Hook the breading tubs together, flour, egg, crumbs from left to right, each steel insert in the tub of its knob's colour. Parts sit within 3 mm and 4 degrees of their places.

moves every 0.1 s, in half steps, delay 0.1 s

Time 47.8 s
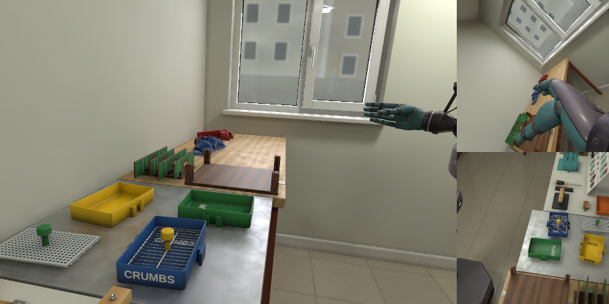C514 R612517472401499515515491598096t515488623i521606624m504606625r487607622l472604602e666437447

hold
B503502500
B510509501
B520518503
B529526505
B537533506
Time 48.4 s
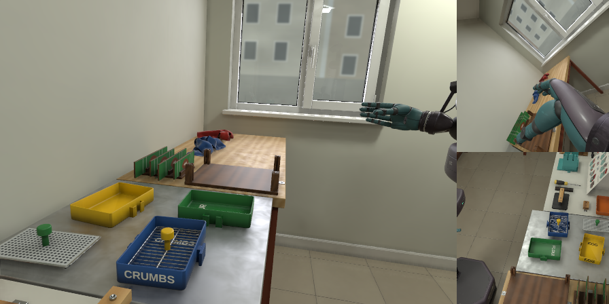C514 R603517467401499514514491599096t515488623i521606624m504606625r487607622l472604602e656437442

R496500499 B542538506
B546541507
B547542507
B545541507
B542537507
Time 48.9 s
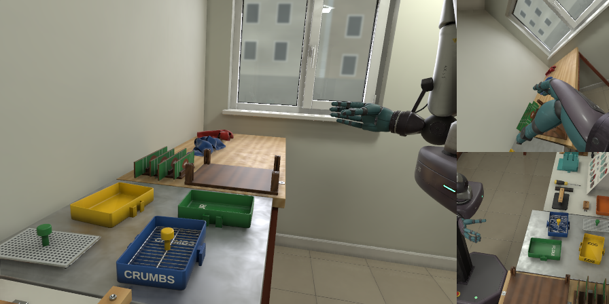C514 R571517449401499511511491599096t515488623i521606624m504606625r487607622l472604602e626437426

B537533506
B530527504
B521519503
B512510502
hold
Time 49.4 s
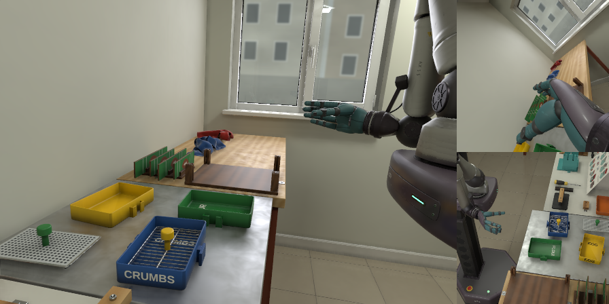C514 R553517438400499510510491599096t515488623i521606624m504606625r487607622l472604602e609437417

hold
hold
hold
hold
R493502496501496498500t500504501i500496501m500495500r500495500l500497502
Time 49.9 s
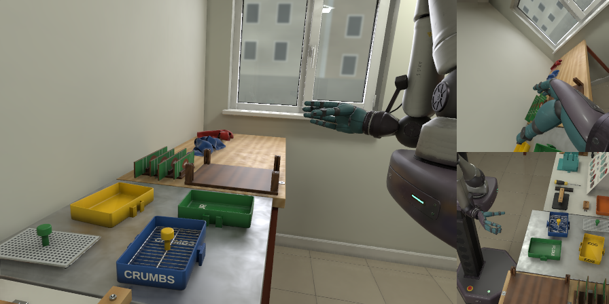C514 R554517439400499510510491599096t515488623i521606624m504606625r487607622l472604602e609437417

R485508494499492496500t500512501i500488501m500488500r500488500l500491505
R468516487498484493500i500486501m500488500r500488500
R453522481497476489500t500512500i500489500m500488500r500488500l501491504
R438530477498470485500t500512500i500489500m500488500r500488500l501490503
R430534475498464483500t500513500i500489500m500488500r500488500l500490502
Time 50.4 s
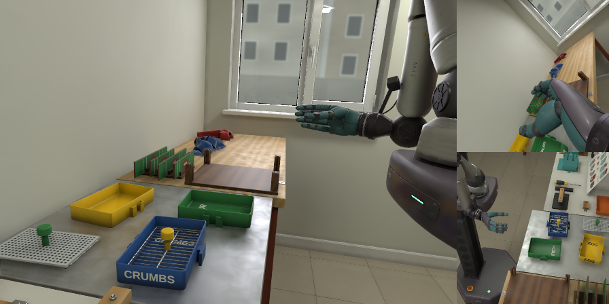C514 R546521436400505496496492600068t515505624i521587626m504588625r488588622l473591609e604437418

R425538472499462481500t500513500i500489500m500488500r500488500l500487501
R423538471499462479500t500511500i500488500m500488500r500488500l500488500
R421538469501462480500t500510500i500488500m500488500r500488500l500489500
R421536471501462480500t500509500m500489500r500489500l500490500
R421538471503460480500t500509500i500494500m500495500r500495500l500496500
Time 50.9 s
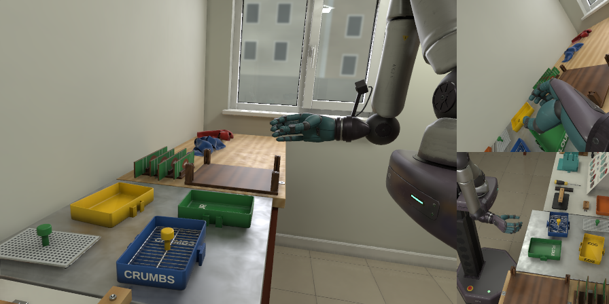C514 R529530428408519467466495594032t515523624i521569626m504569625r488569622l472572609e594438419

R421536471505460481500t500503500i500496500m500496500r500497500l500496500
R421538469507460481500i500498500m500499500
R421536471507462481500t500504499i500496499m500497499
R421536471509462482500t500501500i500499500m500499500
R419536468509462482500t500501500
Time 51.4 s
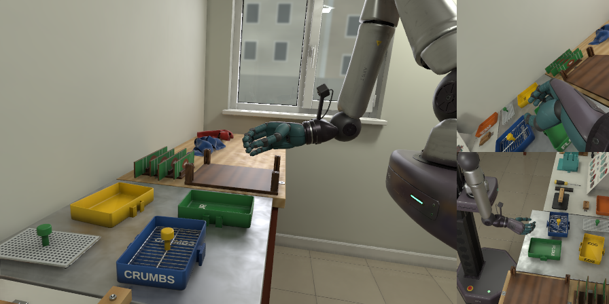C514 R511539421426534442438499579021t515528624i521564625m504565625r488566622l472568610e582440420

R419538468510462484500
R419538468512462485500i500501500
R419538468512462485500
R420536466514462485500
R420536466516462488500
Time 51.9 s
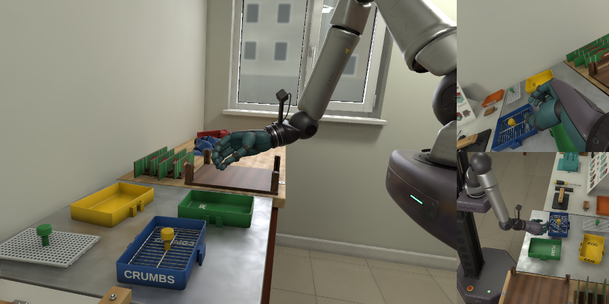C514 R493549413451547427417502556023t515528624i521565626m504565625r488566622l472568610e569445421

R420536466516462488500
R420536466516462488500
R420536466517462490500
R420536464519462492500
R420538464519462492500
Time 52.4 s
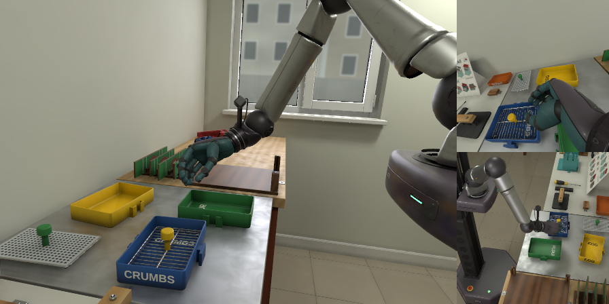C514 R476558406479560423404504529023t515528624i521565626m504565625r488566622l472568610e553453418

R420538464519462492500
R420536464518462494500
R428532467518464496500
R438528469515470498500
R454522478513478497500
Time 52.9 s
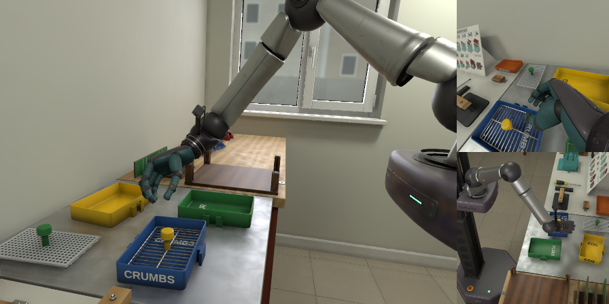C514 R458567398505571430400507500023t515528624i521565626m504565625r488566622l472568610e536463412

R471514484508486500500
R486506492504492501500
hold
hold
hold
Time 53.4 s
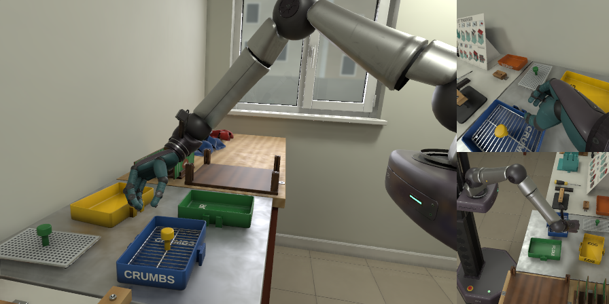C514 R456569397508572432400507495023t515528624i521565626m504565625r488566622l472568610e532467410

hold
hold
R504498499
hold
R504496501
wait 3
R503508497
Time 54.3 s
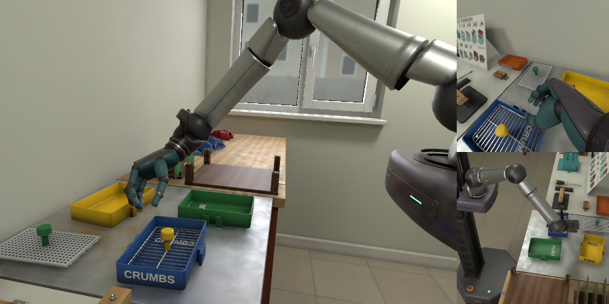C514 R456568397508572432400507495023t515528624i521565626m504565625r488566622l472568610e533466410

R503518495
R504534491
R505544489
R504550486
R504550486t500505500i500494500m500495500r500495500l500494500
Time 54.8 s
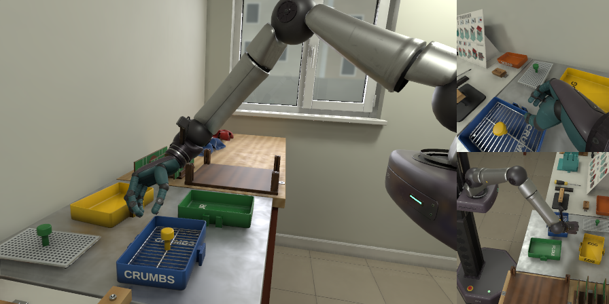C514 R456575396509572432400507495023t515528624i521565626m504565625r488566622l472568610e531471411

R503540488502500501500
R503530490t500505500i500494500m500494500r500494500l500494500
Rt500504500i500494500m500494500r500494500l500494500
R502506499t500504500i500494500m500494500r500494500l500494500
Rt500504500i500493500m500494500r500494500l500494500
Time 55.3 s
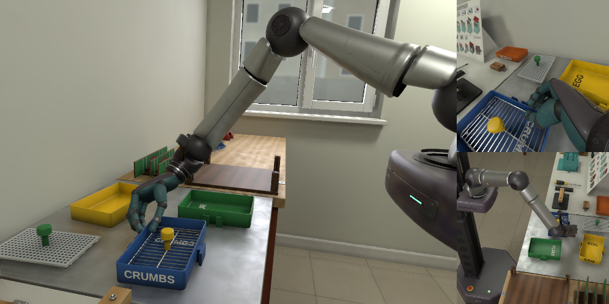C514 R456582393509573432400507495008t515534624i521557626m504557626r487558622l472559610e530475412

Rt500504500i500494499m500494499r500494500l501495500
Rt500505500i500497499
Rt500506498i500494498m500498499r500494500l500494500
Rt502520492i499487495m500496498
Rt504531484i498481491m501492495
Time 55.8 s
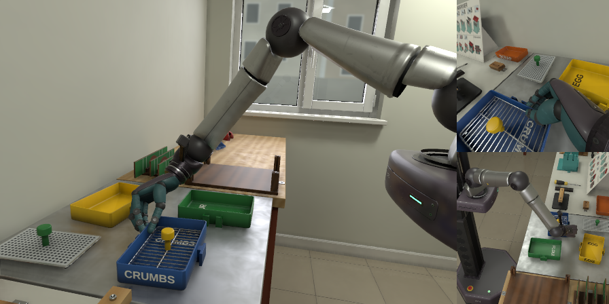C514 R457582394508573432400507495000t515537625i522552626m504552625r487550622l472551610e530475412

R501490498499500498500t505535481i497479490m501491495r501494497
R501480498497498495500t504534482i497478490r502493496
R500466500492496492500
R503458505487496488500r501494497
R515458514485500486500t504535481r500496498
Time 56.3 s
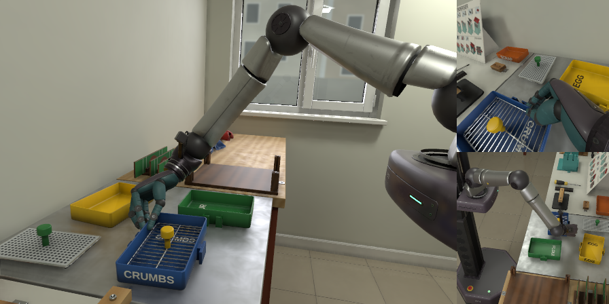C514 R457579394512571430401510493000t516538624i521551626m505550624r488548621l472549610e530474411

R528466526489502489500
R545482541493506494500
R552494547495508497500e523490523
R546502539e518496519
R533504525498504499500
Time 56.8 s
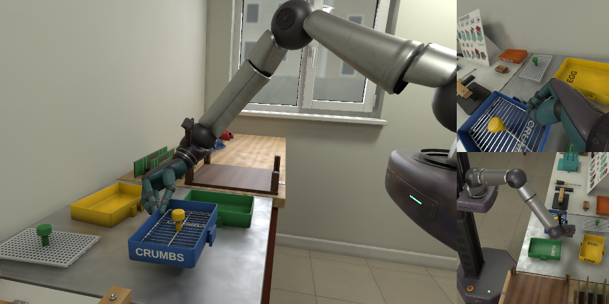C514 R464574401513565425401515496000t516538624i521551626m505550624r487548621l472549610e534471414

R517504513
hold
hold
R502498499499500498500m500493497
hold
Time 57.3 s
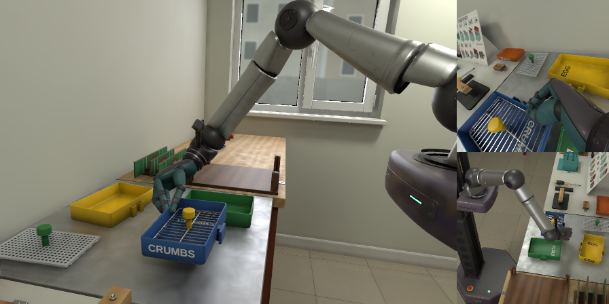C514 R467575403512565425401515497000t516538624i521551626m504550624r487548621l472549610e535471416

hold
R502504501498500501500
R502514501497500503500
R502526499497500505500
R502534499
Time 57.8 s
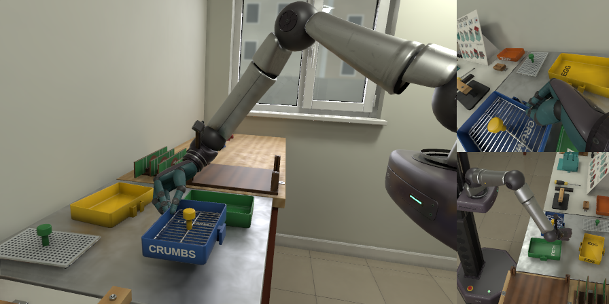C514 R467577403512565425401514497000t515538624i521551626m504550625r487548621l472549610e535473417

R502532499
R502526499499498502500t503528487i498484493m501495497r501497499
R502514499t501510497i499495498m500498499r500499500
Rt500499500i500501500m500501500r500501500l500501500
R502500499t500497500i501503500m500503500r500504500l500503500
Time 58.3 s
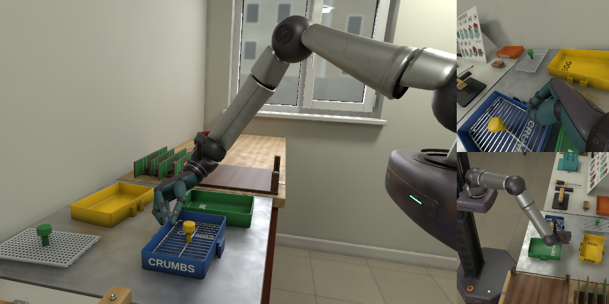C514 R467583403511564424401511496000t516537625i521552626m504550625r487548622l473548610e534478419

Rt500496499i501505500m500505500r500503499l498507501
Rt500494499i500512500m500510500r500512500l499513500
Rt500496500i500508500m500507501r500509500l498515500
Rt500500501i500503500r501508501l499514500
Rt500502500l499509499
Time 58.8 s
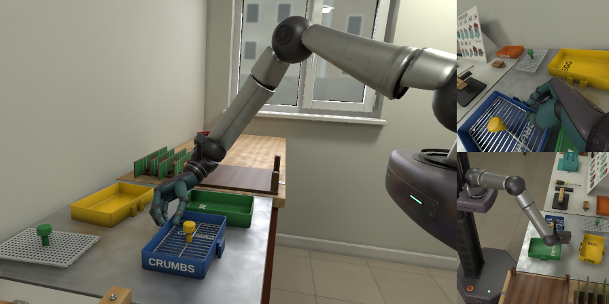C514 R467583403511564424401512496016t515530624i521562626m504560625r487559621l474561609e534478419

Rt500503500r500501500l499506499
hold
Rl499502500
Rl498500501
hold
R502498499t500495500i499505500m500505500r500505500l498504501
R502488501
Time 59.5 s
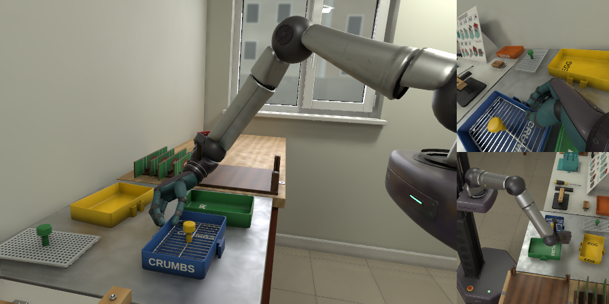C514 R467583403511564424401512496014t515532624i521562626m504561625r487562621l474567608e534478419

R497476503500502500500l497504501
R483456502501508496500l498501500
R468444498502514492500l500498500
R456448488507524487500l501497500
R451462483510532484500t500495500i500505500m500505500r500505500l501502500
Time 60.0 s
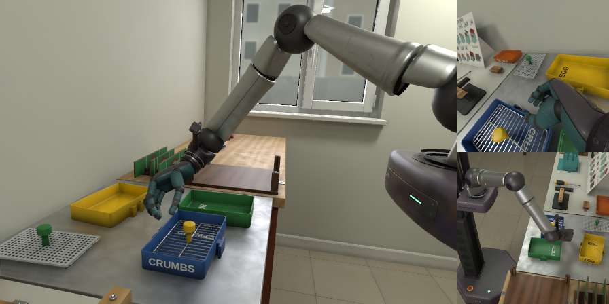C514 R462574403508565425401516504022t515529624i521566626m504565625r487566621l472569609e534470415

R450474478513536483500t500491500i500509500m500509500r500509500l500508500
R452480479514540485500m500508500e481456437
R454484478516540488500t500495500
R455488476517542490500l500501500
R455490476517542492500
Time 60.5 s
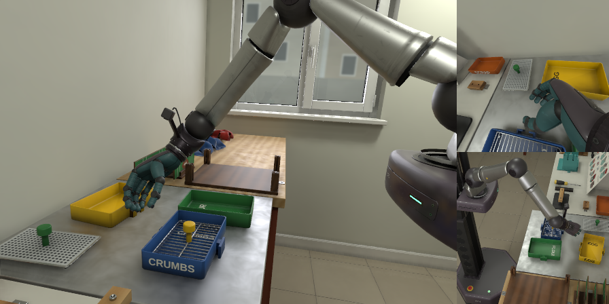C514 R449570398492574433411525538040t515520624i521574626m504574625r487575621l472577609e531460401

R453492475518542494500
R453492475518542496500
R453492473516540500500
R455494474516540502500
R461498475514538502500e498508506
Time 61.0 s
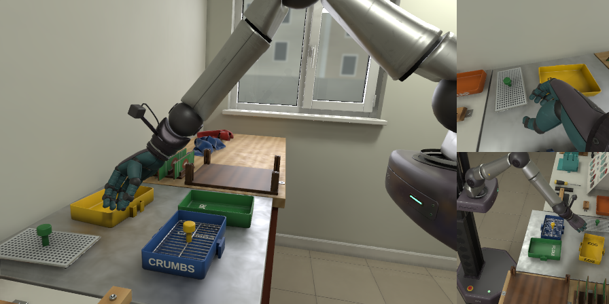C514 R438569394475581447426520565040t515519624i521575626m504574625r487575621l472577609e528456390

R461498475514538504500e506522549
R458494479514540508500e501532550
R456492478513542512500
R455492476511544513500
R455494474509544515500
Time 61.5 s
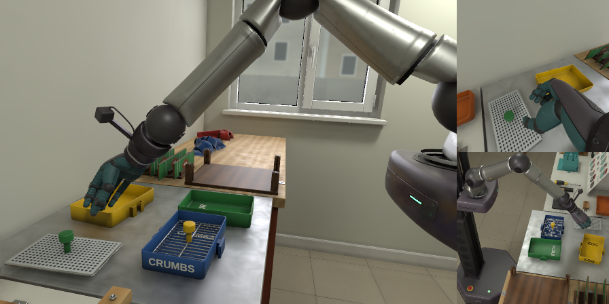C514 R428569389457583466450509586040t515519624i521575626m504574625r487575621l472577609e527461395

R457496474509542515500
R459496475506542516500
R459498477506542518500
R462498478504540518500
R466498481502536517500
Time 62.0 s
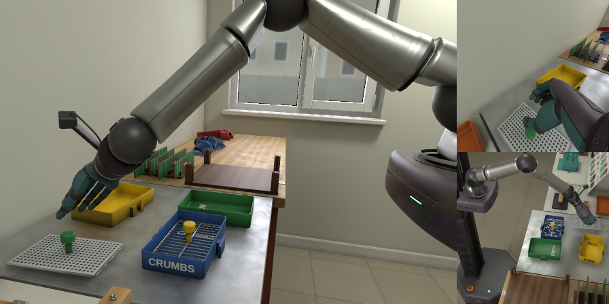C514 R416568384438577489482500598040t515519624i521575626m504574625r487575621l472577609e518469383

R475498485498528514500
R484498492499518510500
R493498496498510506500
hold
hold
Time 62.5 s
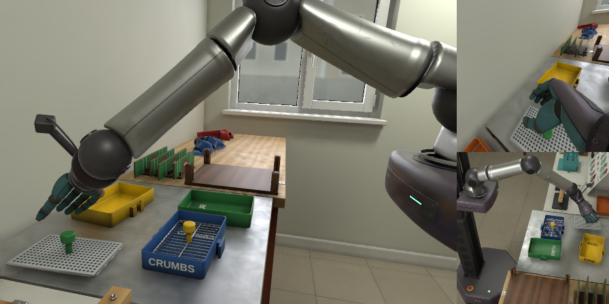C514 R413568382432573495494500600040t515519624i521575626m504574625r487575621l472577609e515474378

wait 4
R501498502
hold
hold
R503498503
hold
hold
R511498499
R520500495
R541502486501498498500
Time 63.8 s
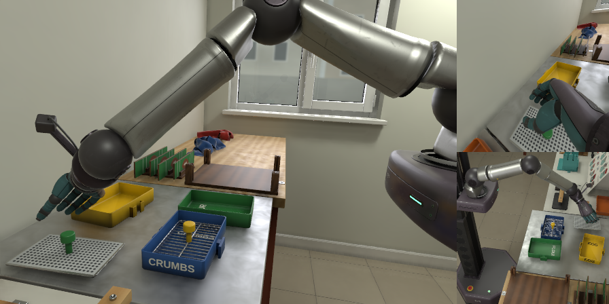C514 R414568382432573495494500600040t515519624i521575626m504574625r487575621l472577609e516473378

R562504477
R569508475501498498500
R559518478
R535532486
R512546493500498500500t500503500i500496500m500497500r500498500l500497500
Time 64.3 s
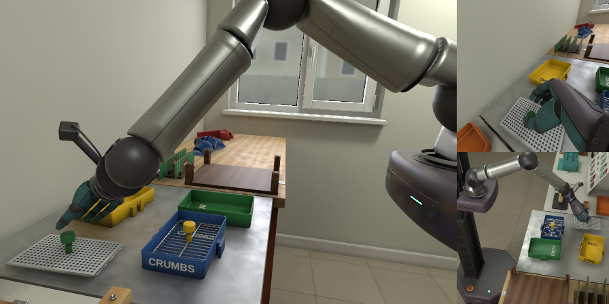C514 R426571377433574495492500600040t515519624i521575626m504574625r487575621l472577609e517469377

R499548498t500506500i500493500m500495500r500495500l500495500
R494538500i500493500m500495500l500495500
R496524501t500505500i500493500m500495500r500495500l500495500
Rt500504500i500493500m500495500r500495500l500495500
R502502501t500504500i500493499m500495500r500495500l500495500
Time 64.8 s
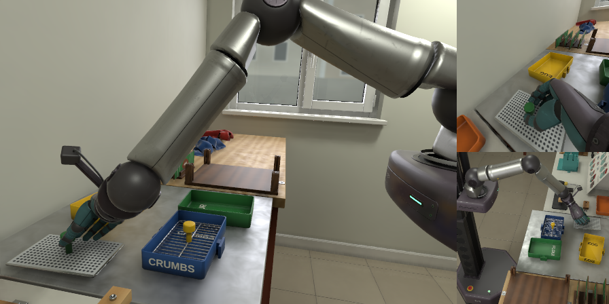C514 R425579377433574494492500600024t515526625i521565626m504567626r487568621l473569609e515475376

Rt499500500i500497499m500494500r500495500l500495500
Rt500499500m500494500r500495500l500495500
Rm500494500r500495500l500495500
Rt500504499m500499499r500493500l500493500
Rt500510498i500496499m500500499l500495500
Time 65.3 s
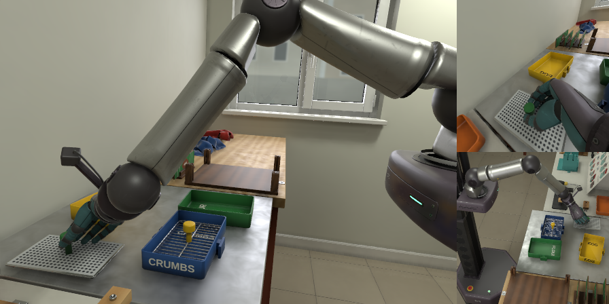C514 R425579377433574494491500600022t515525625i521563625m504560626r487559622l472561609e515475376

R502490501t501514497i500494499m500499499
R502478501500502500500t501512497i500494498m500497499
R505454505t501511497i500492498m500495498r500499500l500499500
R512430509499502502500
R533416525499502502500t501511497
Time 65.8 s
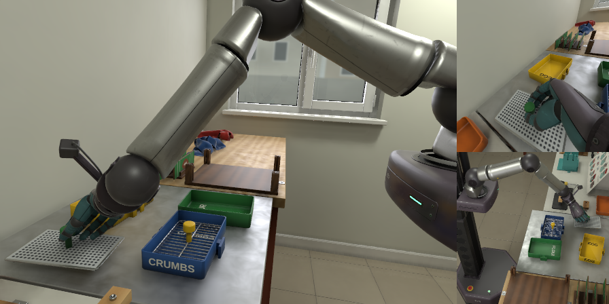C514 R425573377433574495492500600019t515528624i521563626m503561625r487555621l473557609e517470377

R557414544501502502500t502513497i499491497
R580430565t502515496i499490497
R592448574503502503500
R599466578505502503500
R603478579507502504500
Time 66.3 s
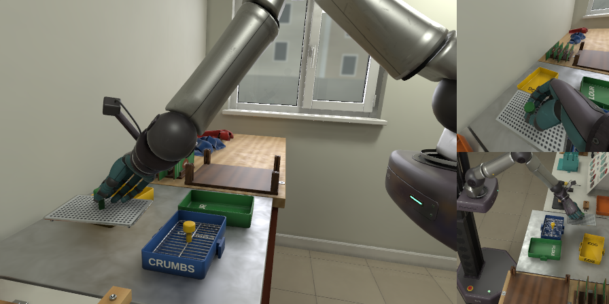C514 R442558390431573497494498600019t515528624i521563626m503561625r487555621l473557609e529452383

R605486580
R605492581505500503500
R605496581505500503500e544474545
R603498579507502504500
R605500580505502503500
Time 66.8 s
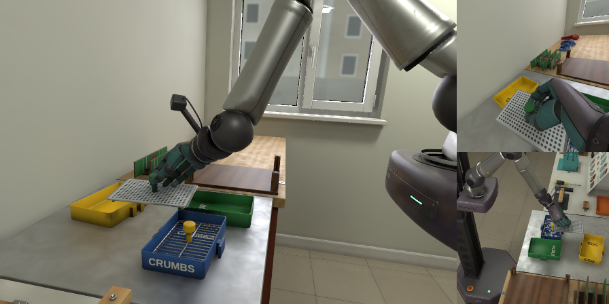C514 R465557408430571501494493600019t514528624i521563626m503561625r487555621l473557609e539444392

R603500579505502503500
R605504580505502503500
R603506579505502503500
R597512573
R586520566504500501500
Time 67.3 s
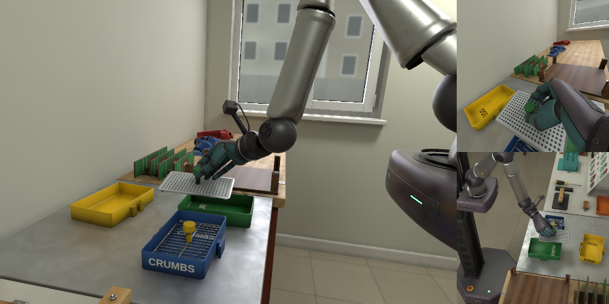C514 R487558426428569505496489599019t514528624i521563626m503561625r487555621l473557609e548443402

R562526547
R538526529
R519520513
hold
hold
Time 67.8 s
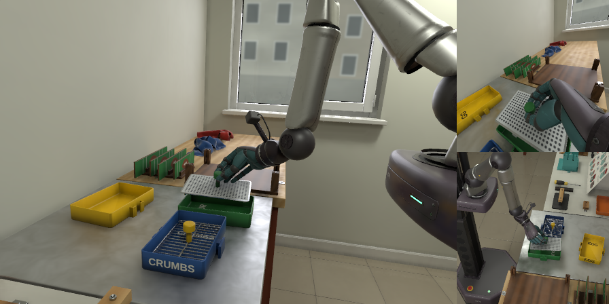C514 R496563433428569505496488599019t514528624i521563626m503561625r487555621l473557609e549447409

hold
hold
R501498498t503514496m501495498
hold
R501498496
R501498496
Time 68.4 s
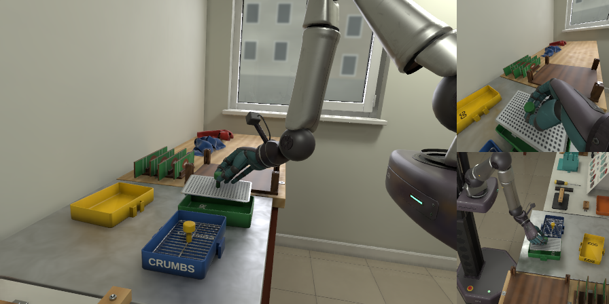C514 R496563433428569505496488599019t515528624i521563626m504561625r487555621l473557609e549447409

hold
hold
hold
R502502501499502504500
R502506499498502508500
R502510499498504508500
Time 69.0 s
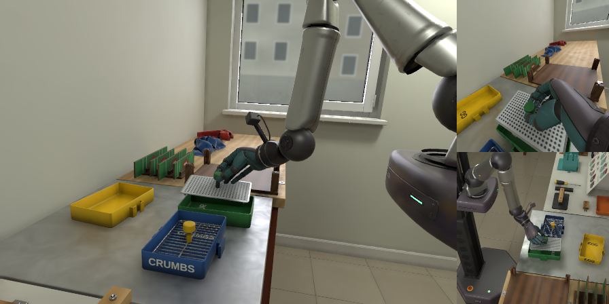C514 R496563432427568505496488599019t515528624i521563626m504561625r487555621l473557609e549448410

R502510499498502506500
R503514495499502504500
R506520491i499489496
R509528490
R509532490
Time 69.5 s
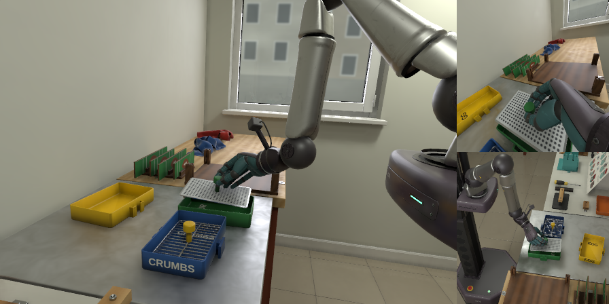C514 R496567432425566506498489599018t515528624i521562626m504560625r487555621l473557609e546453413

R508534494498500499500
R505534497495500497500
R501532502489500493500
R498528506484500492500
R496522507484500492500
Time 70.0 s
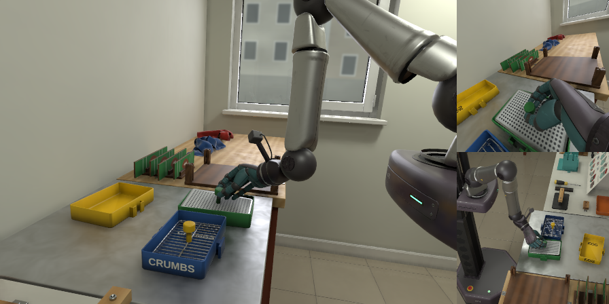C514 R497575431427568503498494600019t515528624i521562625m504560625r487555621l473557609e544458416

R496516507487500493500
hold
R502502501
hold
hold
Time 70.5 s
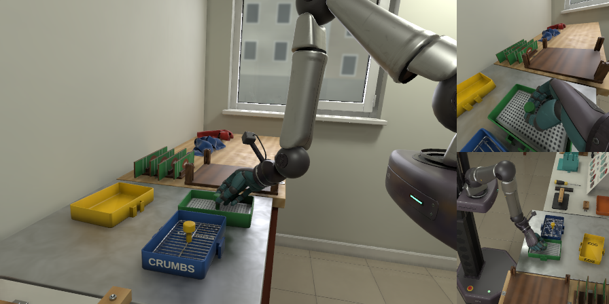C514 R496578432429571498498501600019t515527624i521563626m504561625r487555621l473557609e545458416

hold
Rt501511498i500492498m500497499
Rt500504499i500497499m500499499
Rt500499500i500501500m500501500r500501500l500501500
Rt500497500i500503500m500503500r500504500l500504500
Rt500495500i500505500m500505500r500506500l500506500
Ri500506500m500508500r500509500l499512500
Rt500499500i500504500r500510500l500511500
Rt500501500i500501500m500503500r500508500
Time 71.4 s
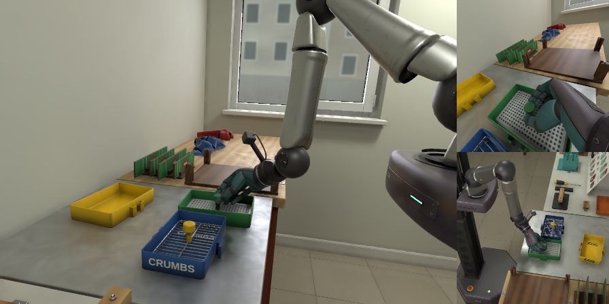C514 R496578432429571498498501600031t515522624i521569626m504568625r487563621l472567609e545457416

Rt500498500i500504500m500504500r500509500l500507500
R504492499
R506480500
R514464504
R522452510498500499500
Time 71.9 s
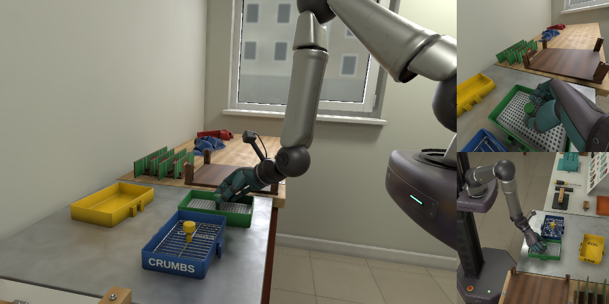C514 R497576432429571498498501600037t515521624i521573626m504573625r487574621l472576609e547455415

R537454531496500499500
R553464549493500496500t500506500i500494500m500495500r500495500l500495500
R558480561493502496500
R554490560493502496500i500494500m500495500r500495500l500495500
R541498548495502497500i500498500m500499500r500496500l500496500
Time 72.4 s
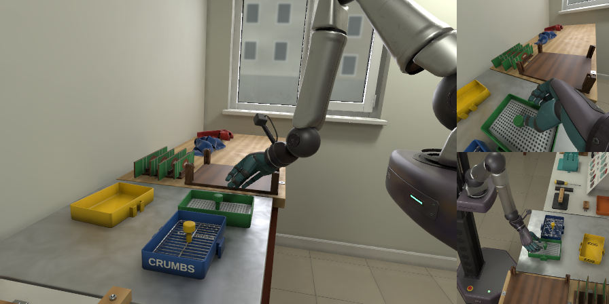C514 R506568440431572496499505600028t515526624i521568626m504569625r487570621l472572609e560446417

R529500532497500497500t501506499i500496499m500498500
R514500516t500502500l500498500
Rt500506499i500495499m500497499
Rt500501500i500499500m500499500
Rt500498500i500502500
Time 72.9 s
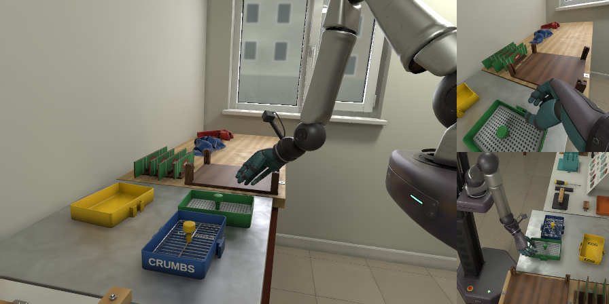C514 R511569446432573494499507600018t515531624i521562625m504565625r487566621l472568609e564445418

Rt500497501i500503501
R502500499
R501508498
R499518498
R493532496
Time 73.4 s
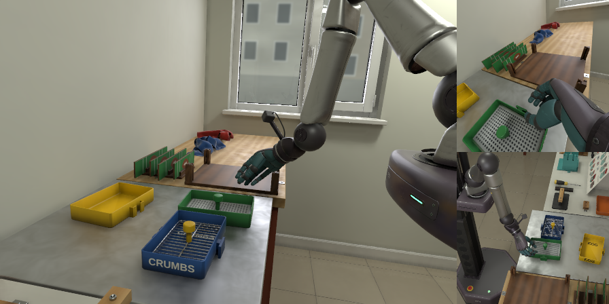C514 R510570446432573494499507600022t515528625i521565626m504566625r487566621l472568609e563446419

R490544497
R488550497
R490550499t500506500i500494500m500495500r500495500l500495500
R492540498
R494530498t500506500i500494500m500495500r500495500l500495500
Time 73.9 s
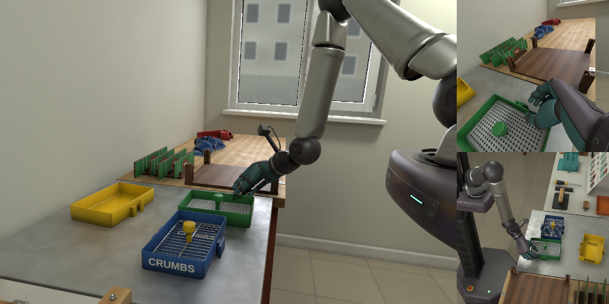C514 R508580446432573494499507600016t515531625i521562626m504563625r487564621l472565609e557456425

R497516497t500505500i500494500m500495500r500495500l500495500
Rt500505500i500494500m500495500r500495500l500495500
R502500499t500505500i500493500m500494500r500495500l500495500
Ri500494500m500494500r500495500l500495500
Rt500502499i500496499m500497500r500494500l500494500
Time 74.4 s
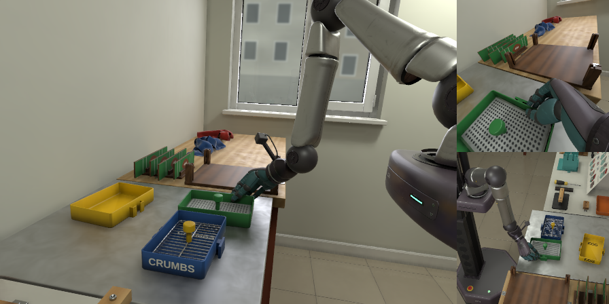C514 R507583446432573494499507600002t515538625i521554627m504555626r487556622l472557609e556459426

Rt501516494i499490496m501497498r500492500l500493500
Rt503529487i498484493m501495496
Rt504537480i498479490m501492495
Rm500493496r502493497
Rt505535481l500499500
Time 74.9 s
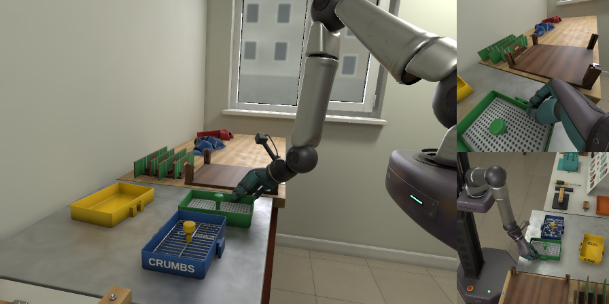C514 R507583446432573494499507600000t515540624i520553626m504552624r486550623l472550609e556459426

R502498499
Ri499479490
hold
hold
R502488501497500503500
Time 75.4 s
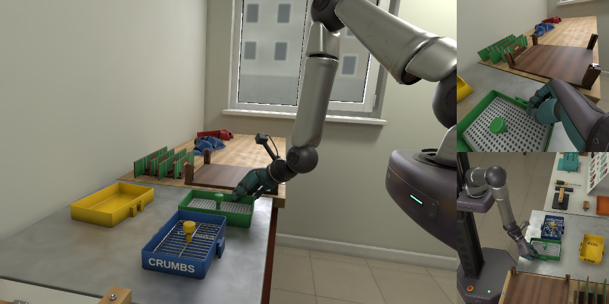C514 R507583446432573495499506600000t515540624i521553626m503552624r487549622l472549609e556459426

R504476501495500505500
R504460501489498511500
R502444499485496517500
R495424495486496515500m501495498
R483410485491496510500
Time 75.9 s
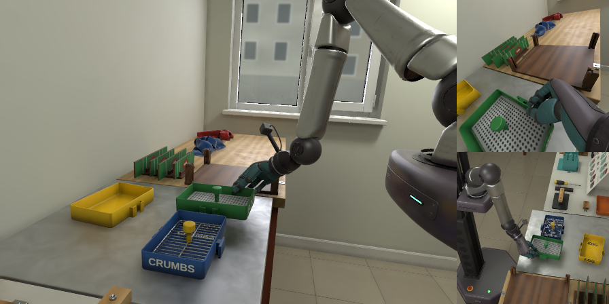C514 R507574446427567488497514599000t516539624i521552626m504551624r487548622l472549609e565452425

R455416465
R429432446
R410458433498496501500
R402476426
R398492425499496502500
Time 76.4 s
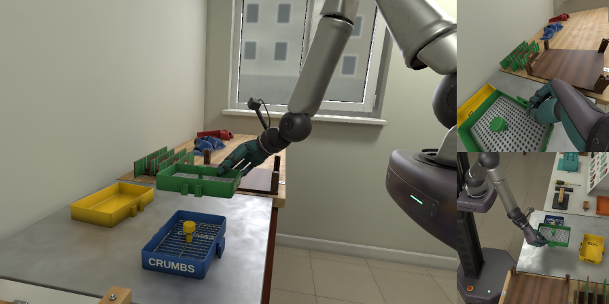C514 R492560435426566485494515599000t516540624i521553626m504551624r487548622l472549609e560441411

R398500423499496502500
R400508426499494502500
R400512426
R400514426498496501500
R400516426498496501500
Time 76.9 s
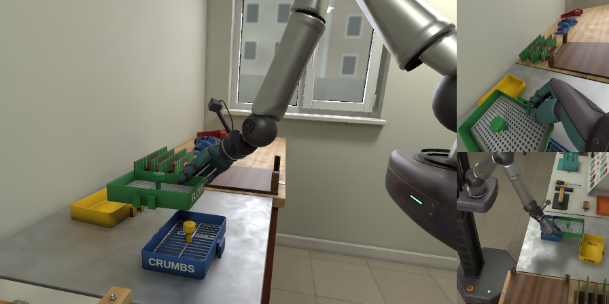C514 R468563418427566483491515598000t516540624i521553626m504551624r487548622l472549609e543445400

R399516428499494502500
R399518428
R402522426499496502500
R403526427498496501500
R414530436t503536481m500496499r501494497
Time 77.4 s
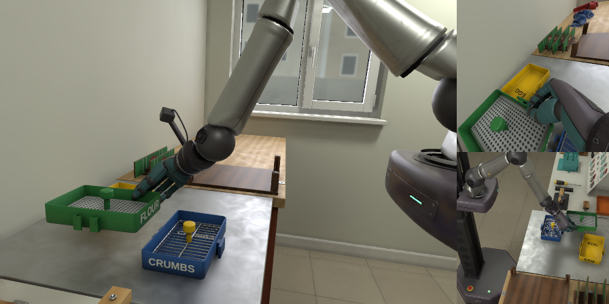C514 R445568401427566480487515598000t516540624i521553626m504551624r487548622l472549609e529454388

R427532446
R453532465
R475526479499500502500
R491516494
hold
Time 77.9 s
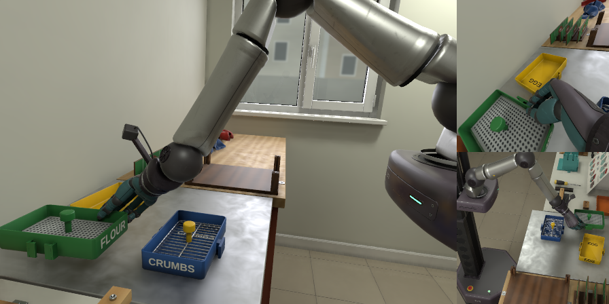C514 R434575393427566480487515598000t516539624i521553626m504551625r487548621l472549609e521463382

hold
hold
hold
hold
R503496503
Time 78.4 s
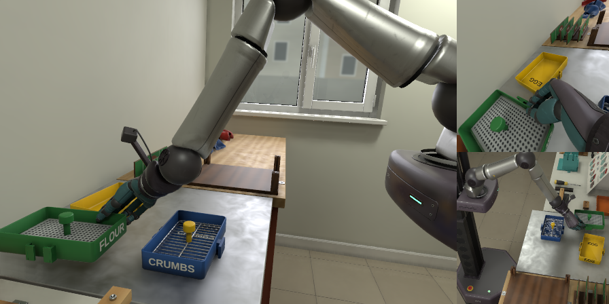C514 R434575393427565480487515598000t516539624i521553626m504551625r487548621l472549609e521463382

hold
hold
hold
hold
R501502502499498502500
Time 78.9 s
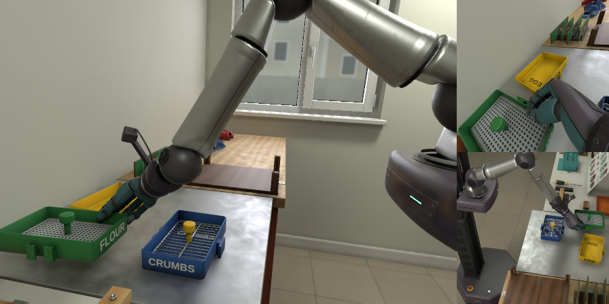C514 R434575393427565480487515598000t516539624i521553626m504551625r487548621l472549609e521463382

R501508502501494502500
R503520505503492503500
R503528505506490502500
R503528505
R503526503t502528487i499483493m500498499r501495498
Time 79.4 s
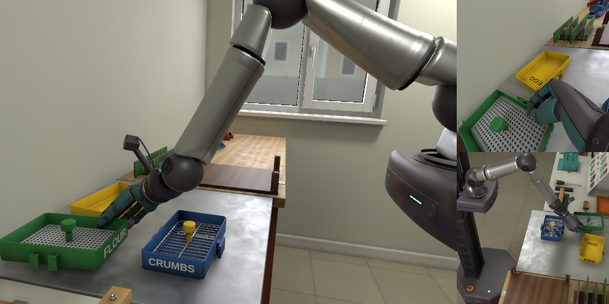C514 R434580394428566478481512597000t516539624i521552626m504551625r487548621l472549609e519468384

R502514501t500510497i500494498m500499500r501498499
Rt500499500i500501500m500501500r500501500l500501500
R502498501t500497500i501503500m500503500r500504500l500504500
Rt500496500i500505500m500505500r500503499l500505500
R504498501500500500500t500495499i500509499m500507500r501508500l500510500
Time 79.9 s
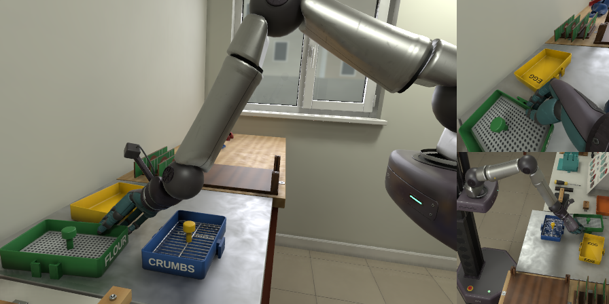C514 R434582394428566478481512597005t515535625i521556626m504554625r487551621l473552609e519470385

Rt500497499i500506499r501509500
Rt500499500i500502500r500508501l500506500
Rl500504500
hold
hold
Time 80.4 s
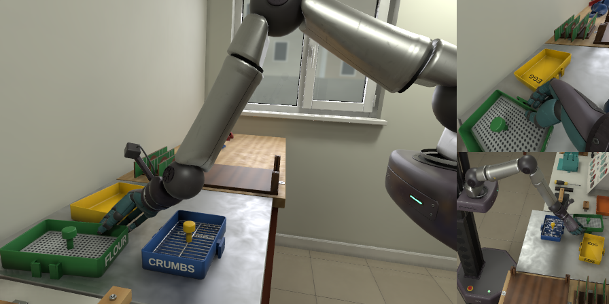C514 R434582394428566478481512597012t515533625i520561626m504560625r487561622l473562609e519470385

R504488501t500496500i501505500m500506501r500505500l500506500
R507476506
R512454524
R515442545500502500500
R511442577500508500500
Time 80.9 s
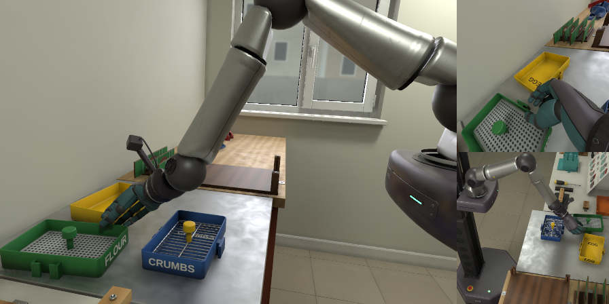C514 R436576397428566478481511598022t515529625i521565626m504566626r487565622l473568609e522464386

R506454603499512498500
R501470620499516498500
R499480628499516496500
R495488627499518498500
R495492627499518498500
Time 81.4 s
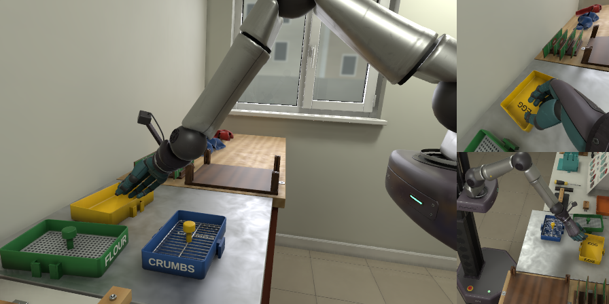C514 R435569423427567486493513599022t515529625i521566626m504566626r487566622l473568609e526461392

R495496627499518498500
R496496625497516497500
R494496616499516498500e483534502
R496498600499514498500e476536489
R497496574501510498500e476532481
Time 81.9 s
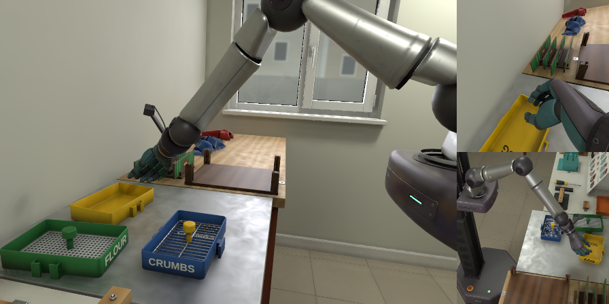C514 R434569451427569494505515599022t515529625i521566626m504566626r487566622l473568609e523467394

R498496547501506498500e480524480
R500496525500504500500
R502498509
hold
hold
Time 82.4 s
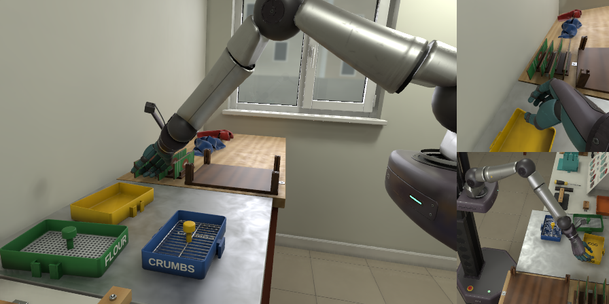C514 R433569457428569496508515599022t515529625i521566626m504566626r487566622l473568609e521470393

hold
hold
hold
R505500497
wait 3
R500506500
R498516499
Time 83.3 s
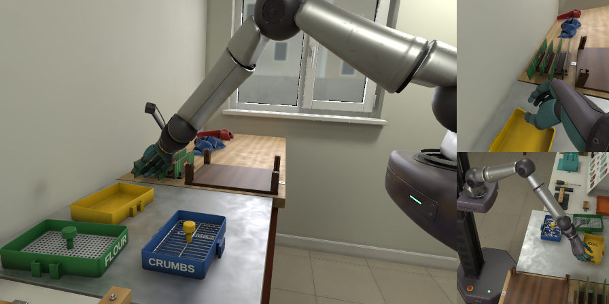C514 R433569457428569496509515599022t515529625i521566626m504566626r487566622l473568609e521470393

R494534498
R492546498
R490552497
R490548499t500507500i500493500m500494500r500494500l500495500
R492538500
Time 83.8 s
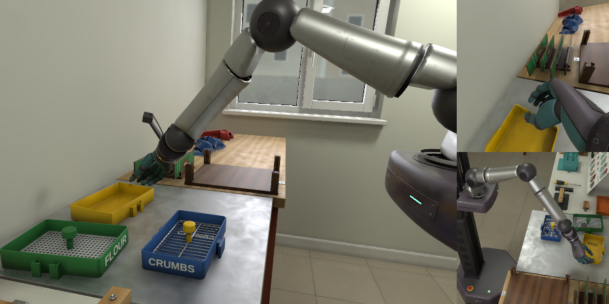C514 R431578457428569496508515599021t515529625i521565626m504565626r487565622l473568609e519478395

R496528499t500506499i500493499m500494499r500494500l500495500
R500516500t500506499i500493499m500494499r500494500l500495500
Ri500494500m500494500r500494500l500495500
Rt500498500i500495500r500494500l500494500
R502500499i499499500m500495500r500495500l500494500
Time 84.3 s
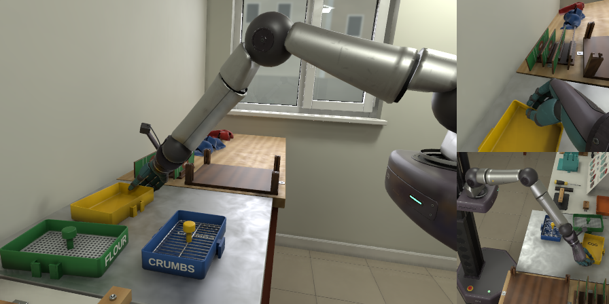C514 R430582457428569496508515599003t515537624i522554626m504555626r487554622l473558609e518482396

Rt500507498i499496498m501499499r500495500l500493500
Rt502522492i499489495m501496497
Rt504533485i499483492m501493496
R504496501t504533483i498481491m500492495r502494497
R504486501m500492496r502492496l500499500
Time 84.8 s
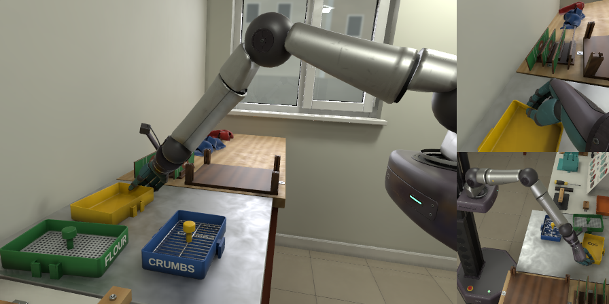C514 R430583457428569496508515599000t515539624i518552625m504552624r487551623l473551610e518482396

R504474499500502500500
R505458495500504500500r501493497
R508452492500508500500t504533483
R516454486499518502500
R526464480499528502500
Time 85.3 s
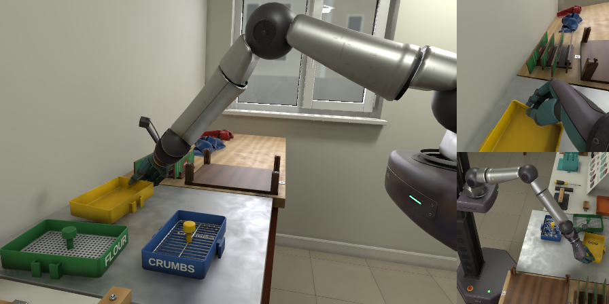C514 R431576456428569499512514598000t516539624i522551625m504552624r487551622l473550610e518476391

R535476470500536500500
R538480467500542500500
R537484462498544499500
R535484460498544499500m501494497r502492496
R533486455498544499500e494492469
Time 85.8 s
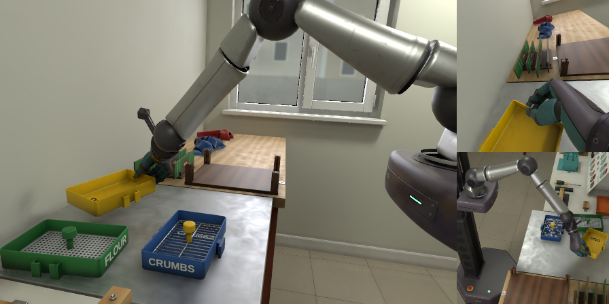C514 R438571449431569523543514589000t516539624i522551625m504552624r487550622l473550610e519470385

R531486454499546502500
R527488451499546502500
R525490451499546502500
R524490448498544499500
R521490445498544501500
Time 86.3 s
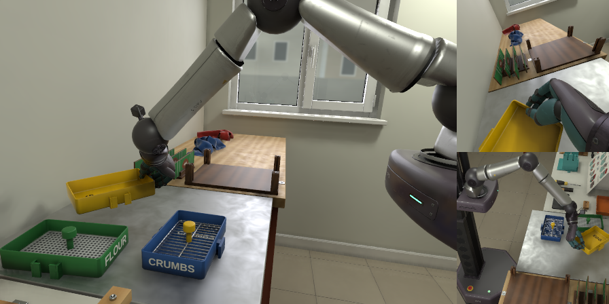C514 R444568441442569543569514571000t516539624i522551625m504552624r488550622l473550610e517470378

R519490445499544502500
R517492444499546502500
R515492444500546500500
R511492443499544502500
R509494442499544502500
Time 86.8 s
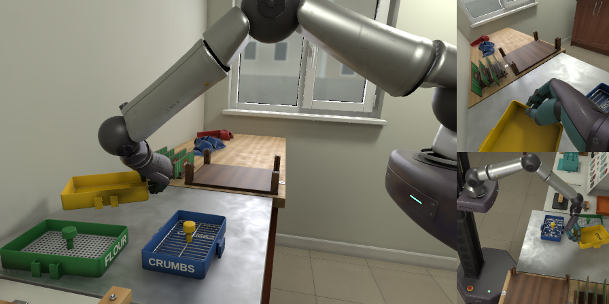C514 R449567429460569561589514543000t516539624i522551625m504552624r488550622l473550610e513477373

R505496441499542502500
R505502443500538500500
R504510447500530500500
R503518464499520502500
R503522480t504533482m500495498r501492495
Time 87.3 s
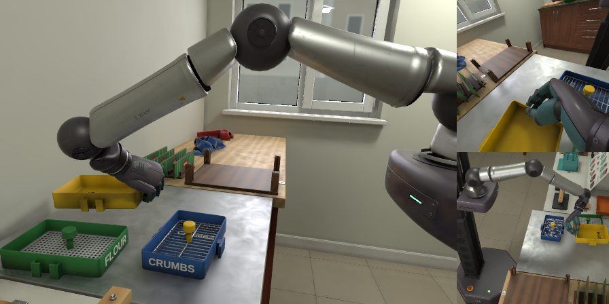C514 R450568416479569570598513516000t516539624i522551625m504552624r488550622l473550610e510489369

R502516492
hold
hold
hold
hold
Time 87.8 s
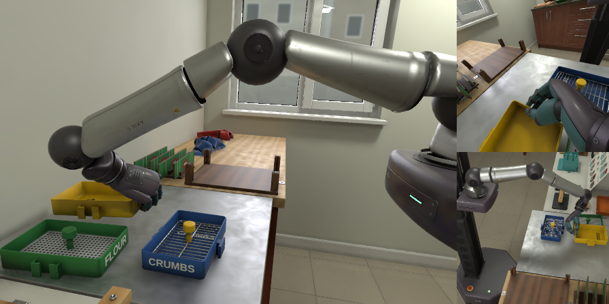C514 R450571414481569570598514513000t516539624i522551625m504552624r488550622l473550610e509491369

hold
hold
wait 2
R501496504
hold
hold
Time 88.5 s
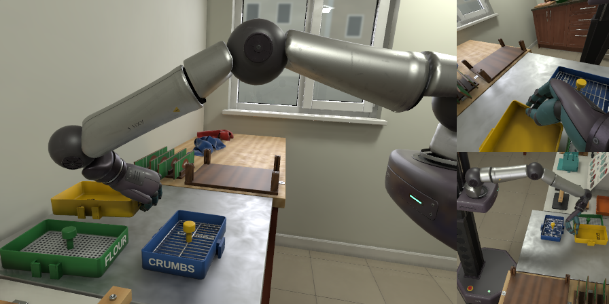C514 R450570414481569570598514513000t516539624i522551625m504552624r488550622l473550610e510491369

hold
hold
R505508497500500508500
R508516494501500513500
R508518494
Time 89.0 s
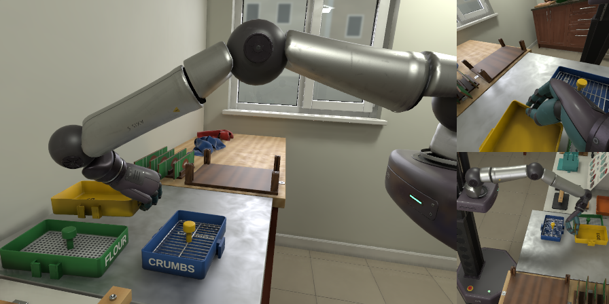C514 R450571414479568570598516513000t516539624i522551625m504552624r488550622l473550610e510490369

R505512497500500506500
R502512501
R504516501e496516493
R504518501
R502516501
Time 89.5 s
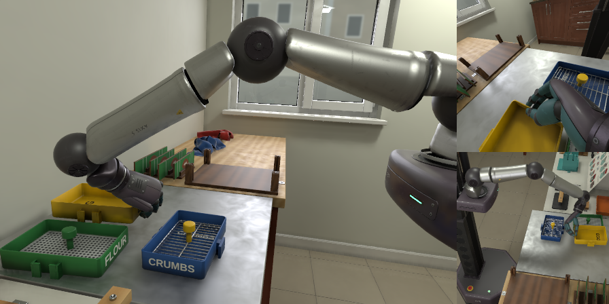C514 R451575414477567570597519513000t516539624i522551625m504552624r488550622l473550610e509491368

R500512500
R502510501
hold
hold
hold
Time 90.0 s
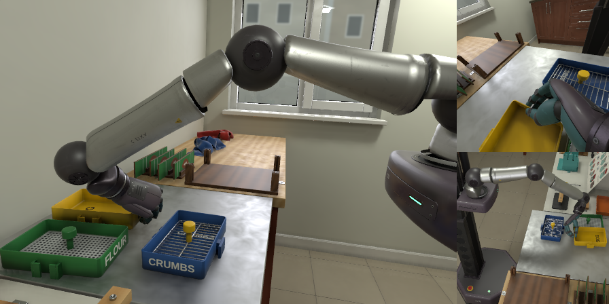C514 R450578414477567570597519513000t516539624i522551625m504552624r488550621l473550610e509493368

R502504501
R501510502
R502516501
R502518501
R502516501
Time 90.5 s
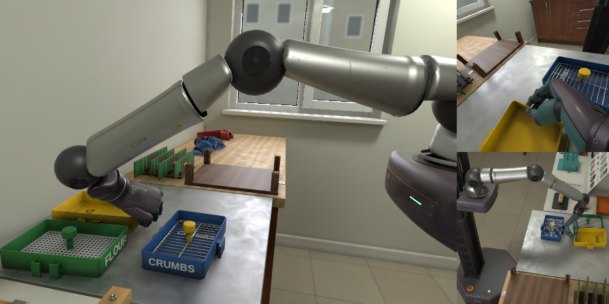C514 R450581414477567570597519513000t516539624i522551625m504552624r488550621l473550610e509496368

R504514501
hold
R504502501
R502500501t503534482i497481491m501496499r501493496
hold
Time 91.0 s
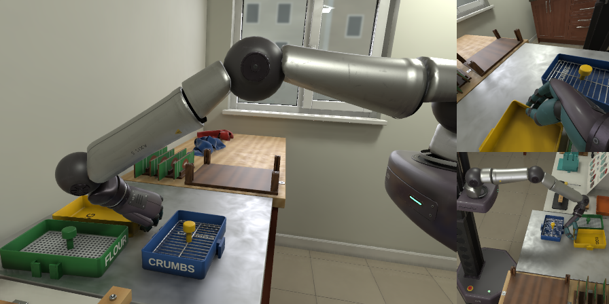C514 R450583414477567570597519513000t516539624i522552625m504552625r488550621l473550610e509497368

hold
R502500501498500499500t503526488i499486493m500497498r501495497
Rt501509497i500495498m500499499r500498499
Rt500499500i501501500m500501500r500501500l500501500
R503500503499500502500t500497500i501503500m500503500r500503500l500504500
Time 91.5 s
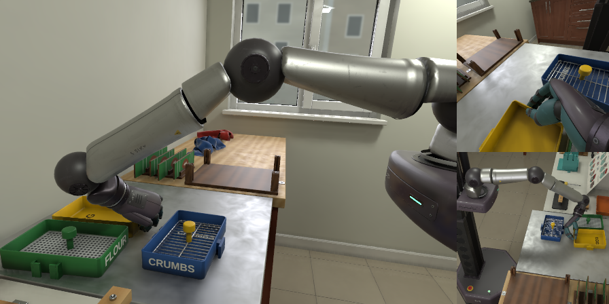C514 R450583414478568570597519513000t516537624i520553625m505553625r487551621l473551610e509498368

Rt500496499i501505500m500505500r500504500l500505500
Rt500496500i501508500m500507501r500509500l500508500
R502498501i501506500
Rt500499500i500503500m499503500l499505500
R502496499t499495500i500505500m499506500r500507500l499508500
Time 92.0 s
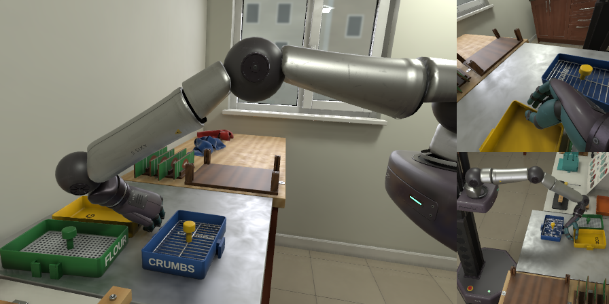C514 R450583414477568570597519513013t516533624i521560625m504560625r487560621l474559609e509498368

R505486497l500508499
R505472495l499508500
R507450489l499506500
R508434486l499502500
R517436482500490500500
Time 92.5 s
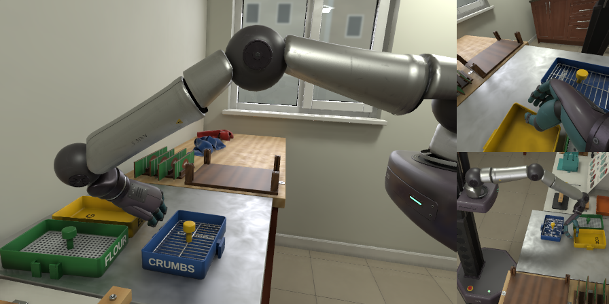C514 R451576412477568570597519513022t515528624i521565625m504565625r487566621l473569609e510490368

R526448480501480498500t500494500i500507500m500506500r500506500l500505500
R532466482499468496500t500491500i500509500m500509500r500509500l500508500e525410478
R533478484499462496500i500508500
R530488487499456496500l500503500
R530492489499456496500
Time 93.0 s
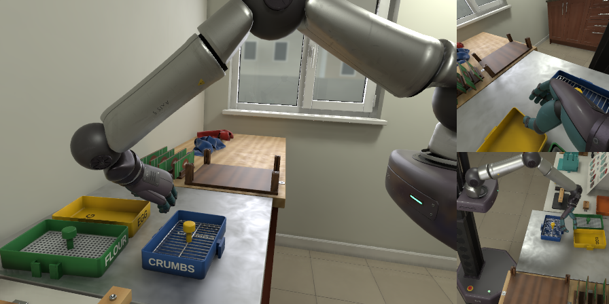C514 R456568407463568563592517536040t515520624i521574625m504574625r487575621l473577609e515471364

R527492491499454496500
R527492491499454496500
R527494493500454494500
R527496491502456494500
R527496491501456496500
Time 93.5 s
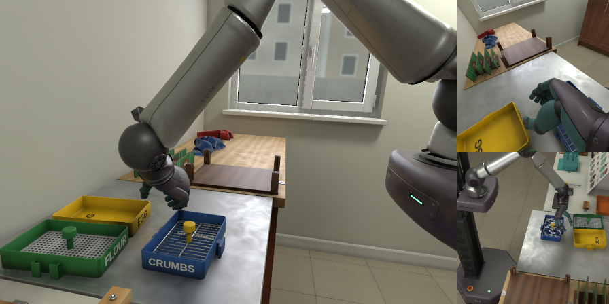C514 R461567404446570546574514566040t515519624i521574625m504574625r487575621l473577609e521458361

R527496493501456496500
R526496495501454496500
R526496495501454496500
R525496492503454497500
R525498492503456497500
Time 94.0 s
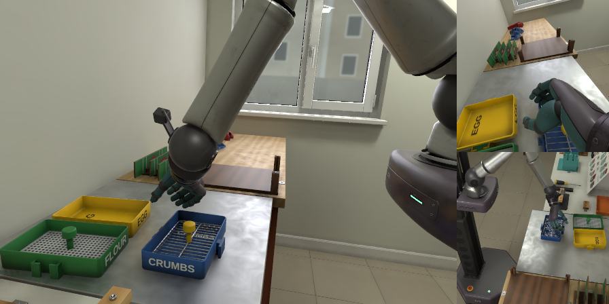C514 R466566402435572525546511588040t515519624i521574625m504574625r487575621l473577609e527450358

R525498492503456497500
R527498493503454497500
R525498492503454497500
R525498492503454497500
R522498494503454497500
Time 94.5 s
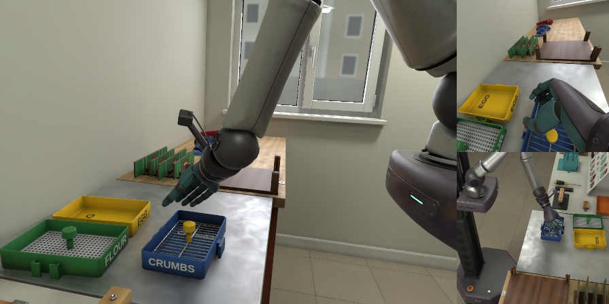C514 R471566399432573503513508599040t515519624i521574625m504574625r487575621l473577609e531446358

R522498494503454497500
R522498494505454497500
R523498492504454499500
R523498490504454499500
R523498490502454499500
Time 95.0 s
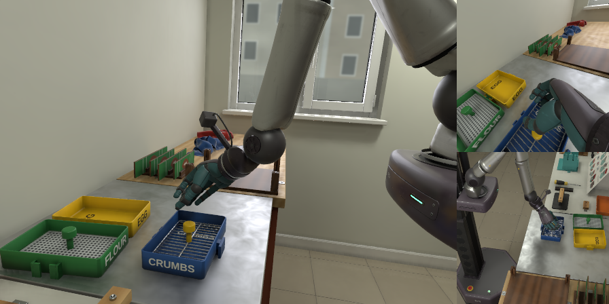C514 R476566396436575482478504597040t515519624i521574625m504574625r487575621l473577609e534443369

R521498491504454499500
R521498491504452499500
R521496491504452501500
R521496491504454501500
R521498491502458501500
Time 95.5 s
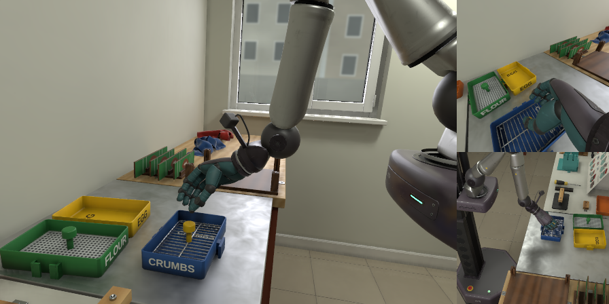C514 R481566393447576464445501584040t515519624i521574625m504574625r487575621l473577609e538442383

R517498492502462499500
R514498495502472501500
R509498496502480501500
hold
hold
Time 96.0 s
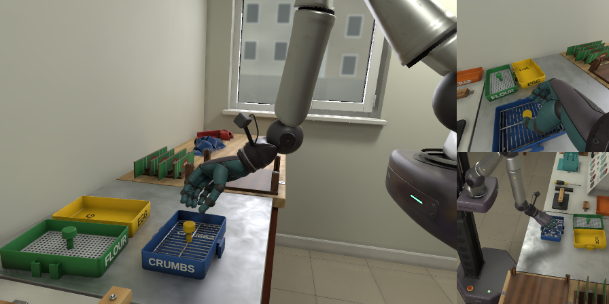C514 R483566392455577455429500571040t515519624i521574625m504574625r487575621l473577609e541442390

hold
hold
R501510498
R499524496
R496540493500498500500
R492550492t500505500i500496500m500495500r500496500l500494500
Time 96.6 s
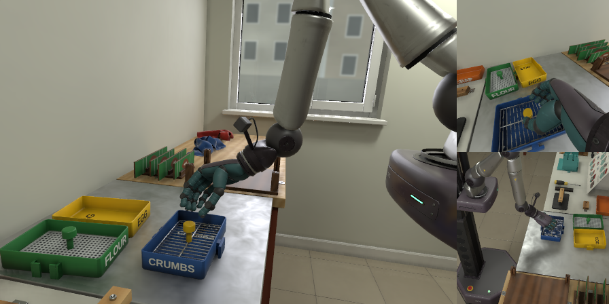C514 R483570391456577454429501570040t515519624i521574625m504574625r487575621l473577609e538445391

R492548492e458548501
R496538493i500496500m500495500r500496500l500495500
R499522496t500503500i500496500m500495500r500496500l500495500
Rt500503500i500496500m500495500r500496500l500495500
Ri500496500m500495500r500496500l500495500
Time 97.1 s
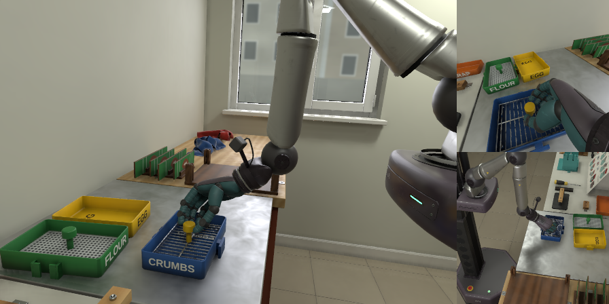C514 R481577390456577454428501570027t515525624i521568625m504566625r487568621l473568609e531452391

Rt500503500i500496500m500495500r500496500l500495500
Rt500503500i500496500m500495500r500496500l500496500
Rt500504500i500496500m500494500r500496500l500496500
Rt500501500i500499500m500499499r500493500l500497500
Rt501507498i499498499m500499498
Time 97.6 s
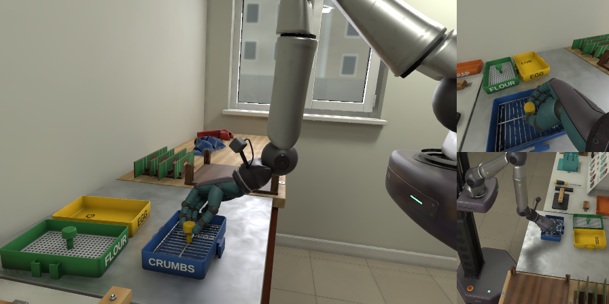C514 R481577390456577454428500570021t515527625i521564626m504561626r487561621l473561609e531452391

R502488501t501513496i499495498m501498498
R502474501t501514496i500494498m501496499
R502450501499502502500i500492498m500495499l500499500
R500432500499504502500m500494498
R495422503
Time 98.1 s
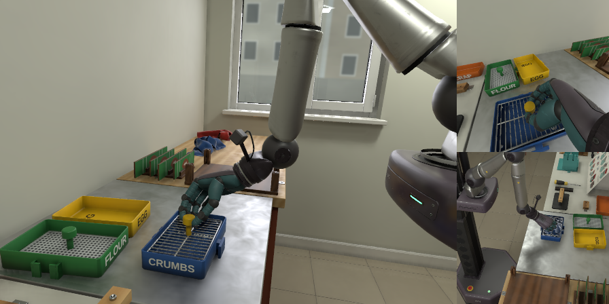C514 R481570390455577454429500571019t515529624i521564625m504562626r487558621l473560609e536446389

R486426507498506499500
R469442517498516501500
R453458523499526502500
R448476524499536504500
R451486520499542504500
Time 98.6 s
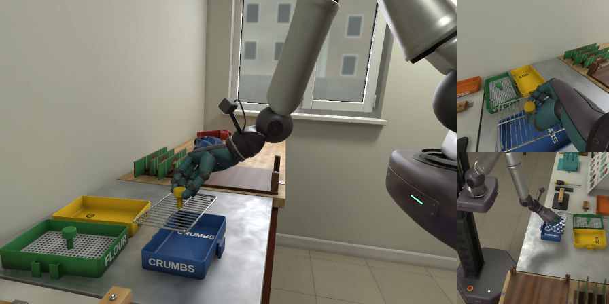C514 R473558394448576461440500580019t515529624i521564625m504561625r487558621l473559609e543438382

R456492517499544504500
R458496518499544504500
R458496518501544504500
R458498518501544504500
R459498516501544504500
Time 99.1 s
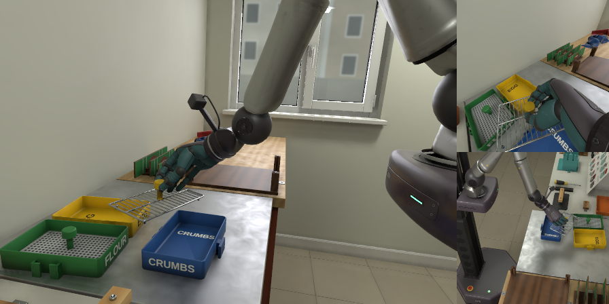C514 R463557398436574480470499595019t515529624i521564625m504561625r487558621l473559609e536441367

R459498516501546504500e468536401
R459498516501546504500e470542393
R455496515501546504500
R453496514501544504500
R453496514502544507500
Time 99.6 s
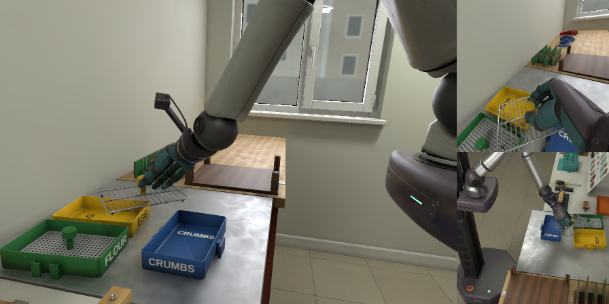C514 R452557403431572504504498600019t515529624i521564625m504561625r487558621l473559609e530450345

R453498514502544507500
R455500515501546504500
R456502517501546502500
R454502517501546502500
R452504516501544502500
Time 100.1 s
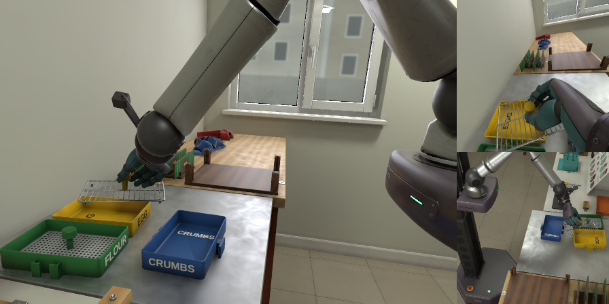C514 R440557407435569532541497591019t515529624i521564625m504561625r487558621l473559609e523459347

R446506517501542504500
R440514523501536502500
R437520527501528502500
R451524522501518502500e467584522
R471522515e479560511
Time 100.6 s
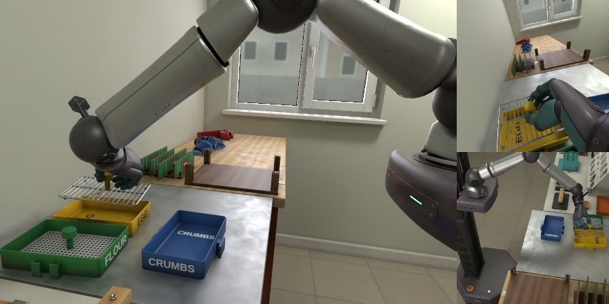C514 R428561412443568546561497579019t515529624i521564625m504561625r487558621l473559609e513477354

R488512507
hold
hold
hold
hold
R504504501501500502500
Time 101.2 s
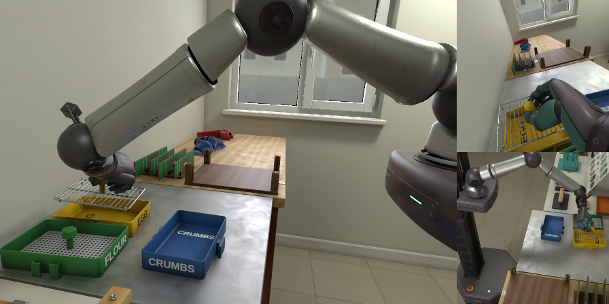C514 R426563413443567547561497579019t515529624i521564625m504561625r487558621l473559609e512481354

R504510501503502503500
R507520498503502503500
R509524496
R510528494
R510532492
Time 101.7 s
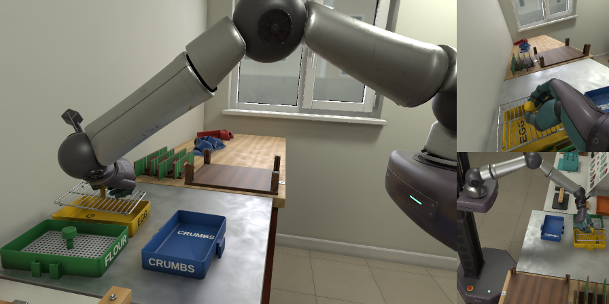C514 R427566412442566549562497578019t515529624i521564625m504561625r487558621l473559609e511484353

R508534494496500499500
R505534497495500497500
R501530504489500493500
R498528508484500490500
R497522512484500490500
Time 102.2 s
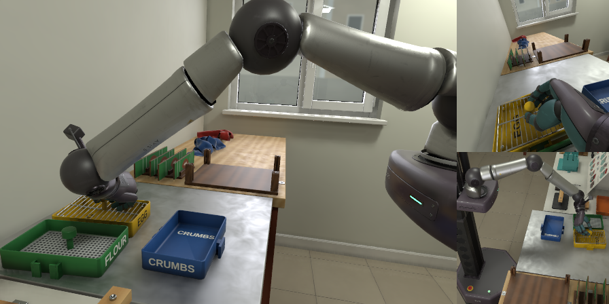C514 R428574411444569546562498578019t515529624i521564625m504561625r487558621l473559609e510488356

R497514510487500493500
R500508506493500496500
hold
hold
hold
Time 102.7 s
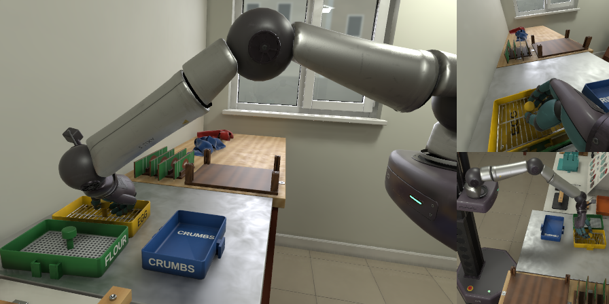C514 R427578412448575541562501578019t515529624i521564625m504561625r487558621l473559609e510489359

Rt500509498i500494498m500496499
Rt500503500i500498500m500499500
Rt500499500i500501500m500501500r500501500l500501500
Rt500497500i500503500m500503500r500504500l500504500
Rt500496500i500504500m500504500r500505500l500505500
hold
Rt500499500m500505500r500508500l500508500
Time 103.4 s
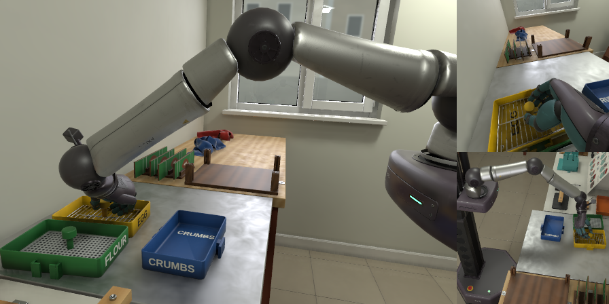C514 R427577412448575541562501578026t515525624i522568625m503565626r487562621l473564609e510489359

Rl500507500
hold
Rr500502500
Rt500496501i499504500m501504500r500505500l500505500
R504488499
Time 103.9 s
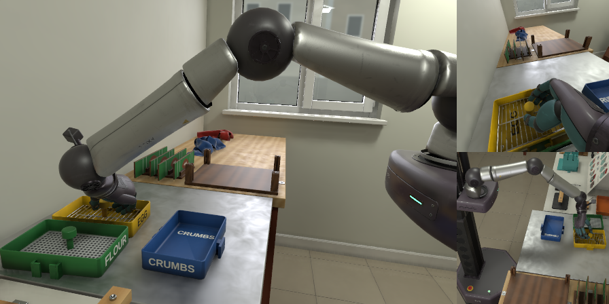C514 R427577412448575541562501578031t515524624i521570626m504570626r487570621l473572609e510489359

R509474496t500497500
R527456484498504499500e511452482
R546444473498510501500
R567448460493522504500
R576460454490532506500t501506500i500494500m500494500r500496500l499495500
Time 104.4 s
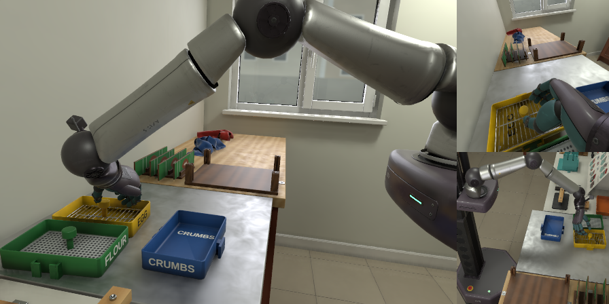C514 R436568407450575543569504573037t515521624i521572626m504573626r487574621l473575609e513478356

R579476451488540505500
R579488453489542503500t500505500i500494500m500494500r500496500l500495500
R581496451489544503500i500498499m500498499r500495500l500496500
R584500450491544502500t500506499i500496499m500498499
R589502447492546500500t500501500i500498500
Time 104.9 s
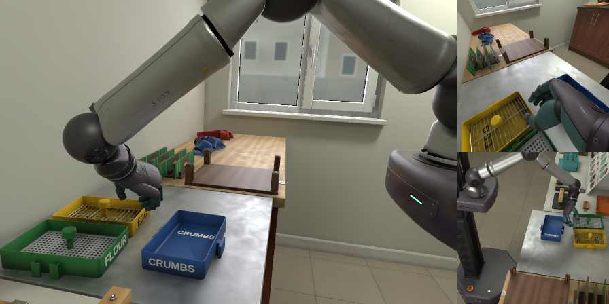C514 R452566397461577551586511549023t515528624i521565625m504566625r487567621l472568609e516469353

R593504444494546498500t501505499i500496500m500498500e507484506
R598506441497546495500t500499500i500501500m499500500e506486518
R603506440502544494500e503490528
R606508437504542493500m500501500e501496521
R608508435508542492500e498500516
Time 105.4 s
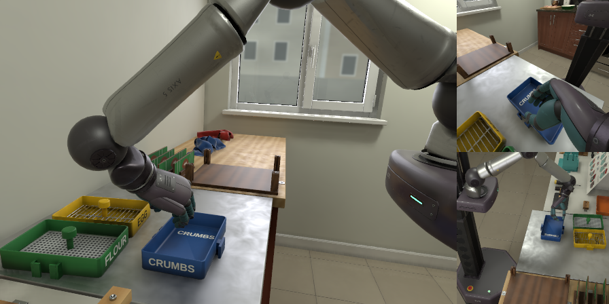C514 R474567384482578560598509518021t515529624i521565625m504565625r487566621l472568609e518465356

R601508438511536490500e496506509
R589506447513530491500
R566506462510522492500
R544502474508514494500
R524502486505508497500
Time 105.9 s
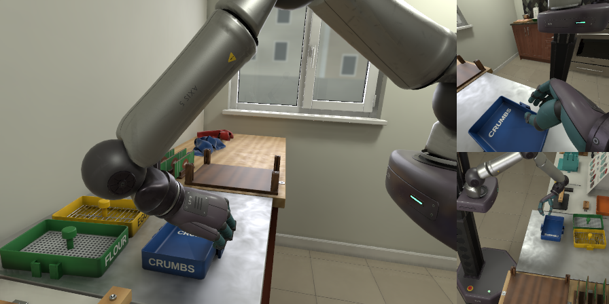C514 R493568373500573568600502497022t515529624i521565625m504566625r487566621l472568609e518465356

hold
hold
hold
R503508505
R502518507
R501534511e486530515
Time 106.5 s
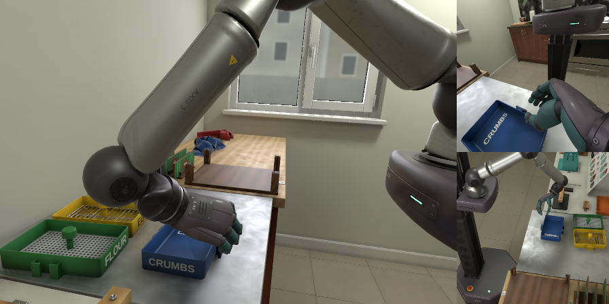C514 R494570372502573569600502495022t515529624i521565625m504566625r487566621l472568609e517467355

R502544515e481540526
R502550515e481542526
R502548515t500504500i500496500m500496500r500496500l500495500e482540512
R503540511e486534505
R502530509m500496500r500496500l500495500
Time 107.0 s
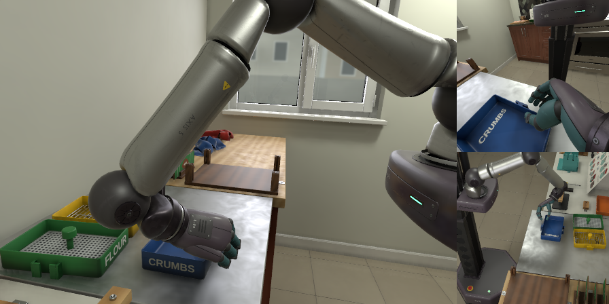C514 R494580375502572569600502495018t515531624i521563625m504564625r487564621l472565609e513475359

R502516507t500503500i500496500m500495500r500496500l500495500
Rr500496500l500495500
Rt500503500i500496500m500495500r500496500l500495500
Rt500503500i500496500m500495500r500496500l500495500
Rt500503500i500496500m500495500r500496500l500495500
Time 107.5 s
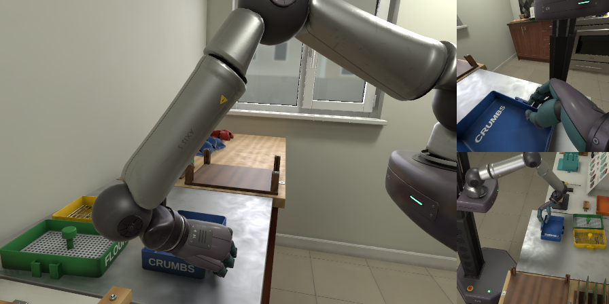C514 R494583376502572569600502495006t515536624i521557625m504556625r487557621l472556609e513477359

Rt500503500i500496500m500495500r500496500
Rt500503500i500495500r500496500
R502498501i501500500m500499500r500497500
R502488501502498501500t501512496i500494497m500497498r500495500l500497500
R502476501506496502500t503525489i499488494m500494496
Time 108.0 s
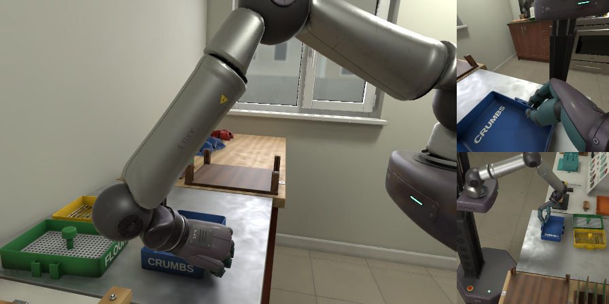C514 R494582376502572569600502496000t515538624i521554625m504552626r487551621l472552609e513476359

R503462503512490503500t504533482i498482491m501490494
R500452508517484507500r501495497
R488442528515478506500t504532483i498482492r502494497l500499500
R478440552509472504500
R473450571503466503500m499491496r501495498
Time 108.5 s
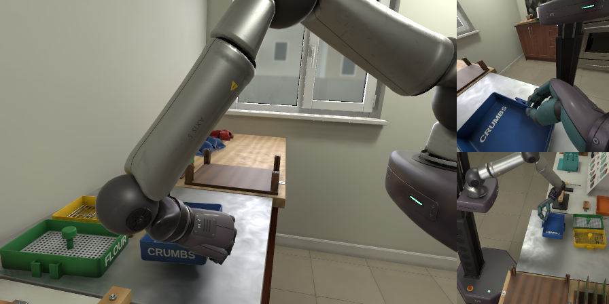C514 R492573379492566575600505507000t516540624i520553625m505551624r488549621l472550609e517468357

R475466578501460502500i501482491r500498499
R480478577502456501500
R480482575502454501500
R480486575500454500500
R478488577499454502500
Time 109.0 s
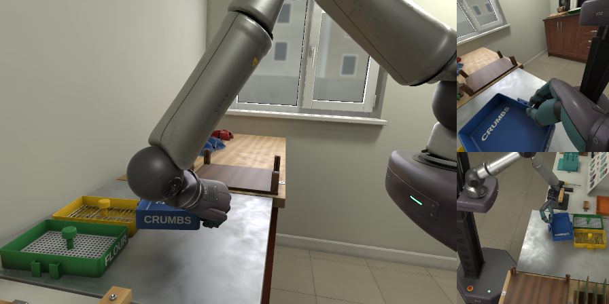C514 R485567396468565569592505538000t516539624i520552625m503550624r488548621l472549609e521459361

R476490576499454502500
R473488578501454502500e517474515
R471490579500456500500e516476519
R468488581500456500500
R466490582500454500500
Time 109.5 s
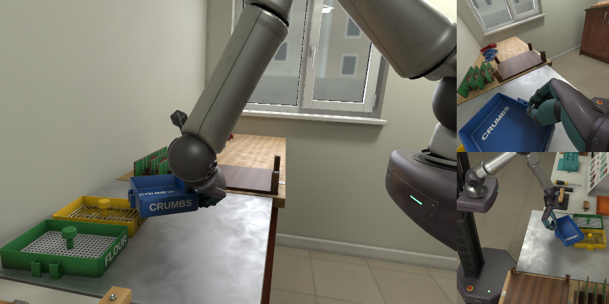C514 R478565412446565553573505568000t516539624i520552625m503550624r488548621l472549609e525453366

R464488581499454502500
R462490581499454502500
R460490580499454502500
R456488579499454502500
R454488579499456502500
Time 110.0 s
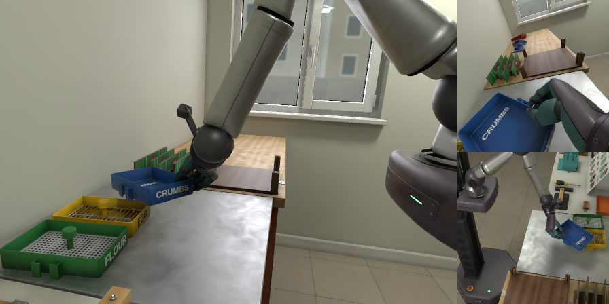C514 R468563430431566531545505589000t516539624i520552625m503550624r488548621l472549609e528451374

R450490578499456502500
R448492579499454502500
R446494579499454502500t503533482
R444496578499454502500
R437500583499456502500
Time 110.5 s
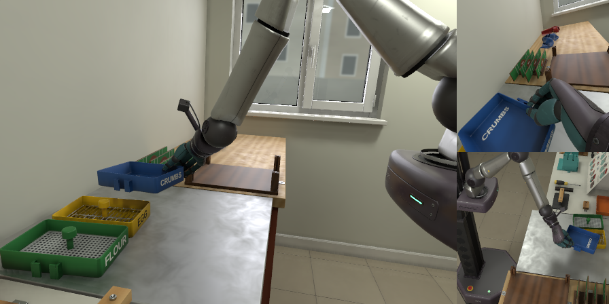C514 R456562446425566505511505599000t515539624i520552625m503550624r488548621l472549609e531454392

R429504587499458502500
R432520583499468502500
R444536572499478504500
R463540546
R481534524
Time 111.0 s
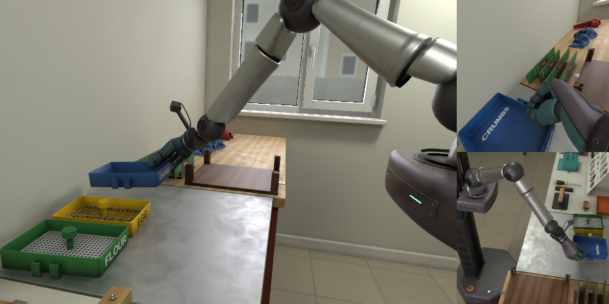C514 R442567462427566485485506599000t515539624i520552625m503551624r488548621l472549609e536468415

R492518508
hold
hold
hold
hold
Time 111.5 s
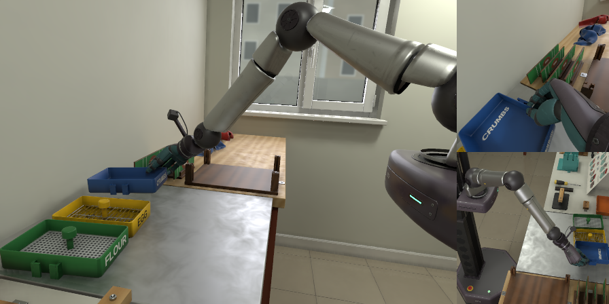C514 R440571464426565484484505599000t515539624i520552625m503551624r488548621l472549609e536471417

hold
R502498499
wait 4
R501496496
hold
hold
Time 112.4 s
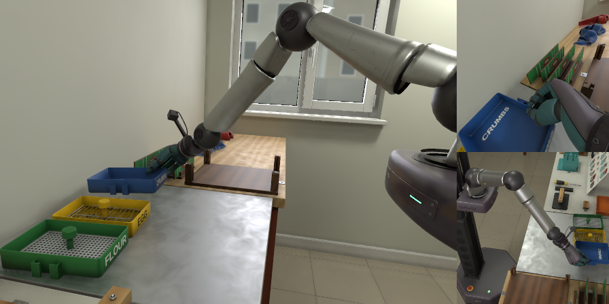C514 R440571464426565484484505599000t515539624i520552625m503551624r488548621l472549609e536471417

hold
R503496497501500504500
R503496497502502509500
R503496497501502511500
R503496497501502511500
hold
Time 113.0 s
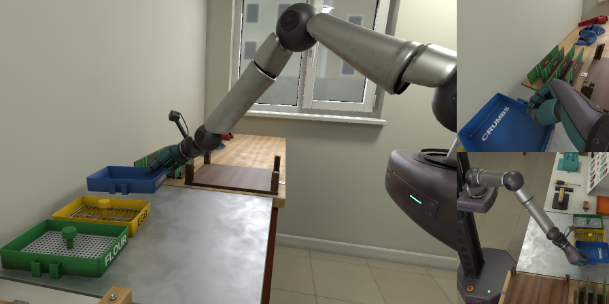C514 R440571464423562486485504599000t515539624i520552625m503551624r488548621l472549609e536472418

hold
R501496498499500502500
hold
hold
R502498499
hold
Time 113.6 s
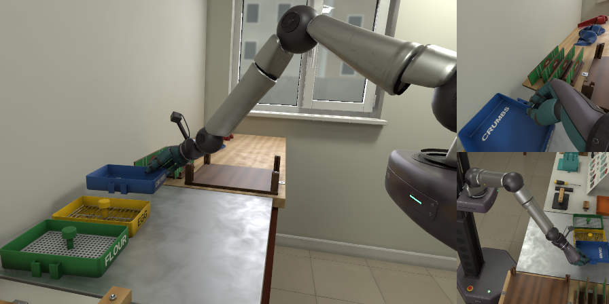C514 R440570463422560486485503599000t515539624i520552625m503551624r488548621l472549609e537472419

hold
hold
R501504496
R500512494501502502500t502533482r500499499
R500514494
R501512496
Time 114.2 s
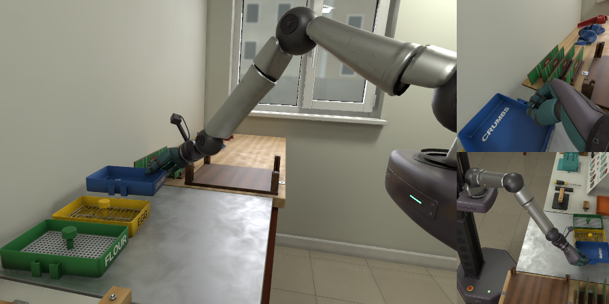C514 R440572463421560487486502599000t515539624i520552625m503551625r487549621l472549609e535474418

R502512499
R504514499
R502516499
R503516497
R503514497
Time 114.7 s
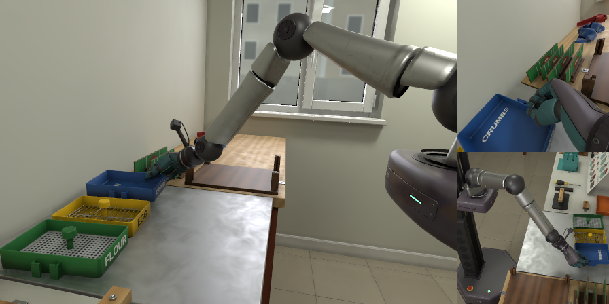C514 R440576463421560488486502599000t515540623i520552625m503551625r487549621l472549609e535477419

R503510497
hold
hold
hold
R502490499
R502480499
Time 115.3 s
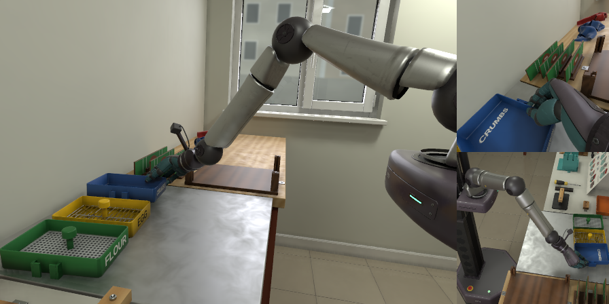C514 R440578463421560488486502599000t515540623i520553625m503551625r487549621l472549609e534478419

R502464499
R502456499
R504464501502500499500
R503476505504502499500
hold
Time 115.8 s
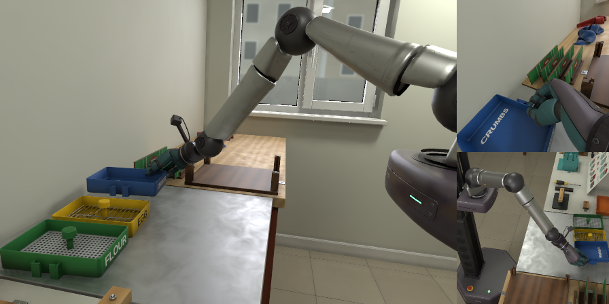C514 R440571463421561488486501599000t515540623i520553625m503551625r487550621l472549609e535472417

hold
hold
hold
hold
hold
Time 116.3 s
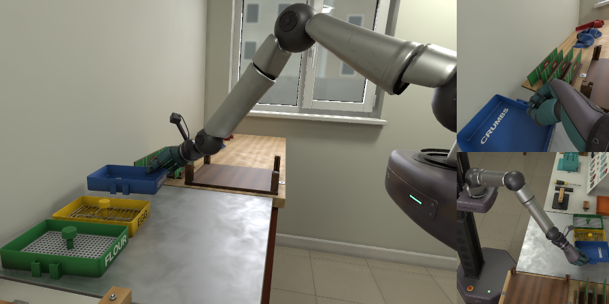C514 R440570463421561490487500599000t515540623i520553625m503551625r487550621l472549609e535472416

hold
R501502496500502500500
R500506494500506500500
R500508494498506499500
R500508494498506499500
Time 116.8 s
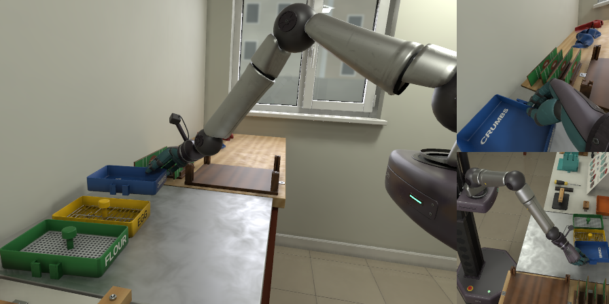C514 R440571463421561491489500599000t515540623i520553625m503551625r487550621l472549609e533473415

R501508496
R502508499
R502510501
R502514499
R502516499
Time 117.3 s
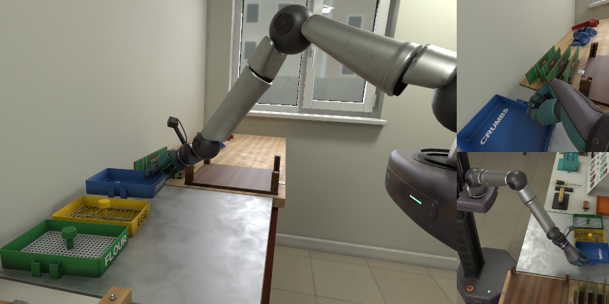C514 R440574463421561492491500600000t515540623i520553625m503551625r487550621l472549609e532474414

R503516497m502491496r500499500
R503512497
R503510497
Rt502532483m501492496r501497499
hold
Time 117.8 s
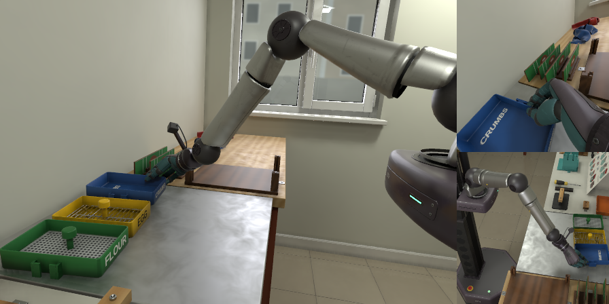C514 R440578462421561492491500600000t515540623i520553625m504552625r487550622l472549609e531477415

R502498499
hold
hold
R502502499498500499500
R502508499496502499500
R502514499497502497500
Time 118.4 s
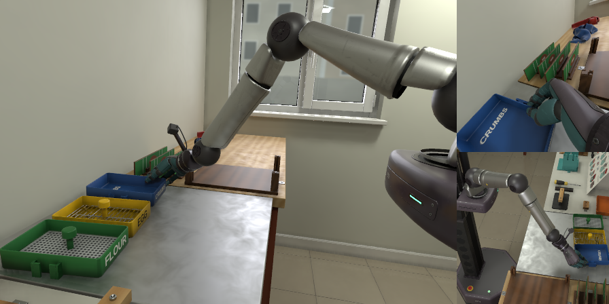C514 R440579462422562492491501600000t515540623i520553625m505552625r487550622l472549609e531477415

R502518499497502497500
R502518499497502497500
R502514499
R502508499
hold
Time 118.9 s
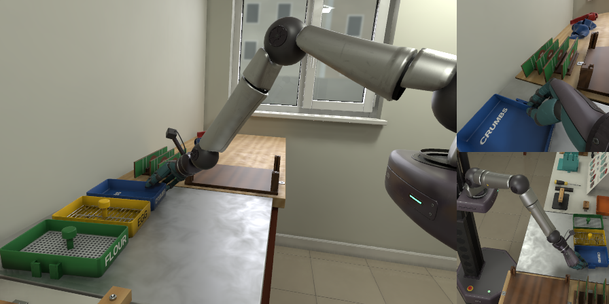C514 R440583462423563492492503600000t515540623i520552625m505552625r487550622l473549609e529480414

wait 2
R502498501500500500500t501517493i500491496m500496498r500498499
Rt499500500i500499500m500499500r500499500l499500500
Rt500498500i500502500m500502500r500502500l500502500
Rt500497500i500504500m500504500r500504500l500505500
Rt500496500i500506500m500509500r500511500l500511500
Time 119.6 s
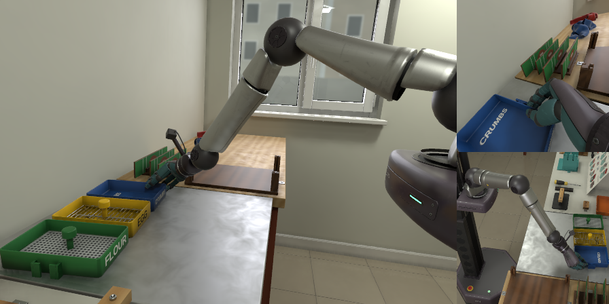C514 R440583462423563492492503600003t515536624i520555625m505554625r487552622l473551609e529480414

Rt500495500i500505500m500507500r500508500l499508500
Rt500498500i501503500r500506500l500507500
hold
R502494499t500496500i501506500m499505500r500506500l499507500
R504482499l499507500
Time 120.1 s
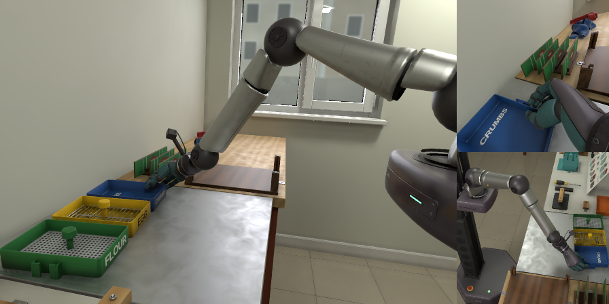C514 R440582462423563492492503600017t515531624i521563625m504563625r487564622l473564609e529480414

R509460498
R515434500m500501500
R523410500t500488500i500512500m500511500r500511500l500511500
R532392502t500476500i500523500m500519500r500523500l499522500
R543390503t500470500i500529500m500524501r501524501l500524498
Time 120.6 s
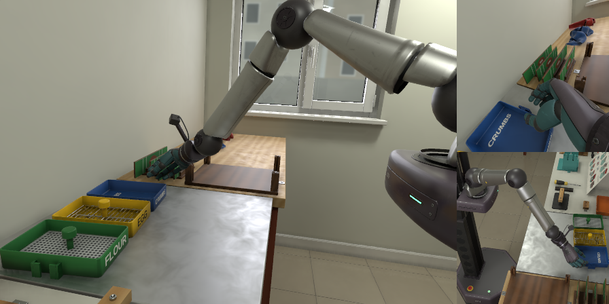C514 R444568463423563492493503600043t515518624i521577625m504576625r487577622l472580610e534467412

R548398505m500519500r501517500l501515497
R547422504m500513500r500510499
R535446501l500503499
R522470502
R511486499r500501500
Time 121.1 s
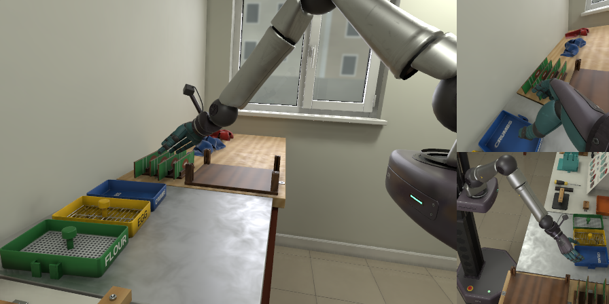C514 R452551463423563492493503600085t515496624i521597625m504596626r487597622l473596606e544452410

Rl500502499
hold
hold
hold
hold
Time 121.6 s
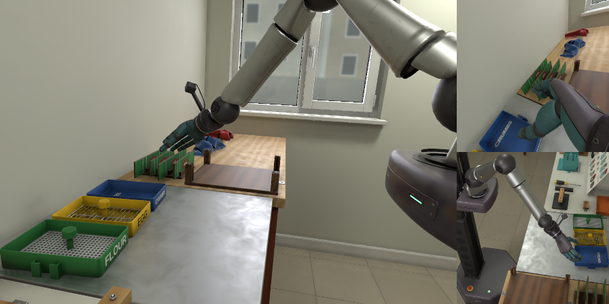C514 R453551463423563492492503600085t515496624i521597625m504597626r488597622l473598605e545452411

hold
hold
hold
hold
hold
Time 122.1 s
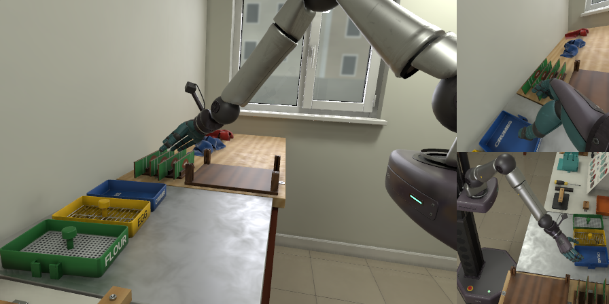C514 R453551463423563492492503600085t515496624i521597625m504597626r488597622l473598605e545452411

done
